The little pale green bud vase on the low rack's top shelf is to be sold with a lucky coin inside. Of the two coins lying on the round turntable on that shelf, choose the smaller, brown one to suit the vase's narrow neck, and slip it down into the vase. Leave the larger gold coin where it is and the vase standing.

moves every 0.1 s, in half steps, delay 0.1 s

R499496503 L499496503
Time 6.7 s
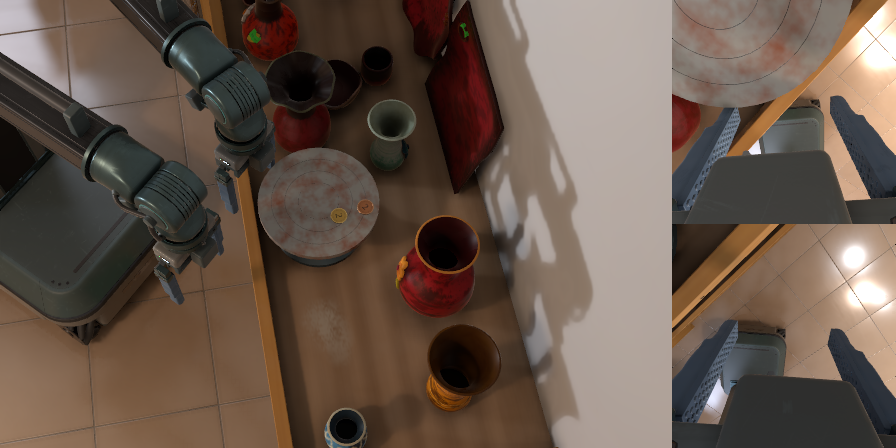C565 R453796367500600500442500418080e432733382 L471796404500600501443500418080e454733422

L494496507497500497500
L490496513492502490500
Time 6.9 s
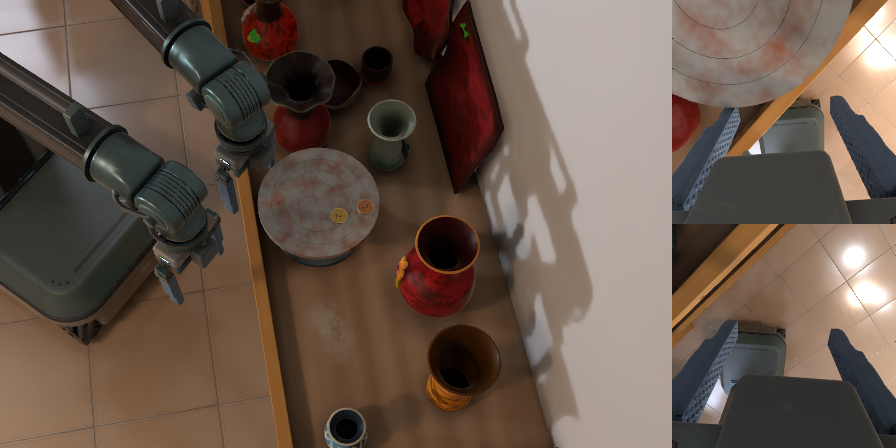C565 R453796367500600500442500418080e432733382 L471796404500600500443500418080e454733422

L485492517486504482500
L486490519484506476500
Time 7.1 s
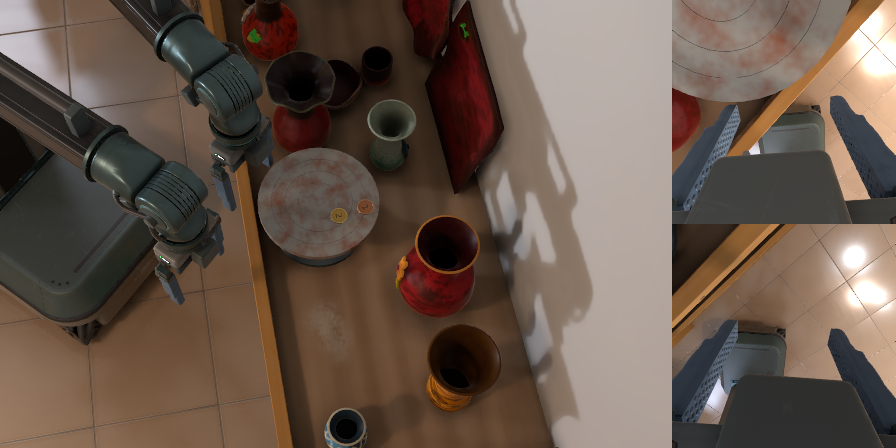C565 R453796367500600500442500418080e432733382 L470796405504600497442500418080e452733425

L492486516481508475500
R498496501 L501482508481510473500
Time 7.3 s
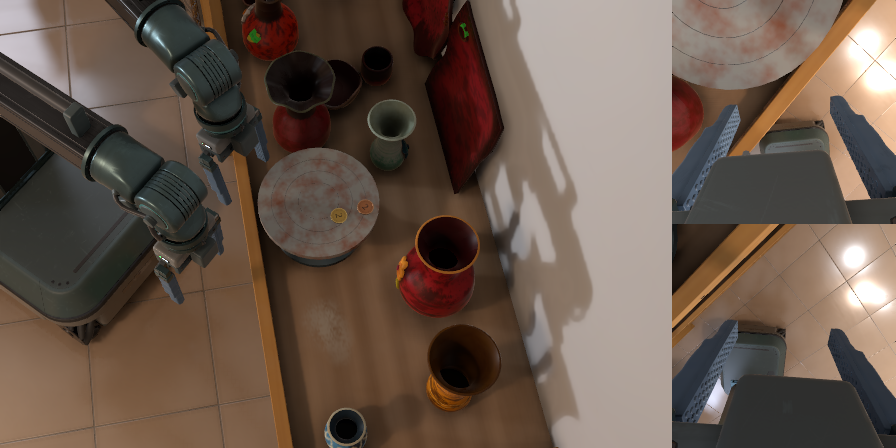C565 R453796367500600500442500418080e432733382 L469795407511599492441500419080e445733431

L513478501481510473500
L523474497479512474500
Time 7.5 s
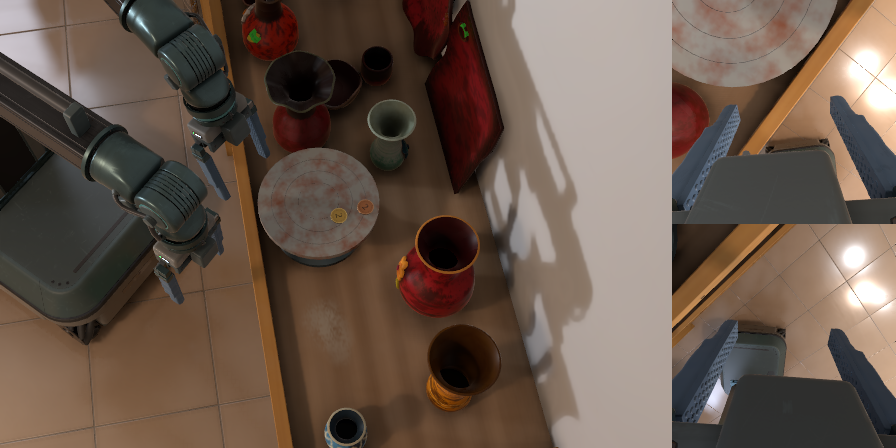C565 R453796367500600500442500418080e432733382 L469793407522596483437500422080e440733436

L541472490480512478500
L563470481481512480500
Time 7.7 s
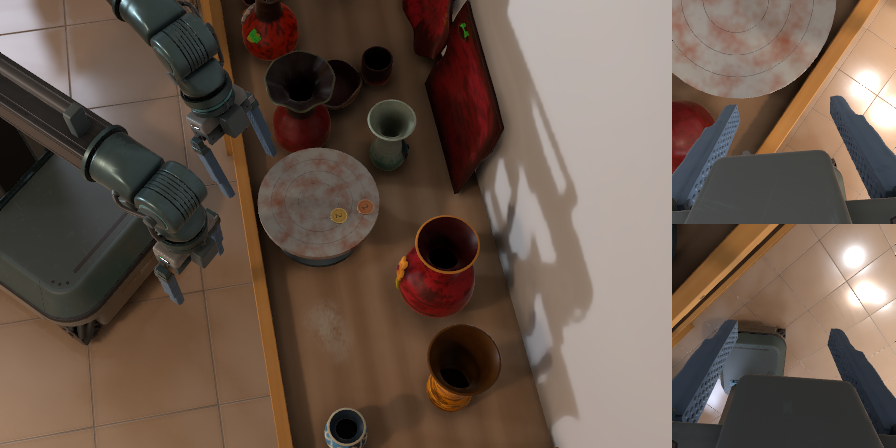C565 R453796367500600500442500418080e432733382 L472791407529592474434500425080e437733441

L576476476485510484500
L577486477493506492500
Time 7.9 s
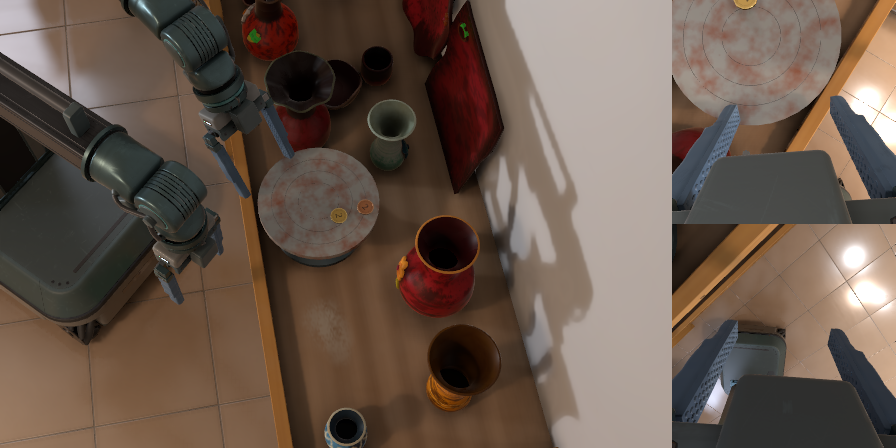C565 R453796367500600500442500418080e432733382 L478789405533589469432500427080e440733443

L562494483
L541496490500502500500
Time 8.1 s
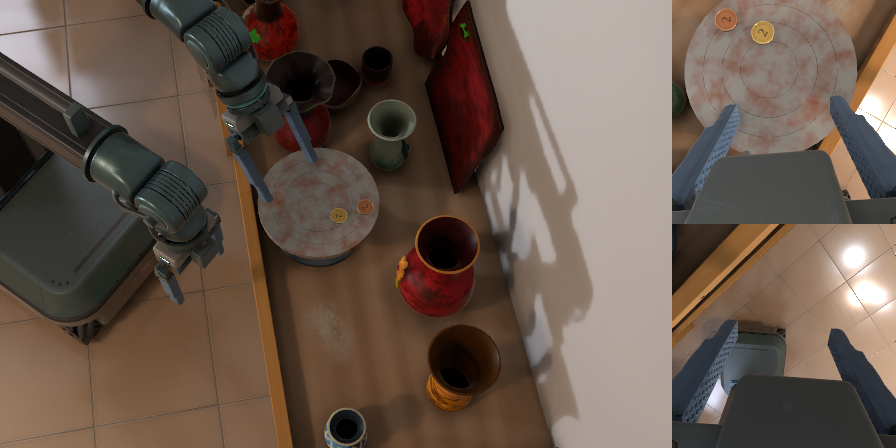C565 R453796367500600500442500418080e432733382 L488788402535587465430500429080e446733442

L518496497
L503496501
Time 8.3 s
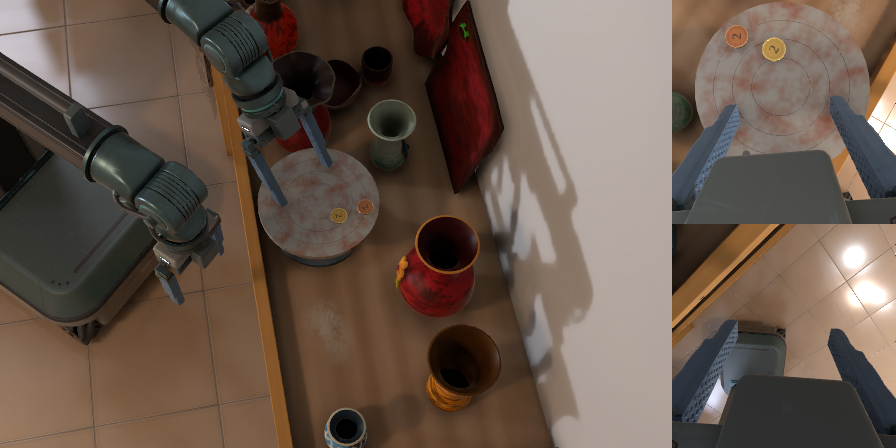C565 R453796367500600500442500418080e432733382 L492788401535587465429500430080e451733441

hold
hold
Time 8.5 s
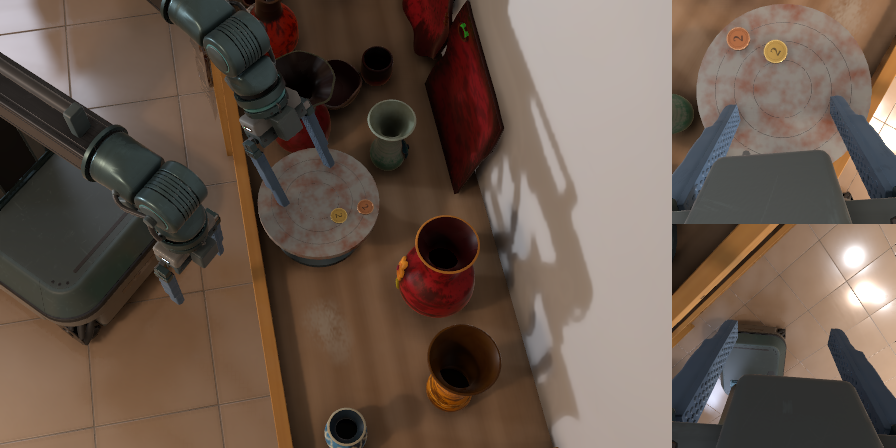C565 R453796367500600500442500418080e432733382 L492788401535587465429500430080e452733440

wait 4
L497496503
hold
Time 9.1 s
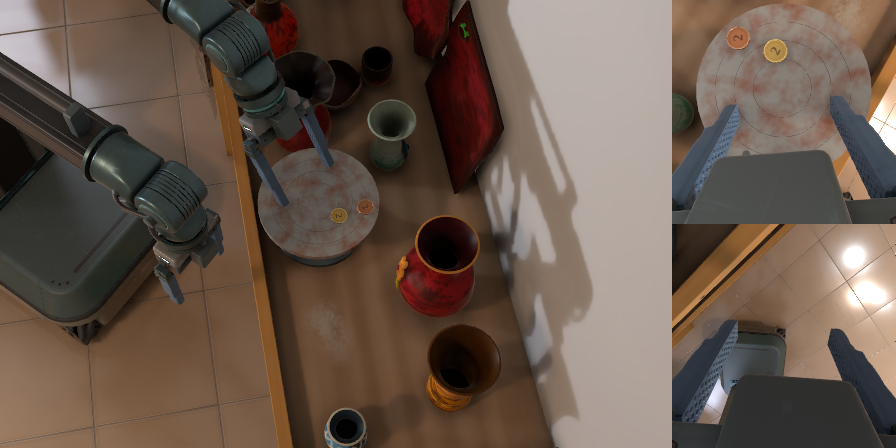C565 R453796367500600500442500418080e432733382 L492788401535587465429500429080e452733440

hold
L498496501
L500496500500498500460
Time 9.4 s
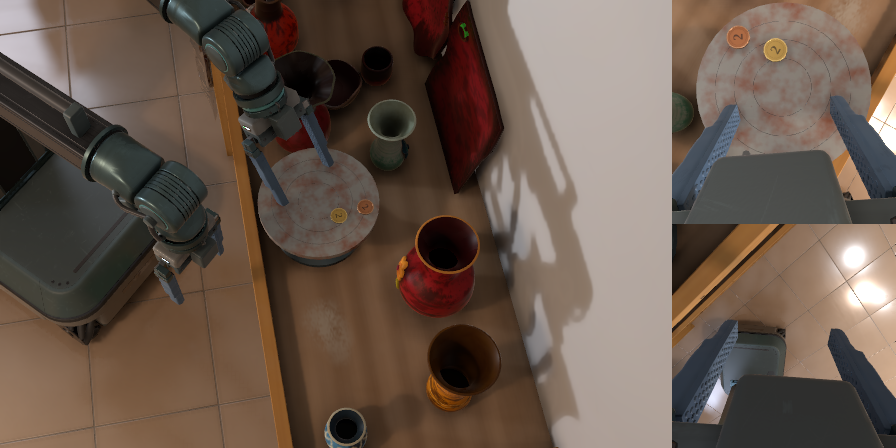C565 R453796367500600500442500418080e432733382 L492788401535587465429500430080e452733441

L514498497500498500460
L532498489503498501460
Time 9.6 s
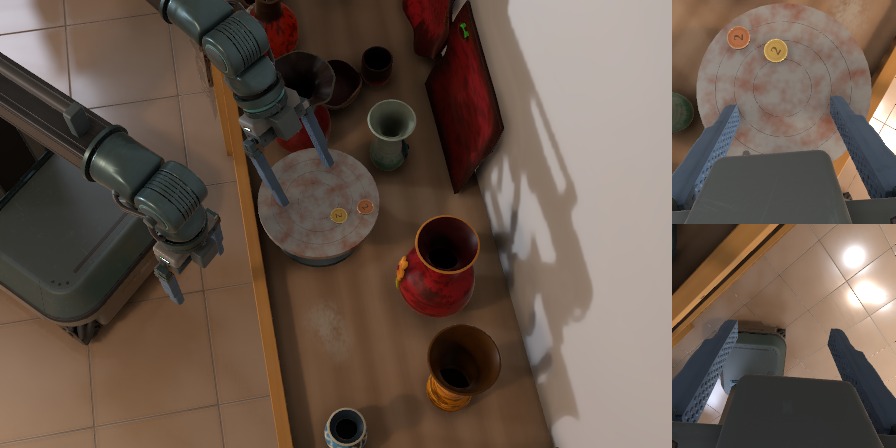C565 R453796367500600500442500418080e432733382 L492788401535587465429500429080e452733440

L557500481503496503460
L574502474503496503472
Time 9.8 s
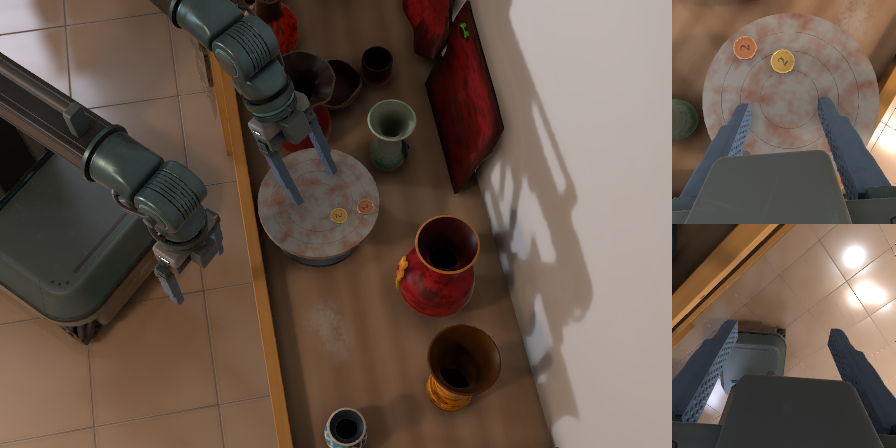C565 R453796367500600500442500418080e432733382 L497788399535588466430500428051e455733439

L578502475504496505500
L571502478504496505500
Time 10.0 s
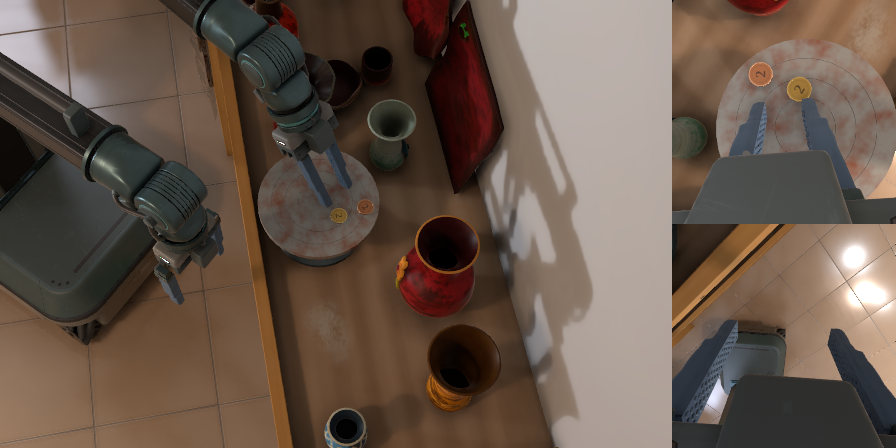C565 R453796367500600500442500418080e432733382 L506789396534588468431500427031e463733434

L548502485504496505500
L527500491
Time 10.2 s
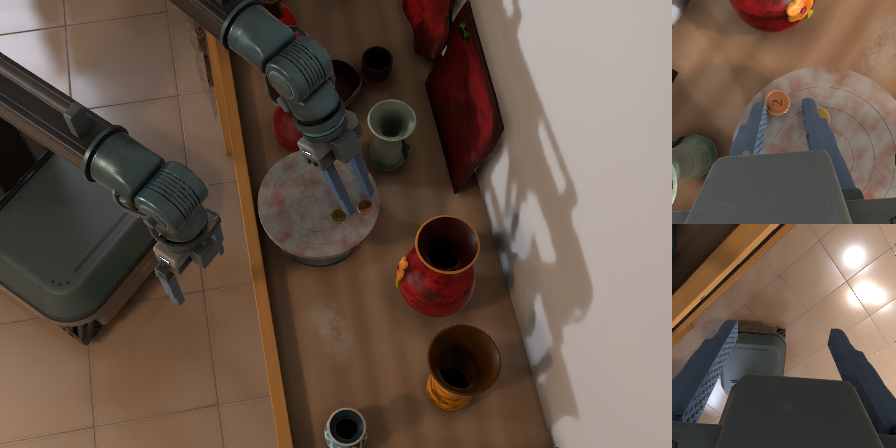C565 R453796367500600500442500418080e432733382 L511790394533589470432500427031e472733430

L510496498503498501500
hold
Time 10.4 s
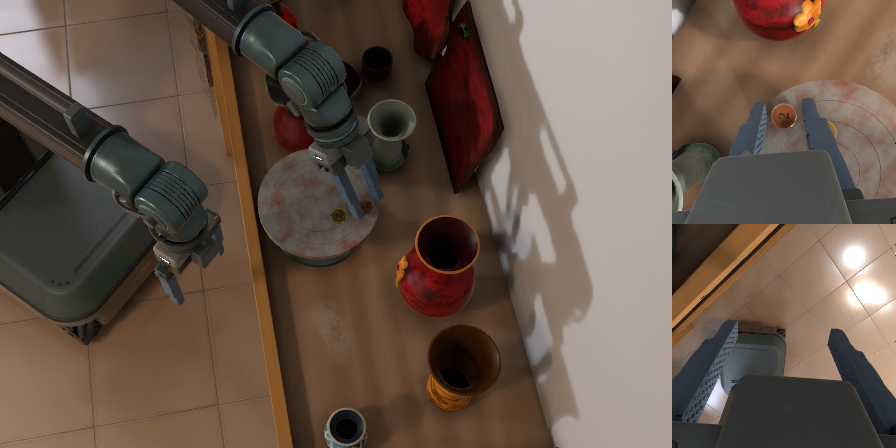C565 R453796367500600500442500418080e432733382 L515790393532590471433500426031e475733428

L499496503500500500500
hold
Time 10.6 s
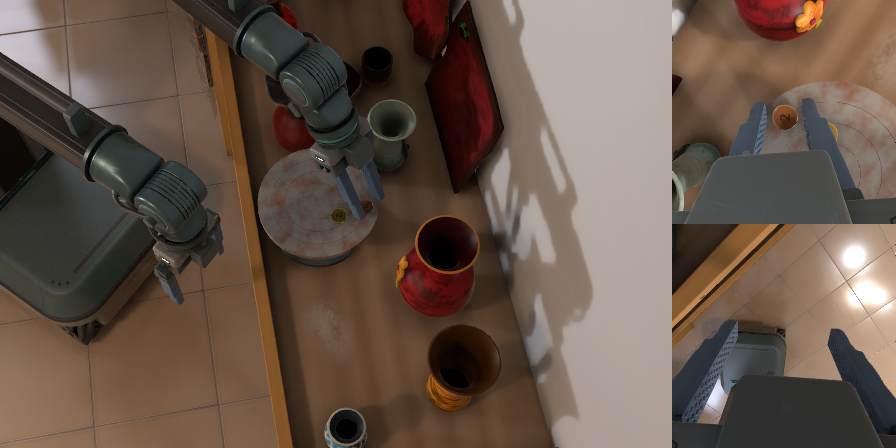C565 R453796367500600500442500418080e432733382 L515790393532590472433500425031e476733427

hold
L498498501503500503500
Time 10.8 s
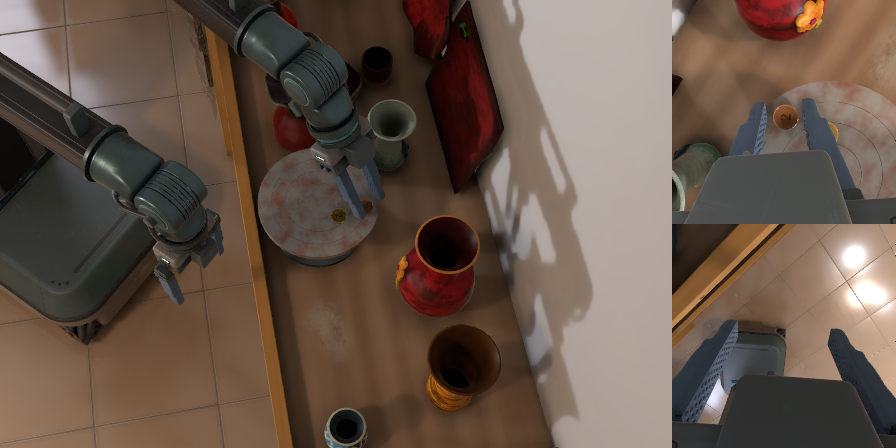C565 R453796367500600500442500418080e432733382 L515790393532591472433500426031e476733427

L498502501505502507500
L498506501507502508500
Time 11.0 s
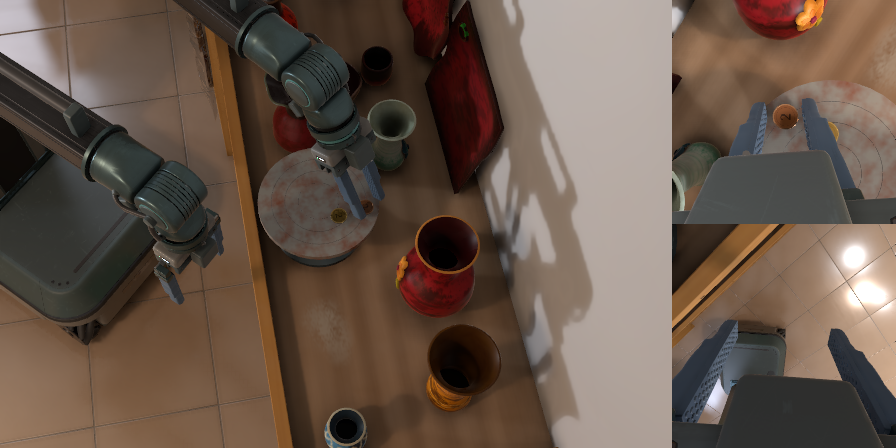C565 R453796367500600500442500418080e432733382 L515790393531591472433500426031e476733427

L499506503508500510500
L498504501507500508500
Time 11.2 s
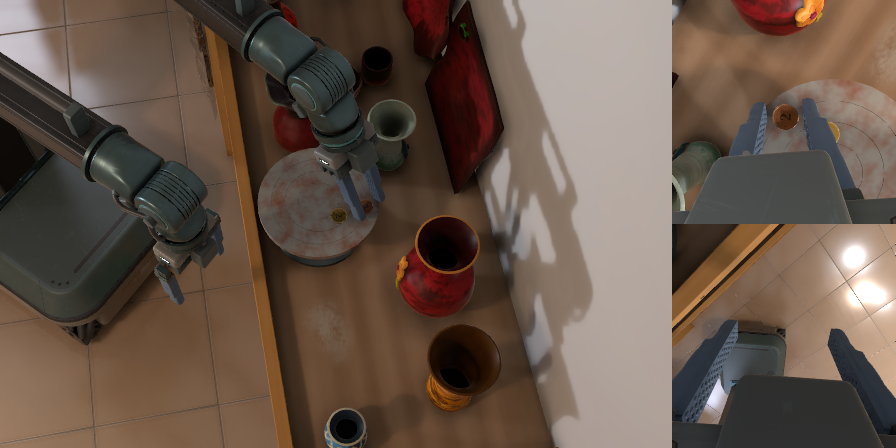C565 R453796367500600500442500418080e432733382 L515792393527593475433500426031e478733426

L499500503504500505500
L497498503503500503500
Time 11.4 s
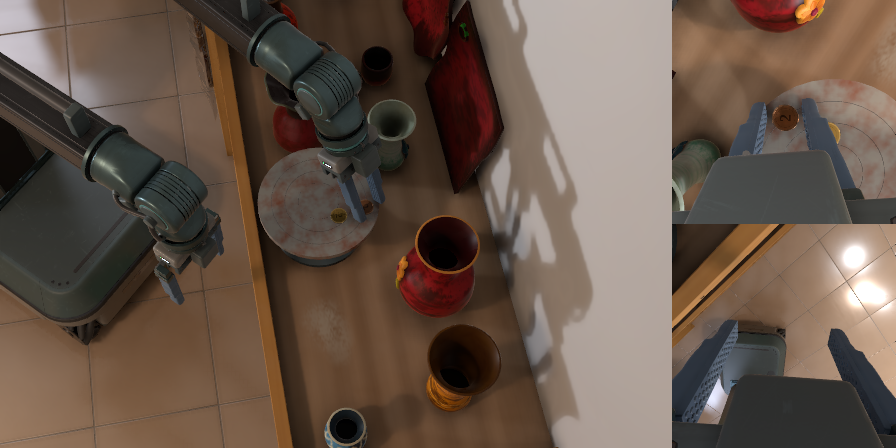C565 R453796367500600500442500418080e432733382 L515793393525594478433500426031e480733424

L497498503502500504500
L498498501502500504500
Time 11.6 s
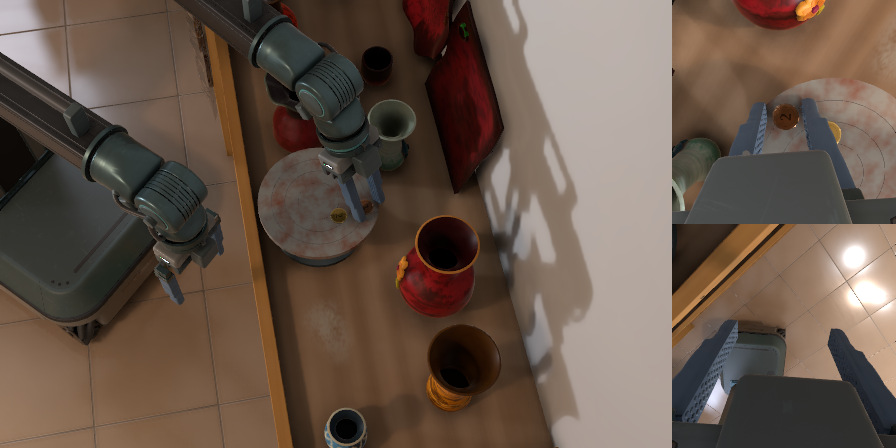C565 R453796367500600500442500418080e432733382 L515793393524595479433500426031e481733423

hold
L498498501503500501500
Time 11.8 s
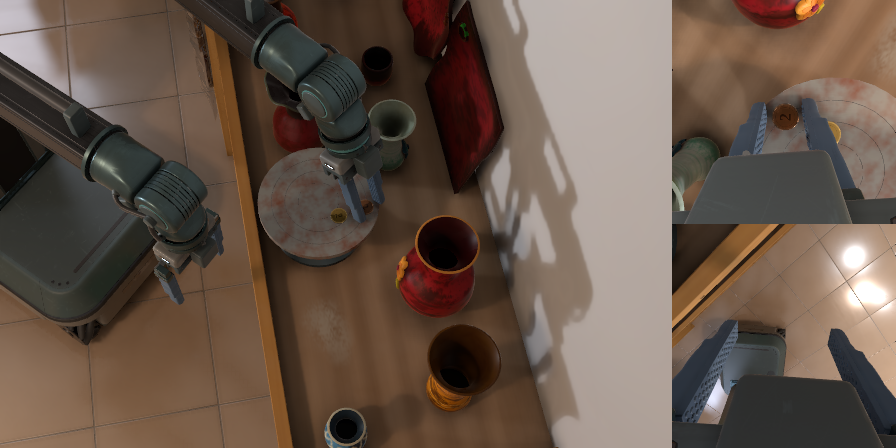C565 R453796367500600500442500418080e432733382 L515793393523595479433500426031e482733423

L498498501503500501500
L498494501498500501500
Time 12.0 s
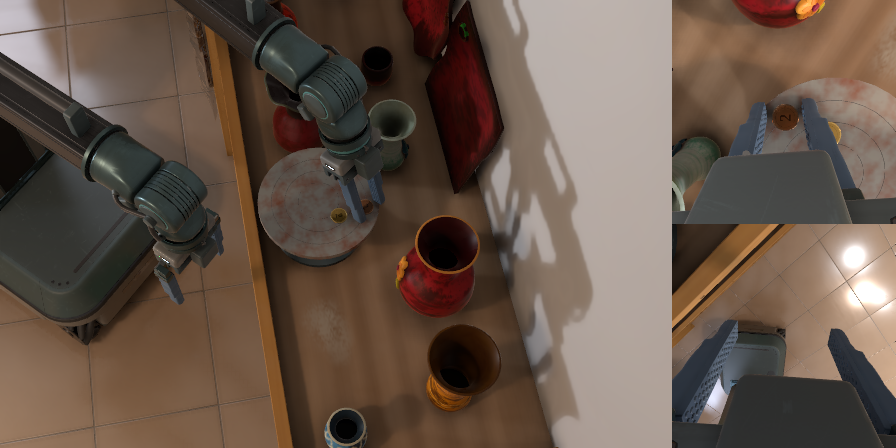C565 R453796367500600500442500418080e432733382 L515793393522595480433500426031e482733423

L499494503497500499500
hold
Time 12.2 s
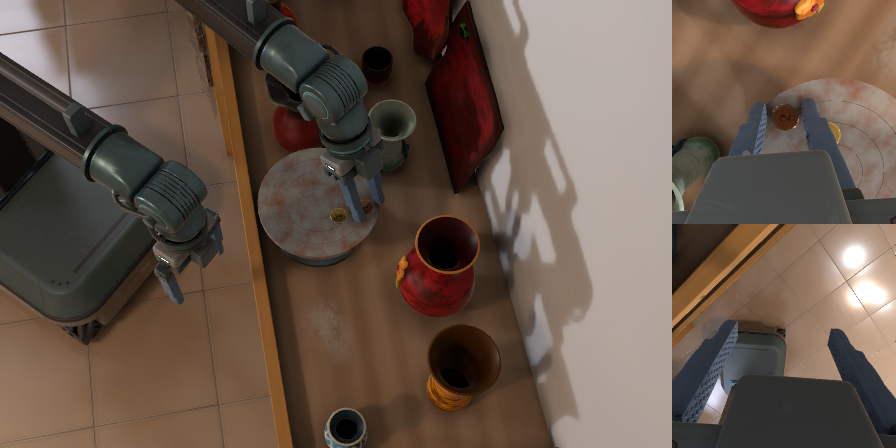C565 R453796367500600500442500418080e432733382 L515793393522595479433499426031e482733422

hold
hold
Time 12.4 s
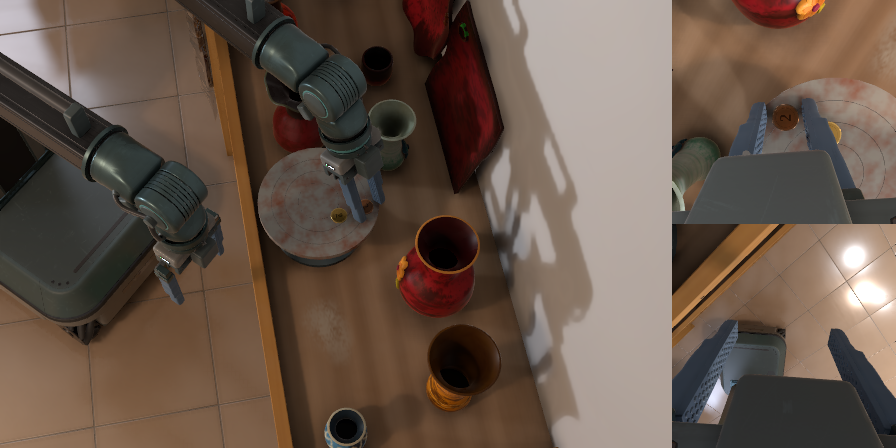C565 R453796367500600500442500418080e432733382 L515793393522595479433500426031e482733423

hold
L498496501500500500489
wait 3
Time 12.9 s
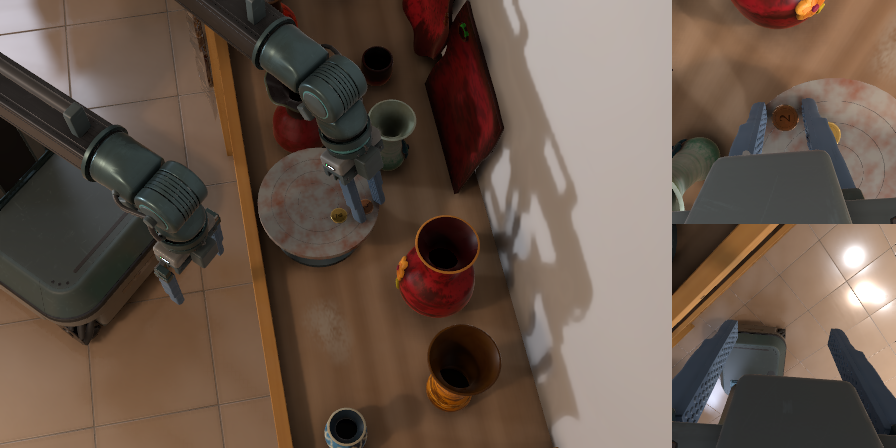C565 R453796367500600500442500418080e432733382 L515793393522595479433500426031e482733423

hold
hold
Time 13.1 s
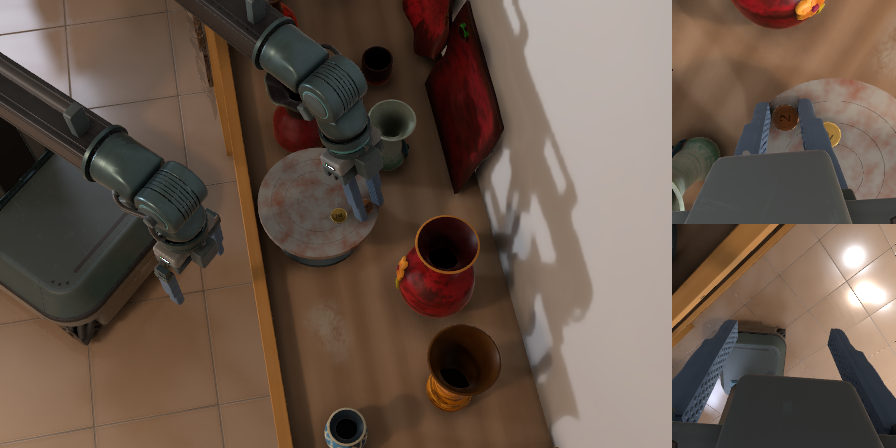C565 R453796367500600500442500418080e432733382 L515793393522595479433500426024e482733423

hold
L499494503500500500496
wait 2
L496488502493500494500
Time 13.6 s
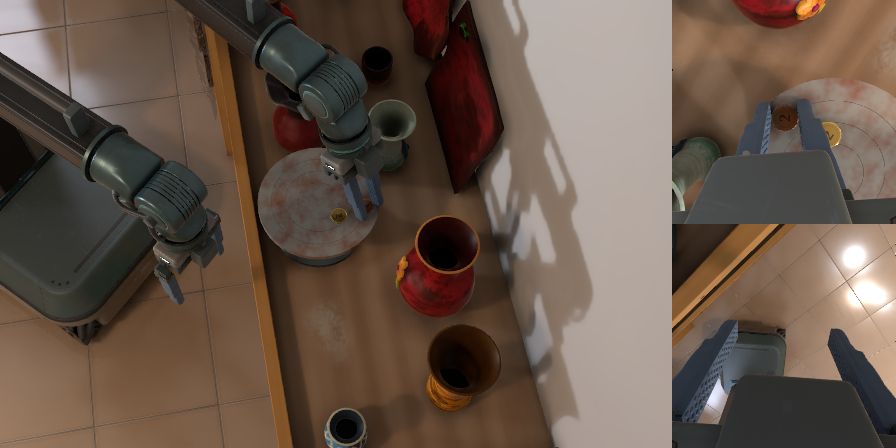C565 R453796367500600500442500418080e432733382 L515793393522595479433500426023e482733423

L497482503488500487500
L503478518487498484500
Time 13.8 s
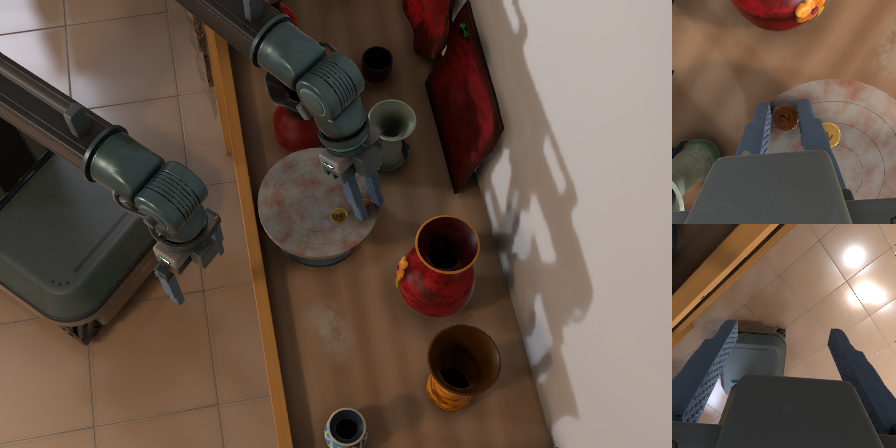C565 R453796367500600500442500418080e432733382 L515792393525594476433499426023e481733424

L513476532485496484500
L517470543482494482500
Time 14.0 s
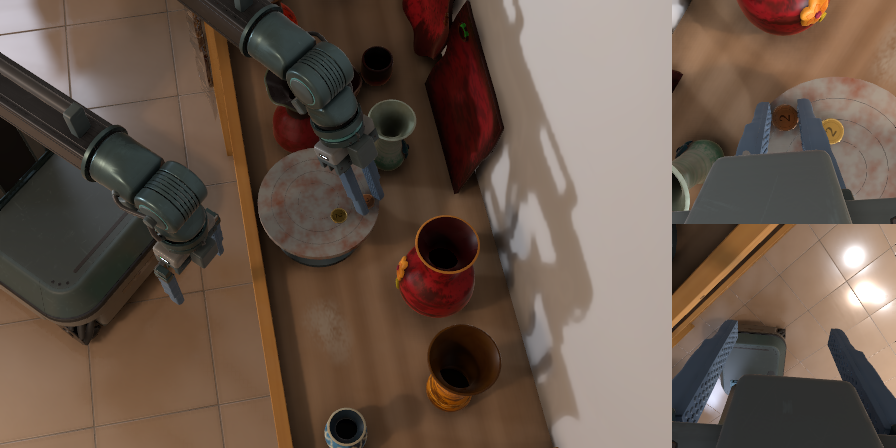C565 R453796367500600500442500418080e432733382 L516790395531591472433500426023e478733428

L520464548480494478500
L521458552481492475500
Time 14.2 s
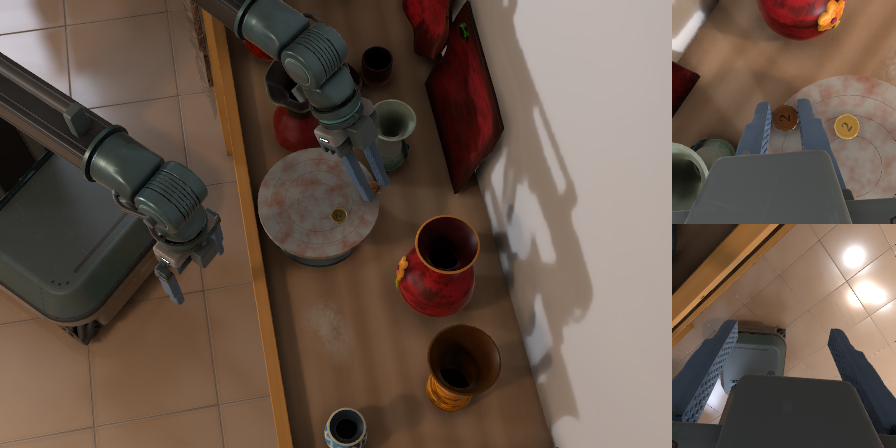C565 R453796367500600500442500418080e432733382 L518788400538587467435499424023e476733435

L519454553481492475500
L516456560482492477500
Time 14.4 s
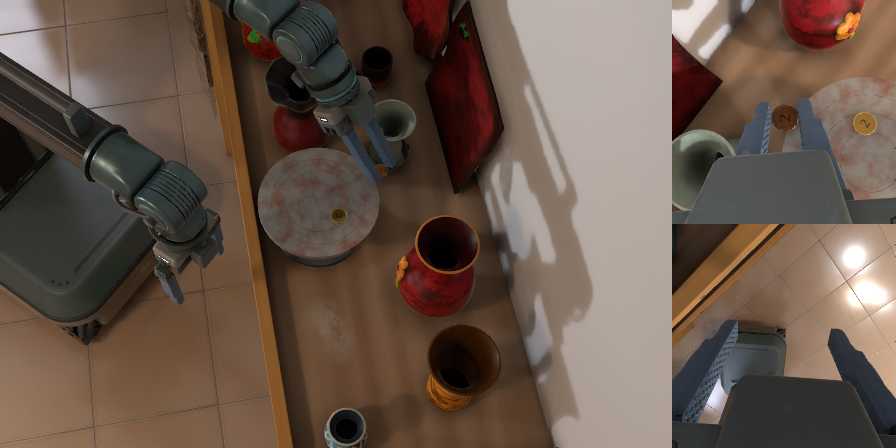C565 R453796367500600500442500418080e432733382 L520785404544582463436500423023e472733443

L515462574486490482500
L511480580494490491500
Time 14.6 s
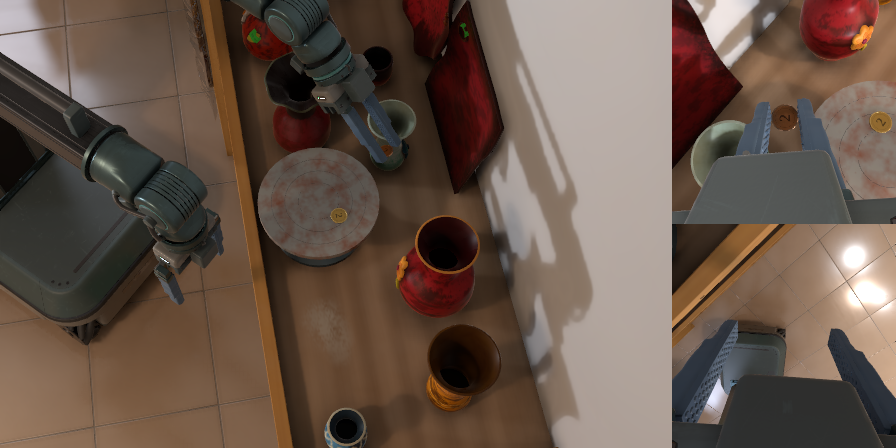C565 R453796367500600500442500418080e432733382 L523780412553574459439500420023e469733451

L509498574501492502500
L505508554504494505500
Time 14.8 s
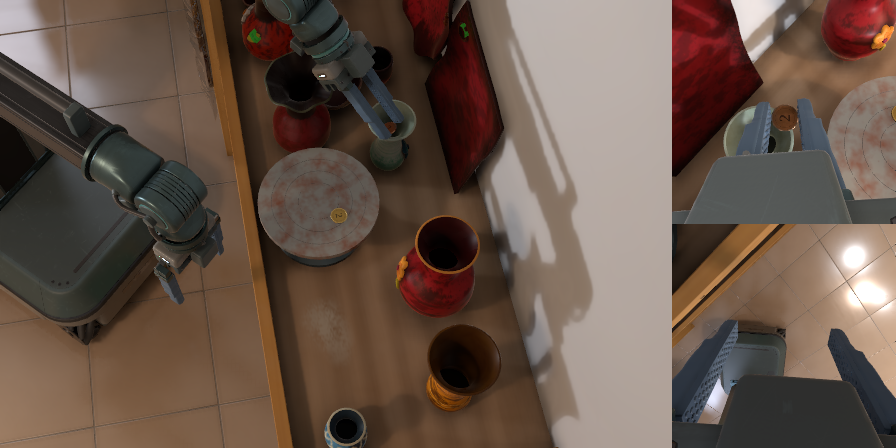C565 R453796367500600500442500418080e432733382 L524779420556572460442500418023e467733458

L501508534505496507500
L498502516503498503500
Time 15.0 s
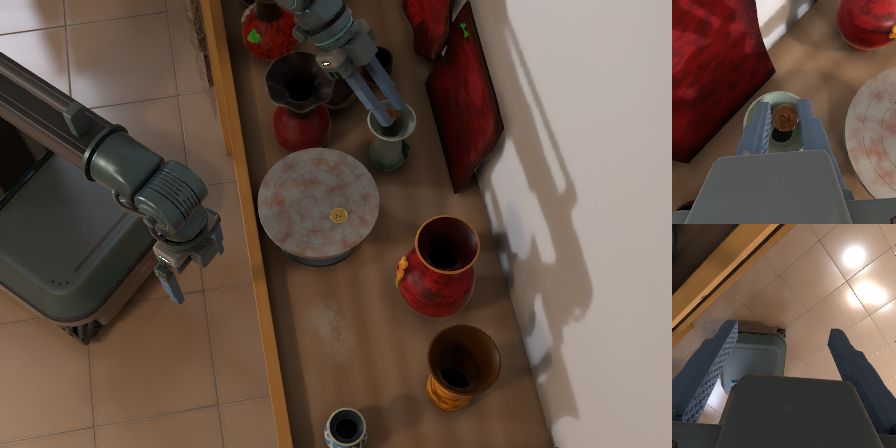C565 R453796367500600500442500418080e432733382 L524780425555574462444500417023e468733463

L498498505
hold
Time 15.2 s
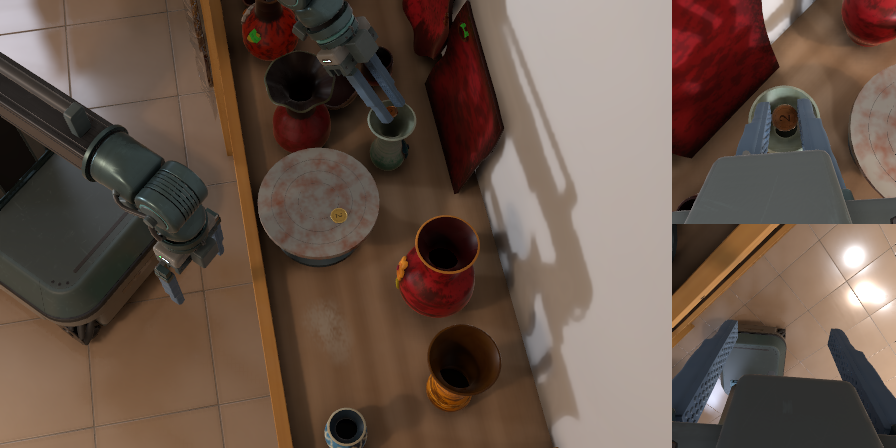C565 R453796367500600500442500418080e432733382 L524780426555575463444500417023e468733464

hold
L498500501501500502500
L499504503502500506500
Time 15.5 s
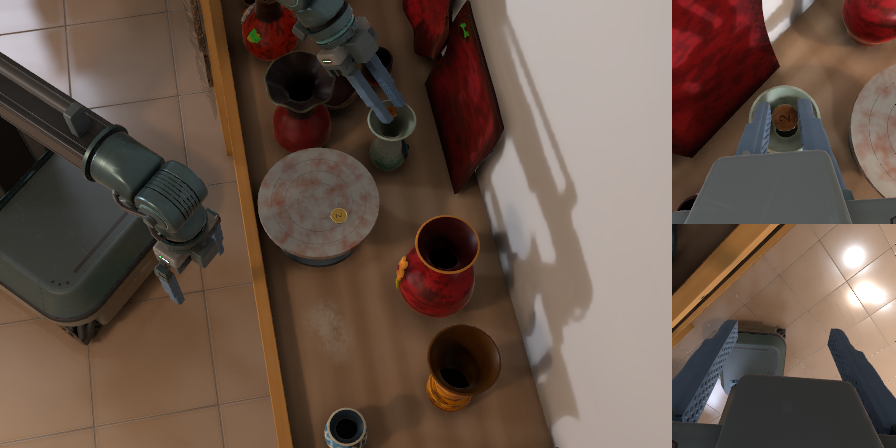C565 R453796367500600500442500418080e432733382 L524780426555575463444500417023e469733463

L501508502505500507500
L501508502505500507500
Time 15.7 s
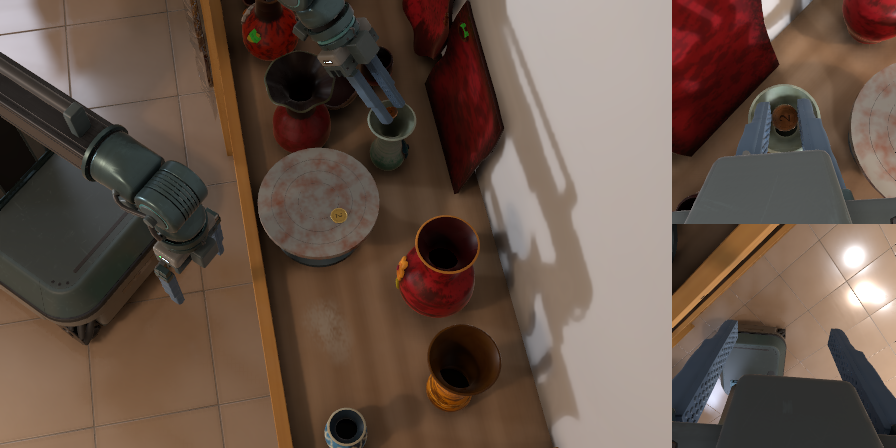C565 R453796367500600500442500418080e432733382 L524781426554576464444500417023e469733463

L500508500506498509500
L498508501506498509500
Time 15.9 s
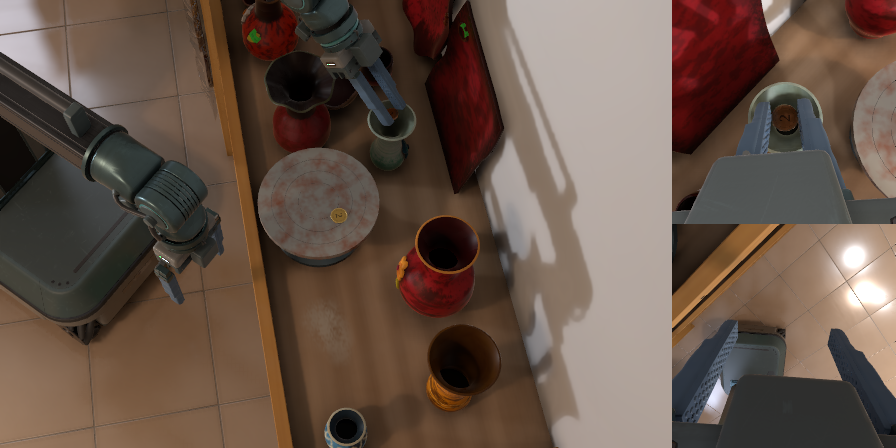C565 R453796367500600500442500418080e432733382 L525782427552578465444500417023e471733462

L498508501506500509500
L499510503506500509500
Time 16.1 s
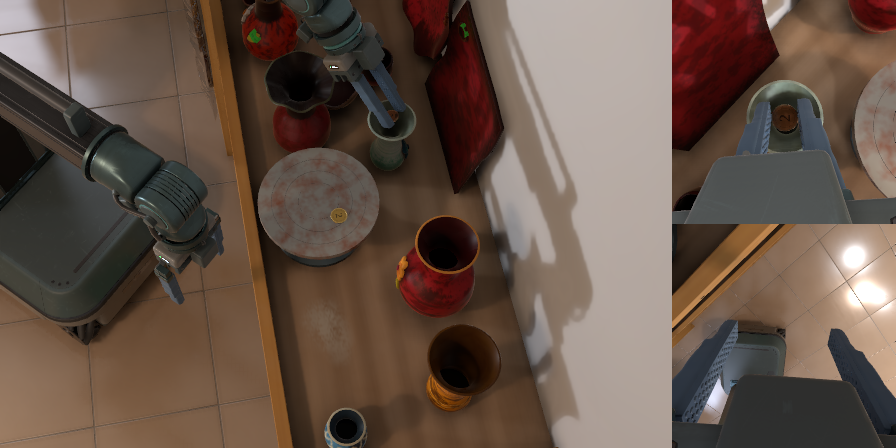C565 R453796367500600500442500418080e432733382 L525784426550580467445500416023e472733461

L499506503505500507500
hold
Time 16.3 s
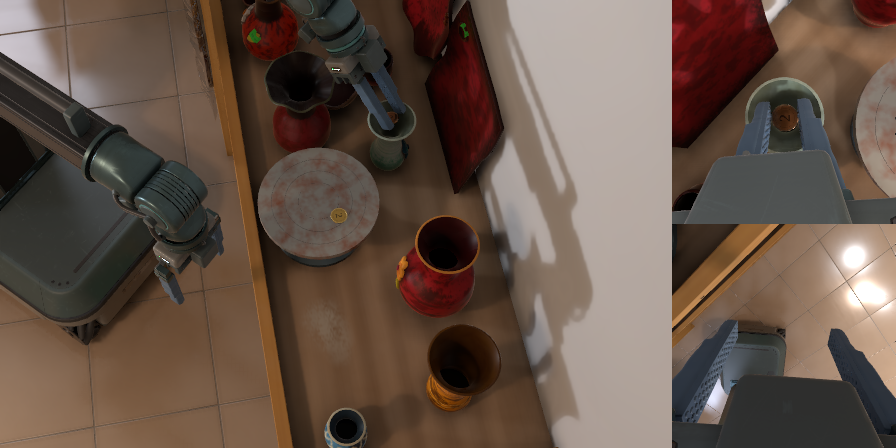C565 R453796367500600500442500418080e432733382 L525785427547583469445500417023e474733460

hold
L498496501500500500510
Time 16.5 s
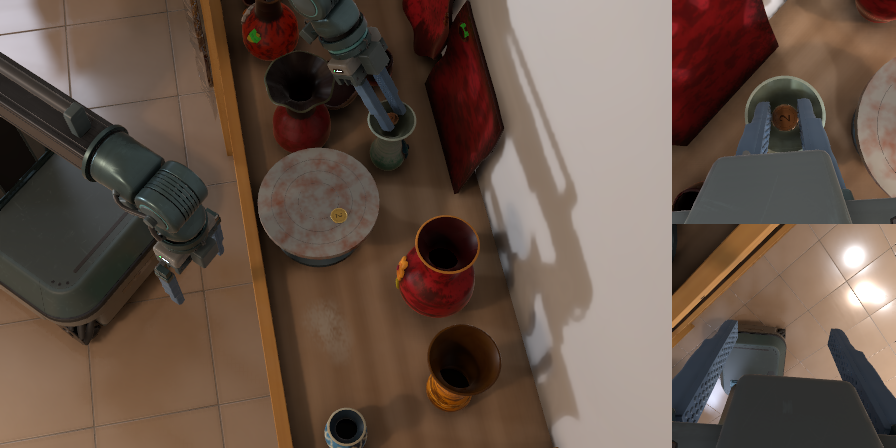C565 R453796367500600500442500418080e432733382 L525786427546584470445500417023e475733459

L498496501500500500507
hold
hold
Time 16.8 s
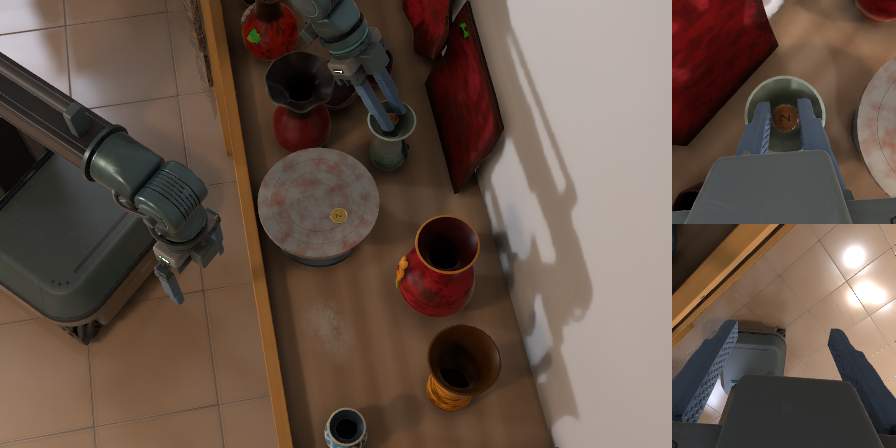C565 R453796367500600500442500418080e432733382 L525786427546584470445500417023e475733459

hold
hold
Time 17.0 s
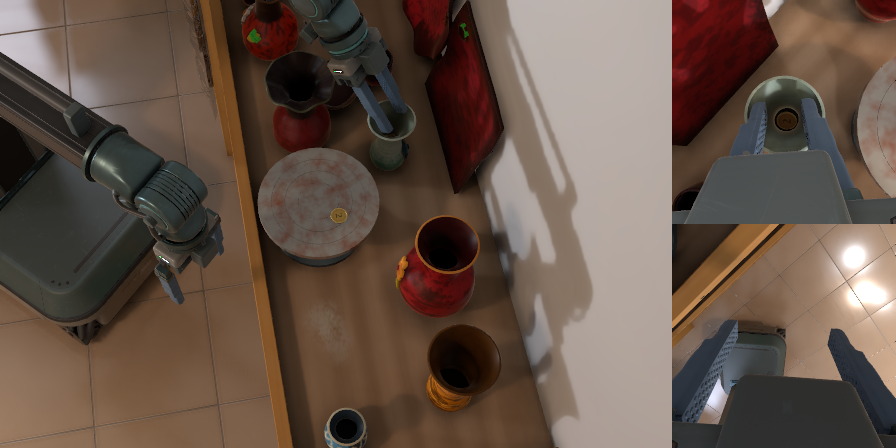C565 R453796367500600500442500418080e432733382 L525786427546584470445500417030e475733459

hold
hold
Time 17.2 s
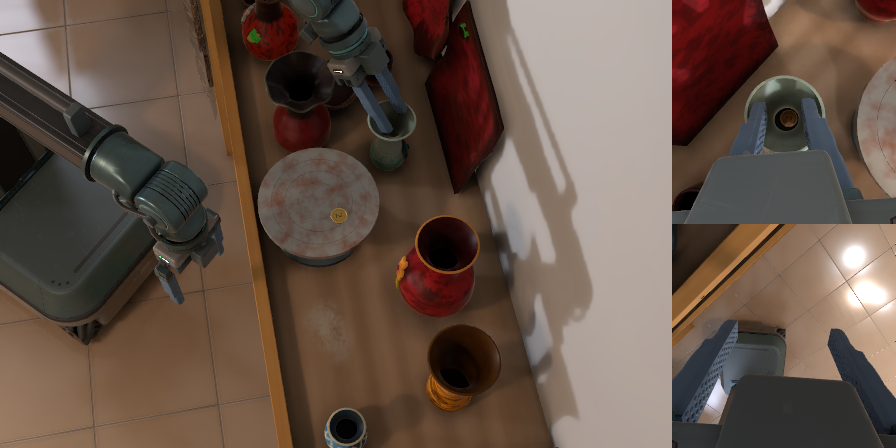C565 R453796367500600500442500418080e432733382 L525786427546584470445500417030e475733459

hold
L498486501495500493500
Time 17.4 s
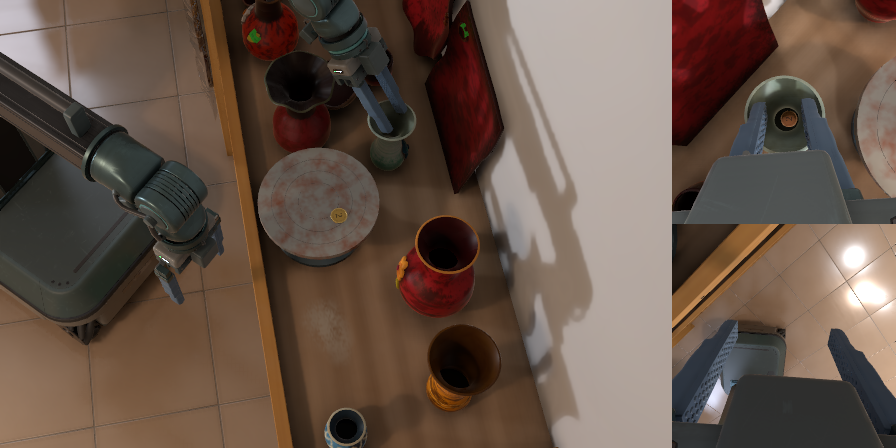C565 R453796367500600500442500418080e432733382 L525786427546584470445500417030e475733459

L494476502491500489540
L479472506490502485540
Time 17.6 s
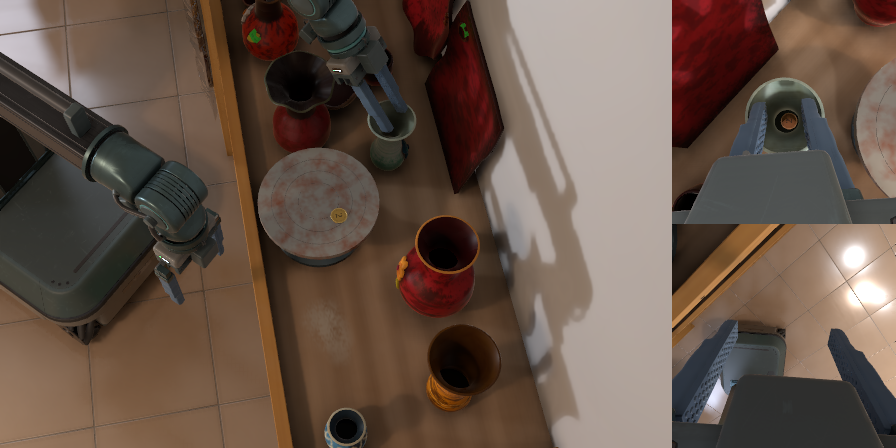C565 R453796367500600500442500418080e432733382 L525785426548582468445500417030e474733460

L461468511489502483540
L444462512487502479540
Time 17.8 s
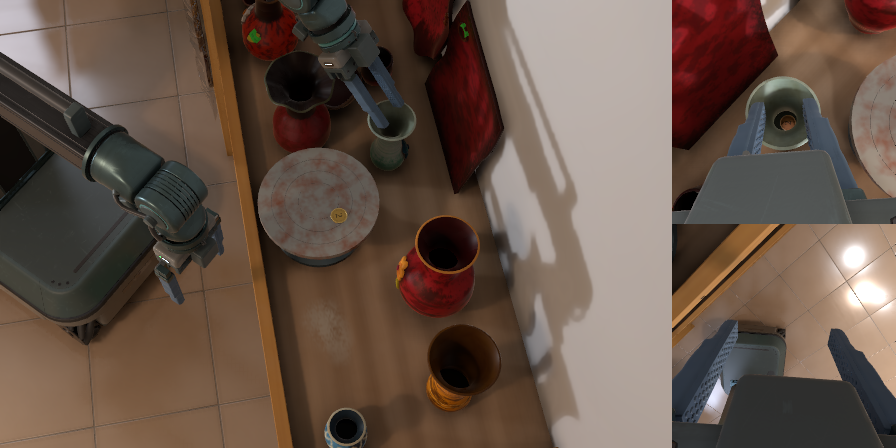C565 R453796367500600500442500418080e432733382 L524783427551579466444500417032e470733462

L434454514485504478533
L431450515484504476500
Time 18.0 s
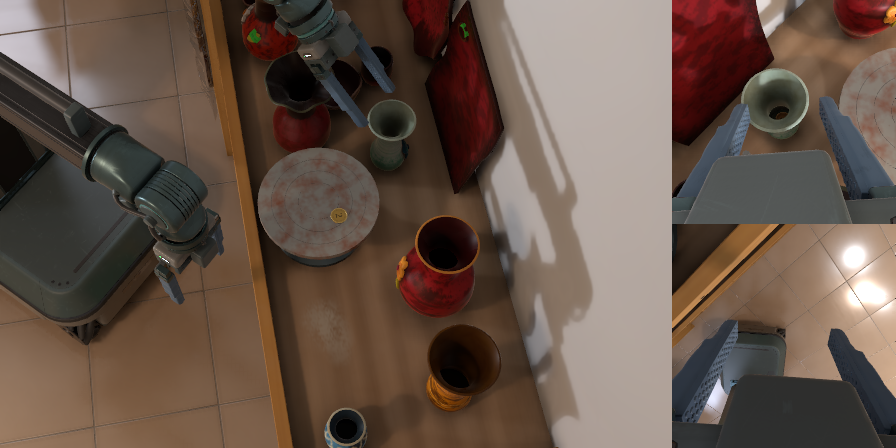C565 R453796367500600500442500418080e432733382 L516778428558572461444500417068e462733466

L433448516484504476500
L438452517485504478500
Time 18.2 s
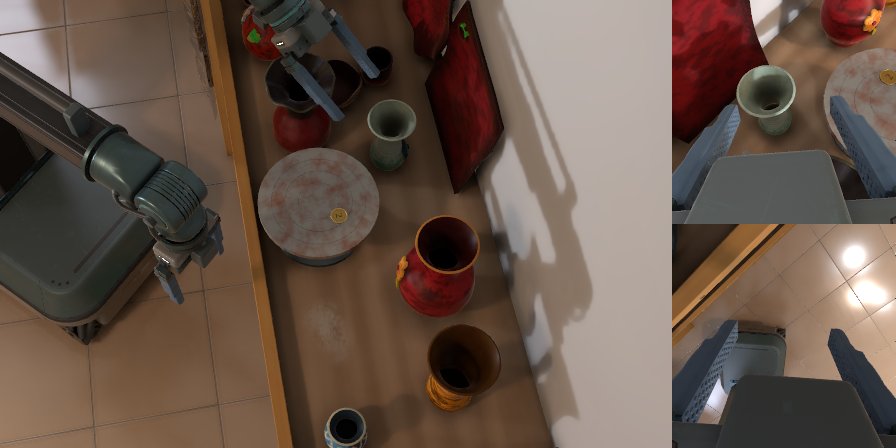C565 R453796367500600500442500418080e432733382 L509773430563564456442500418080e451733471

L444458516486504482500
L458468513491502489500
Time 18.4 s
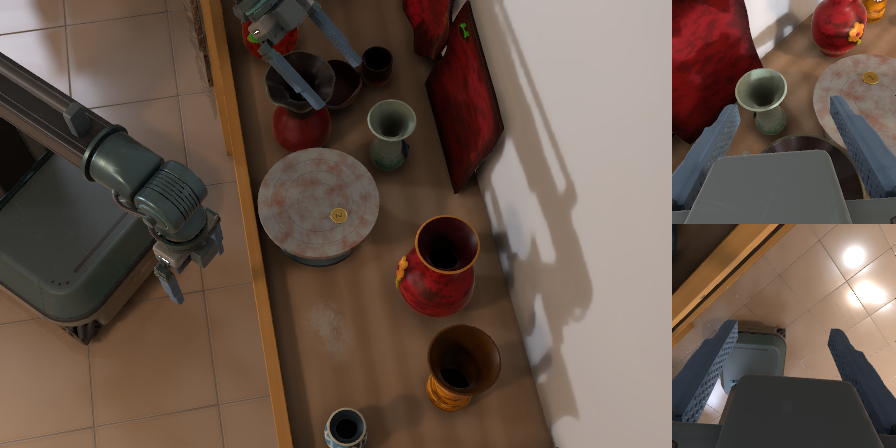C565 R453796367500600500442500418080e432733382 L504770431566558452441500419080e442733476

L473480509495502493500
L486488503497502497500
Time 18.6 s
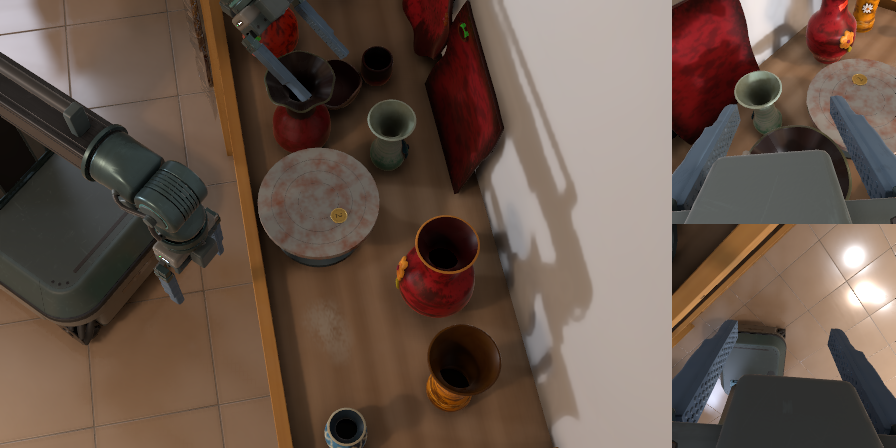C565 R453796367500600500442500418080e432733382 L499766433568552449441500420080e436733479

hold
hold
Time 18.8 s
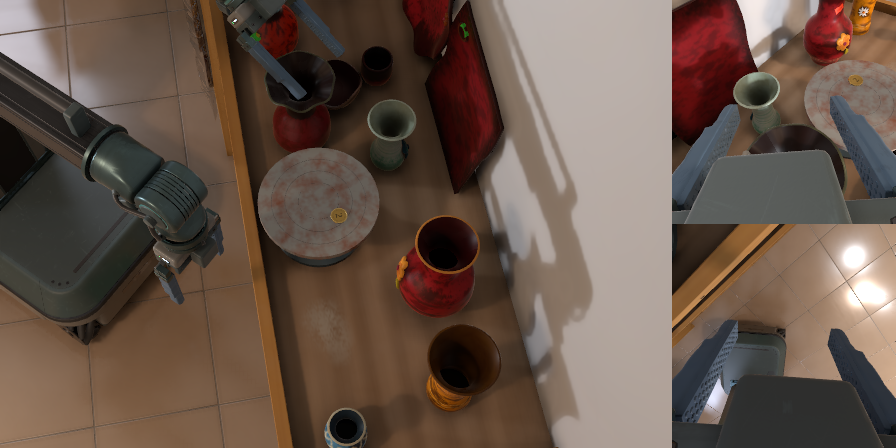C565 R453796367500600500442500418080e432733382 L498766433569551448440500420080e434733480

hold
hold
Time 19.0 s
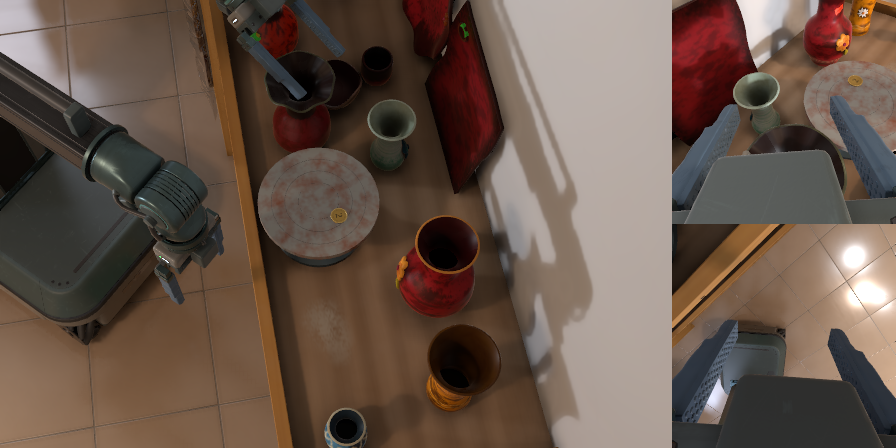C565 R453796367500600500442500418080e432733382 L498766433568551448440500420080e434733480

hold
hold
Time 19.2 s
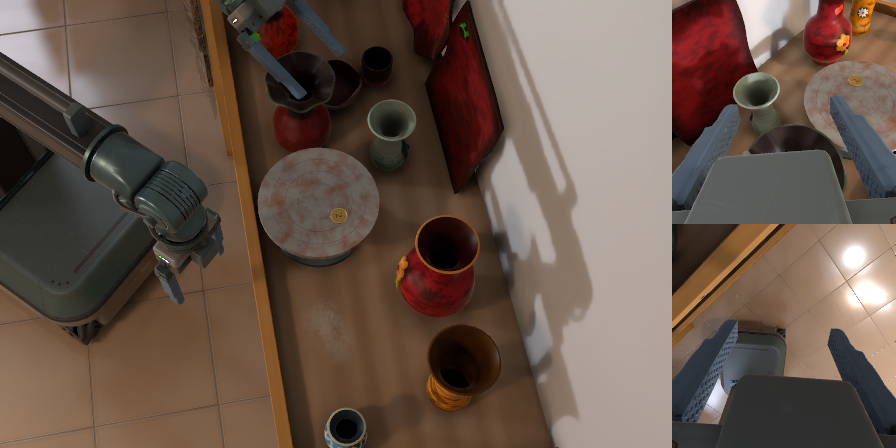C565 R453796367500600500442500418080e432733382 L498766433568551448440500420080e434733480

hold
hold
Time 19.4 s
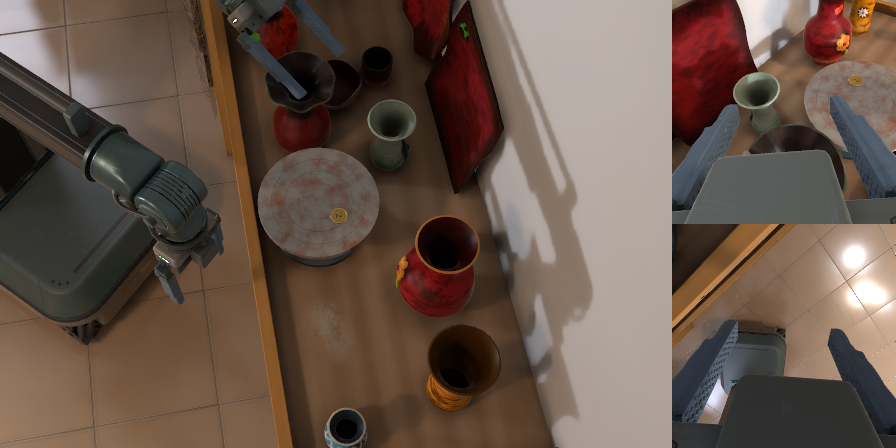C565 R453796367500600500442500418080e432733382 L498766433568551448440500420080e434733480

hold
hold
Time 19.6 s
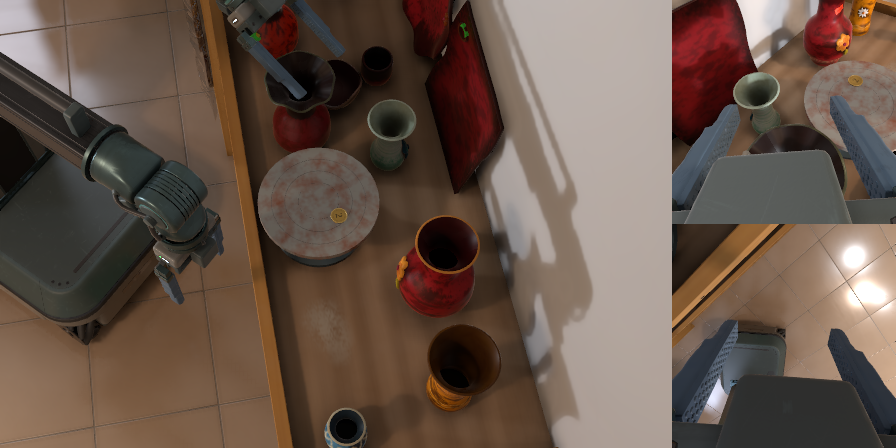C565 R453796367500600500442500418080e432733382 L498766433568551448440500420080e434733480

done
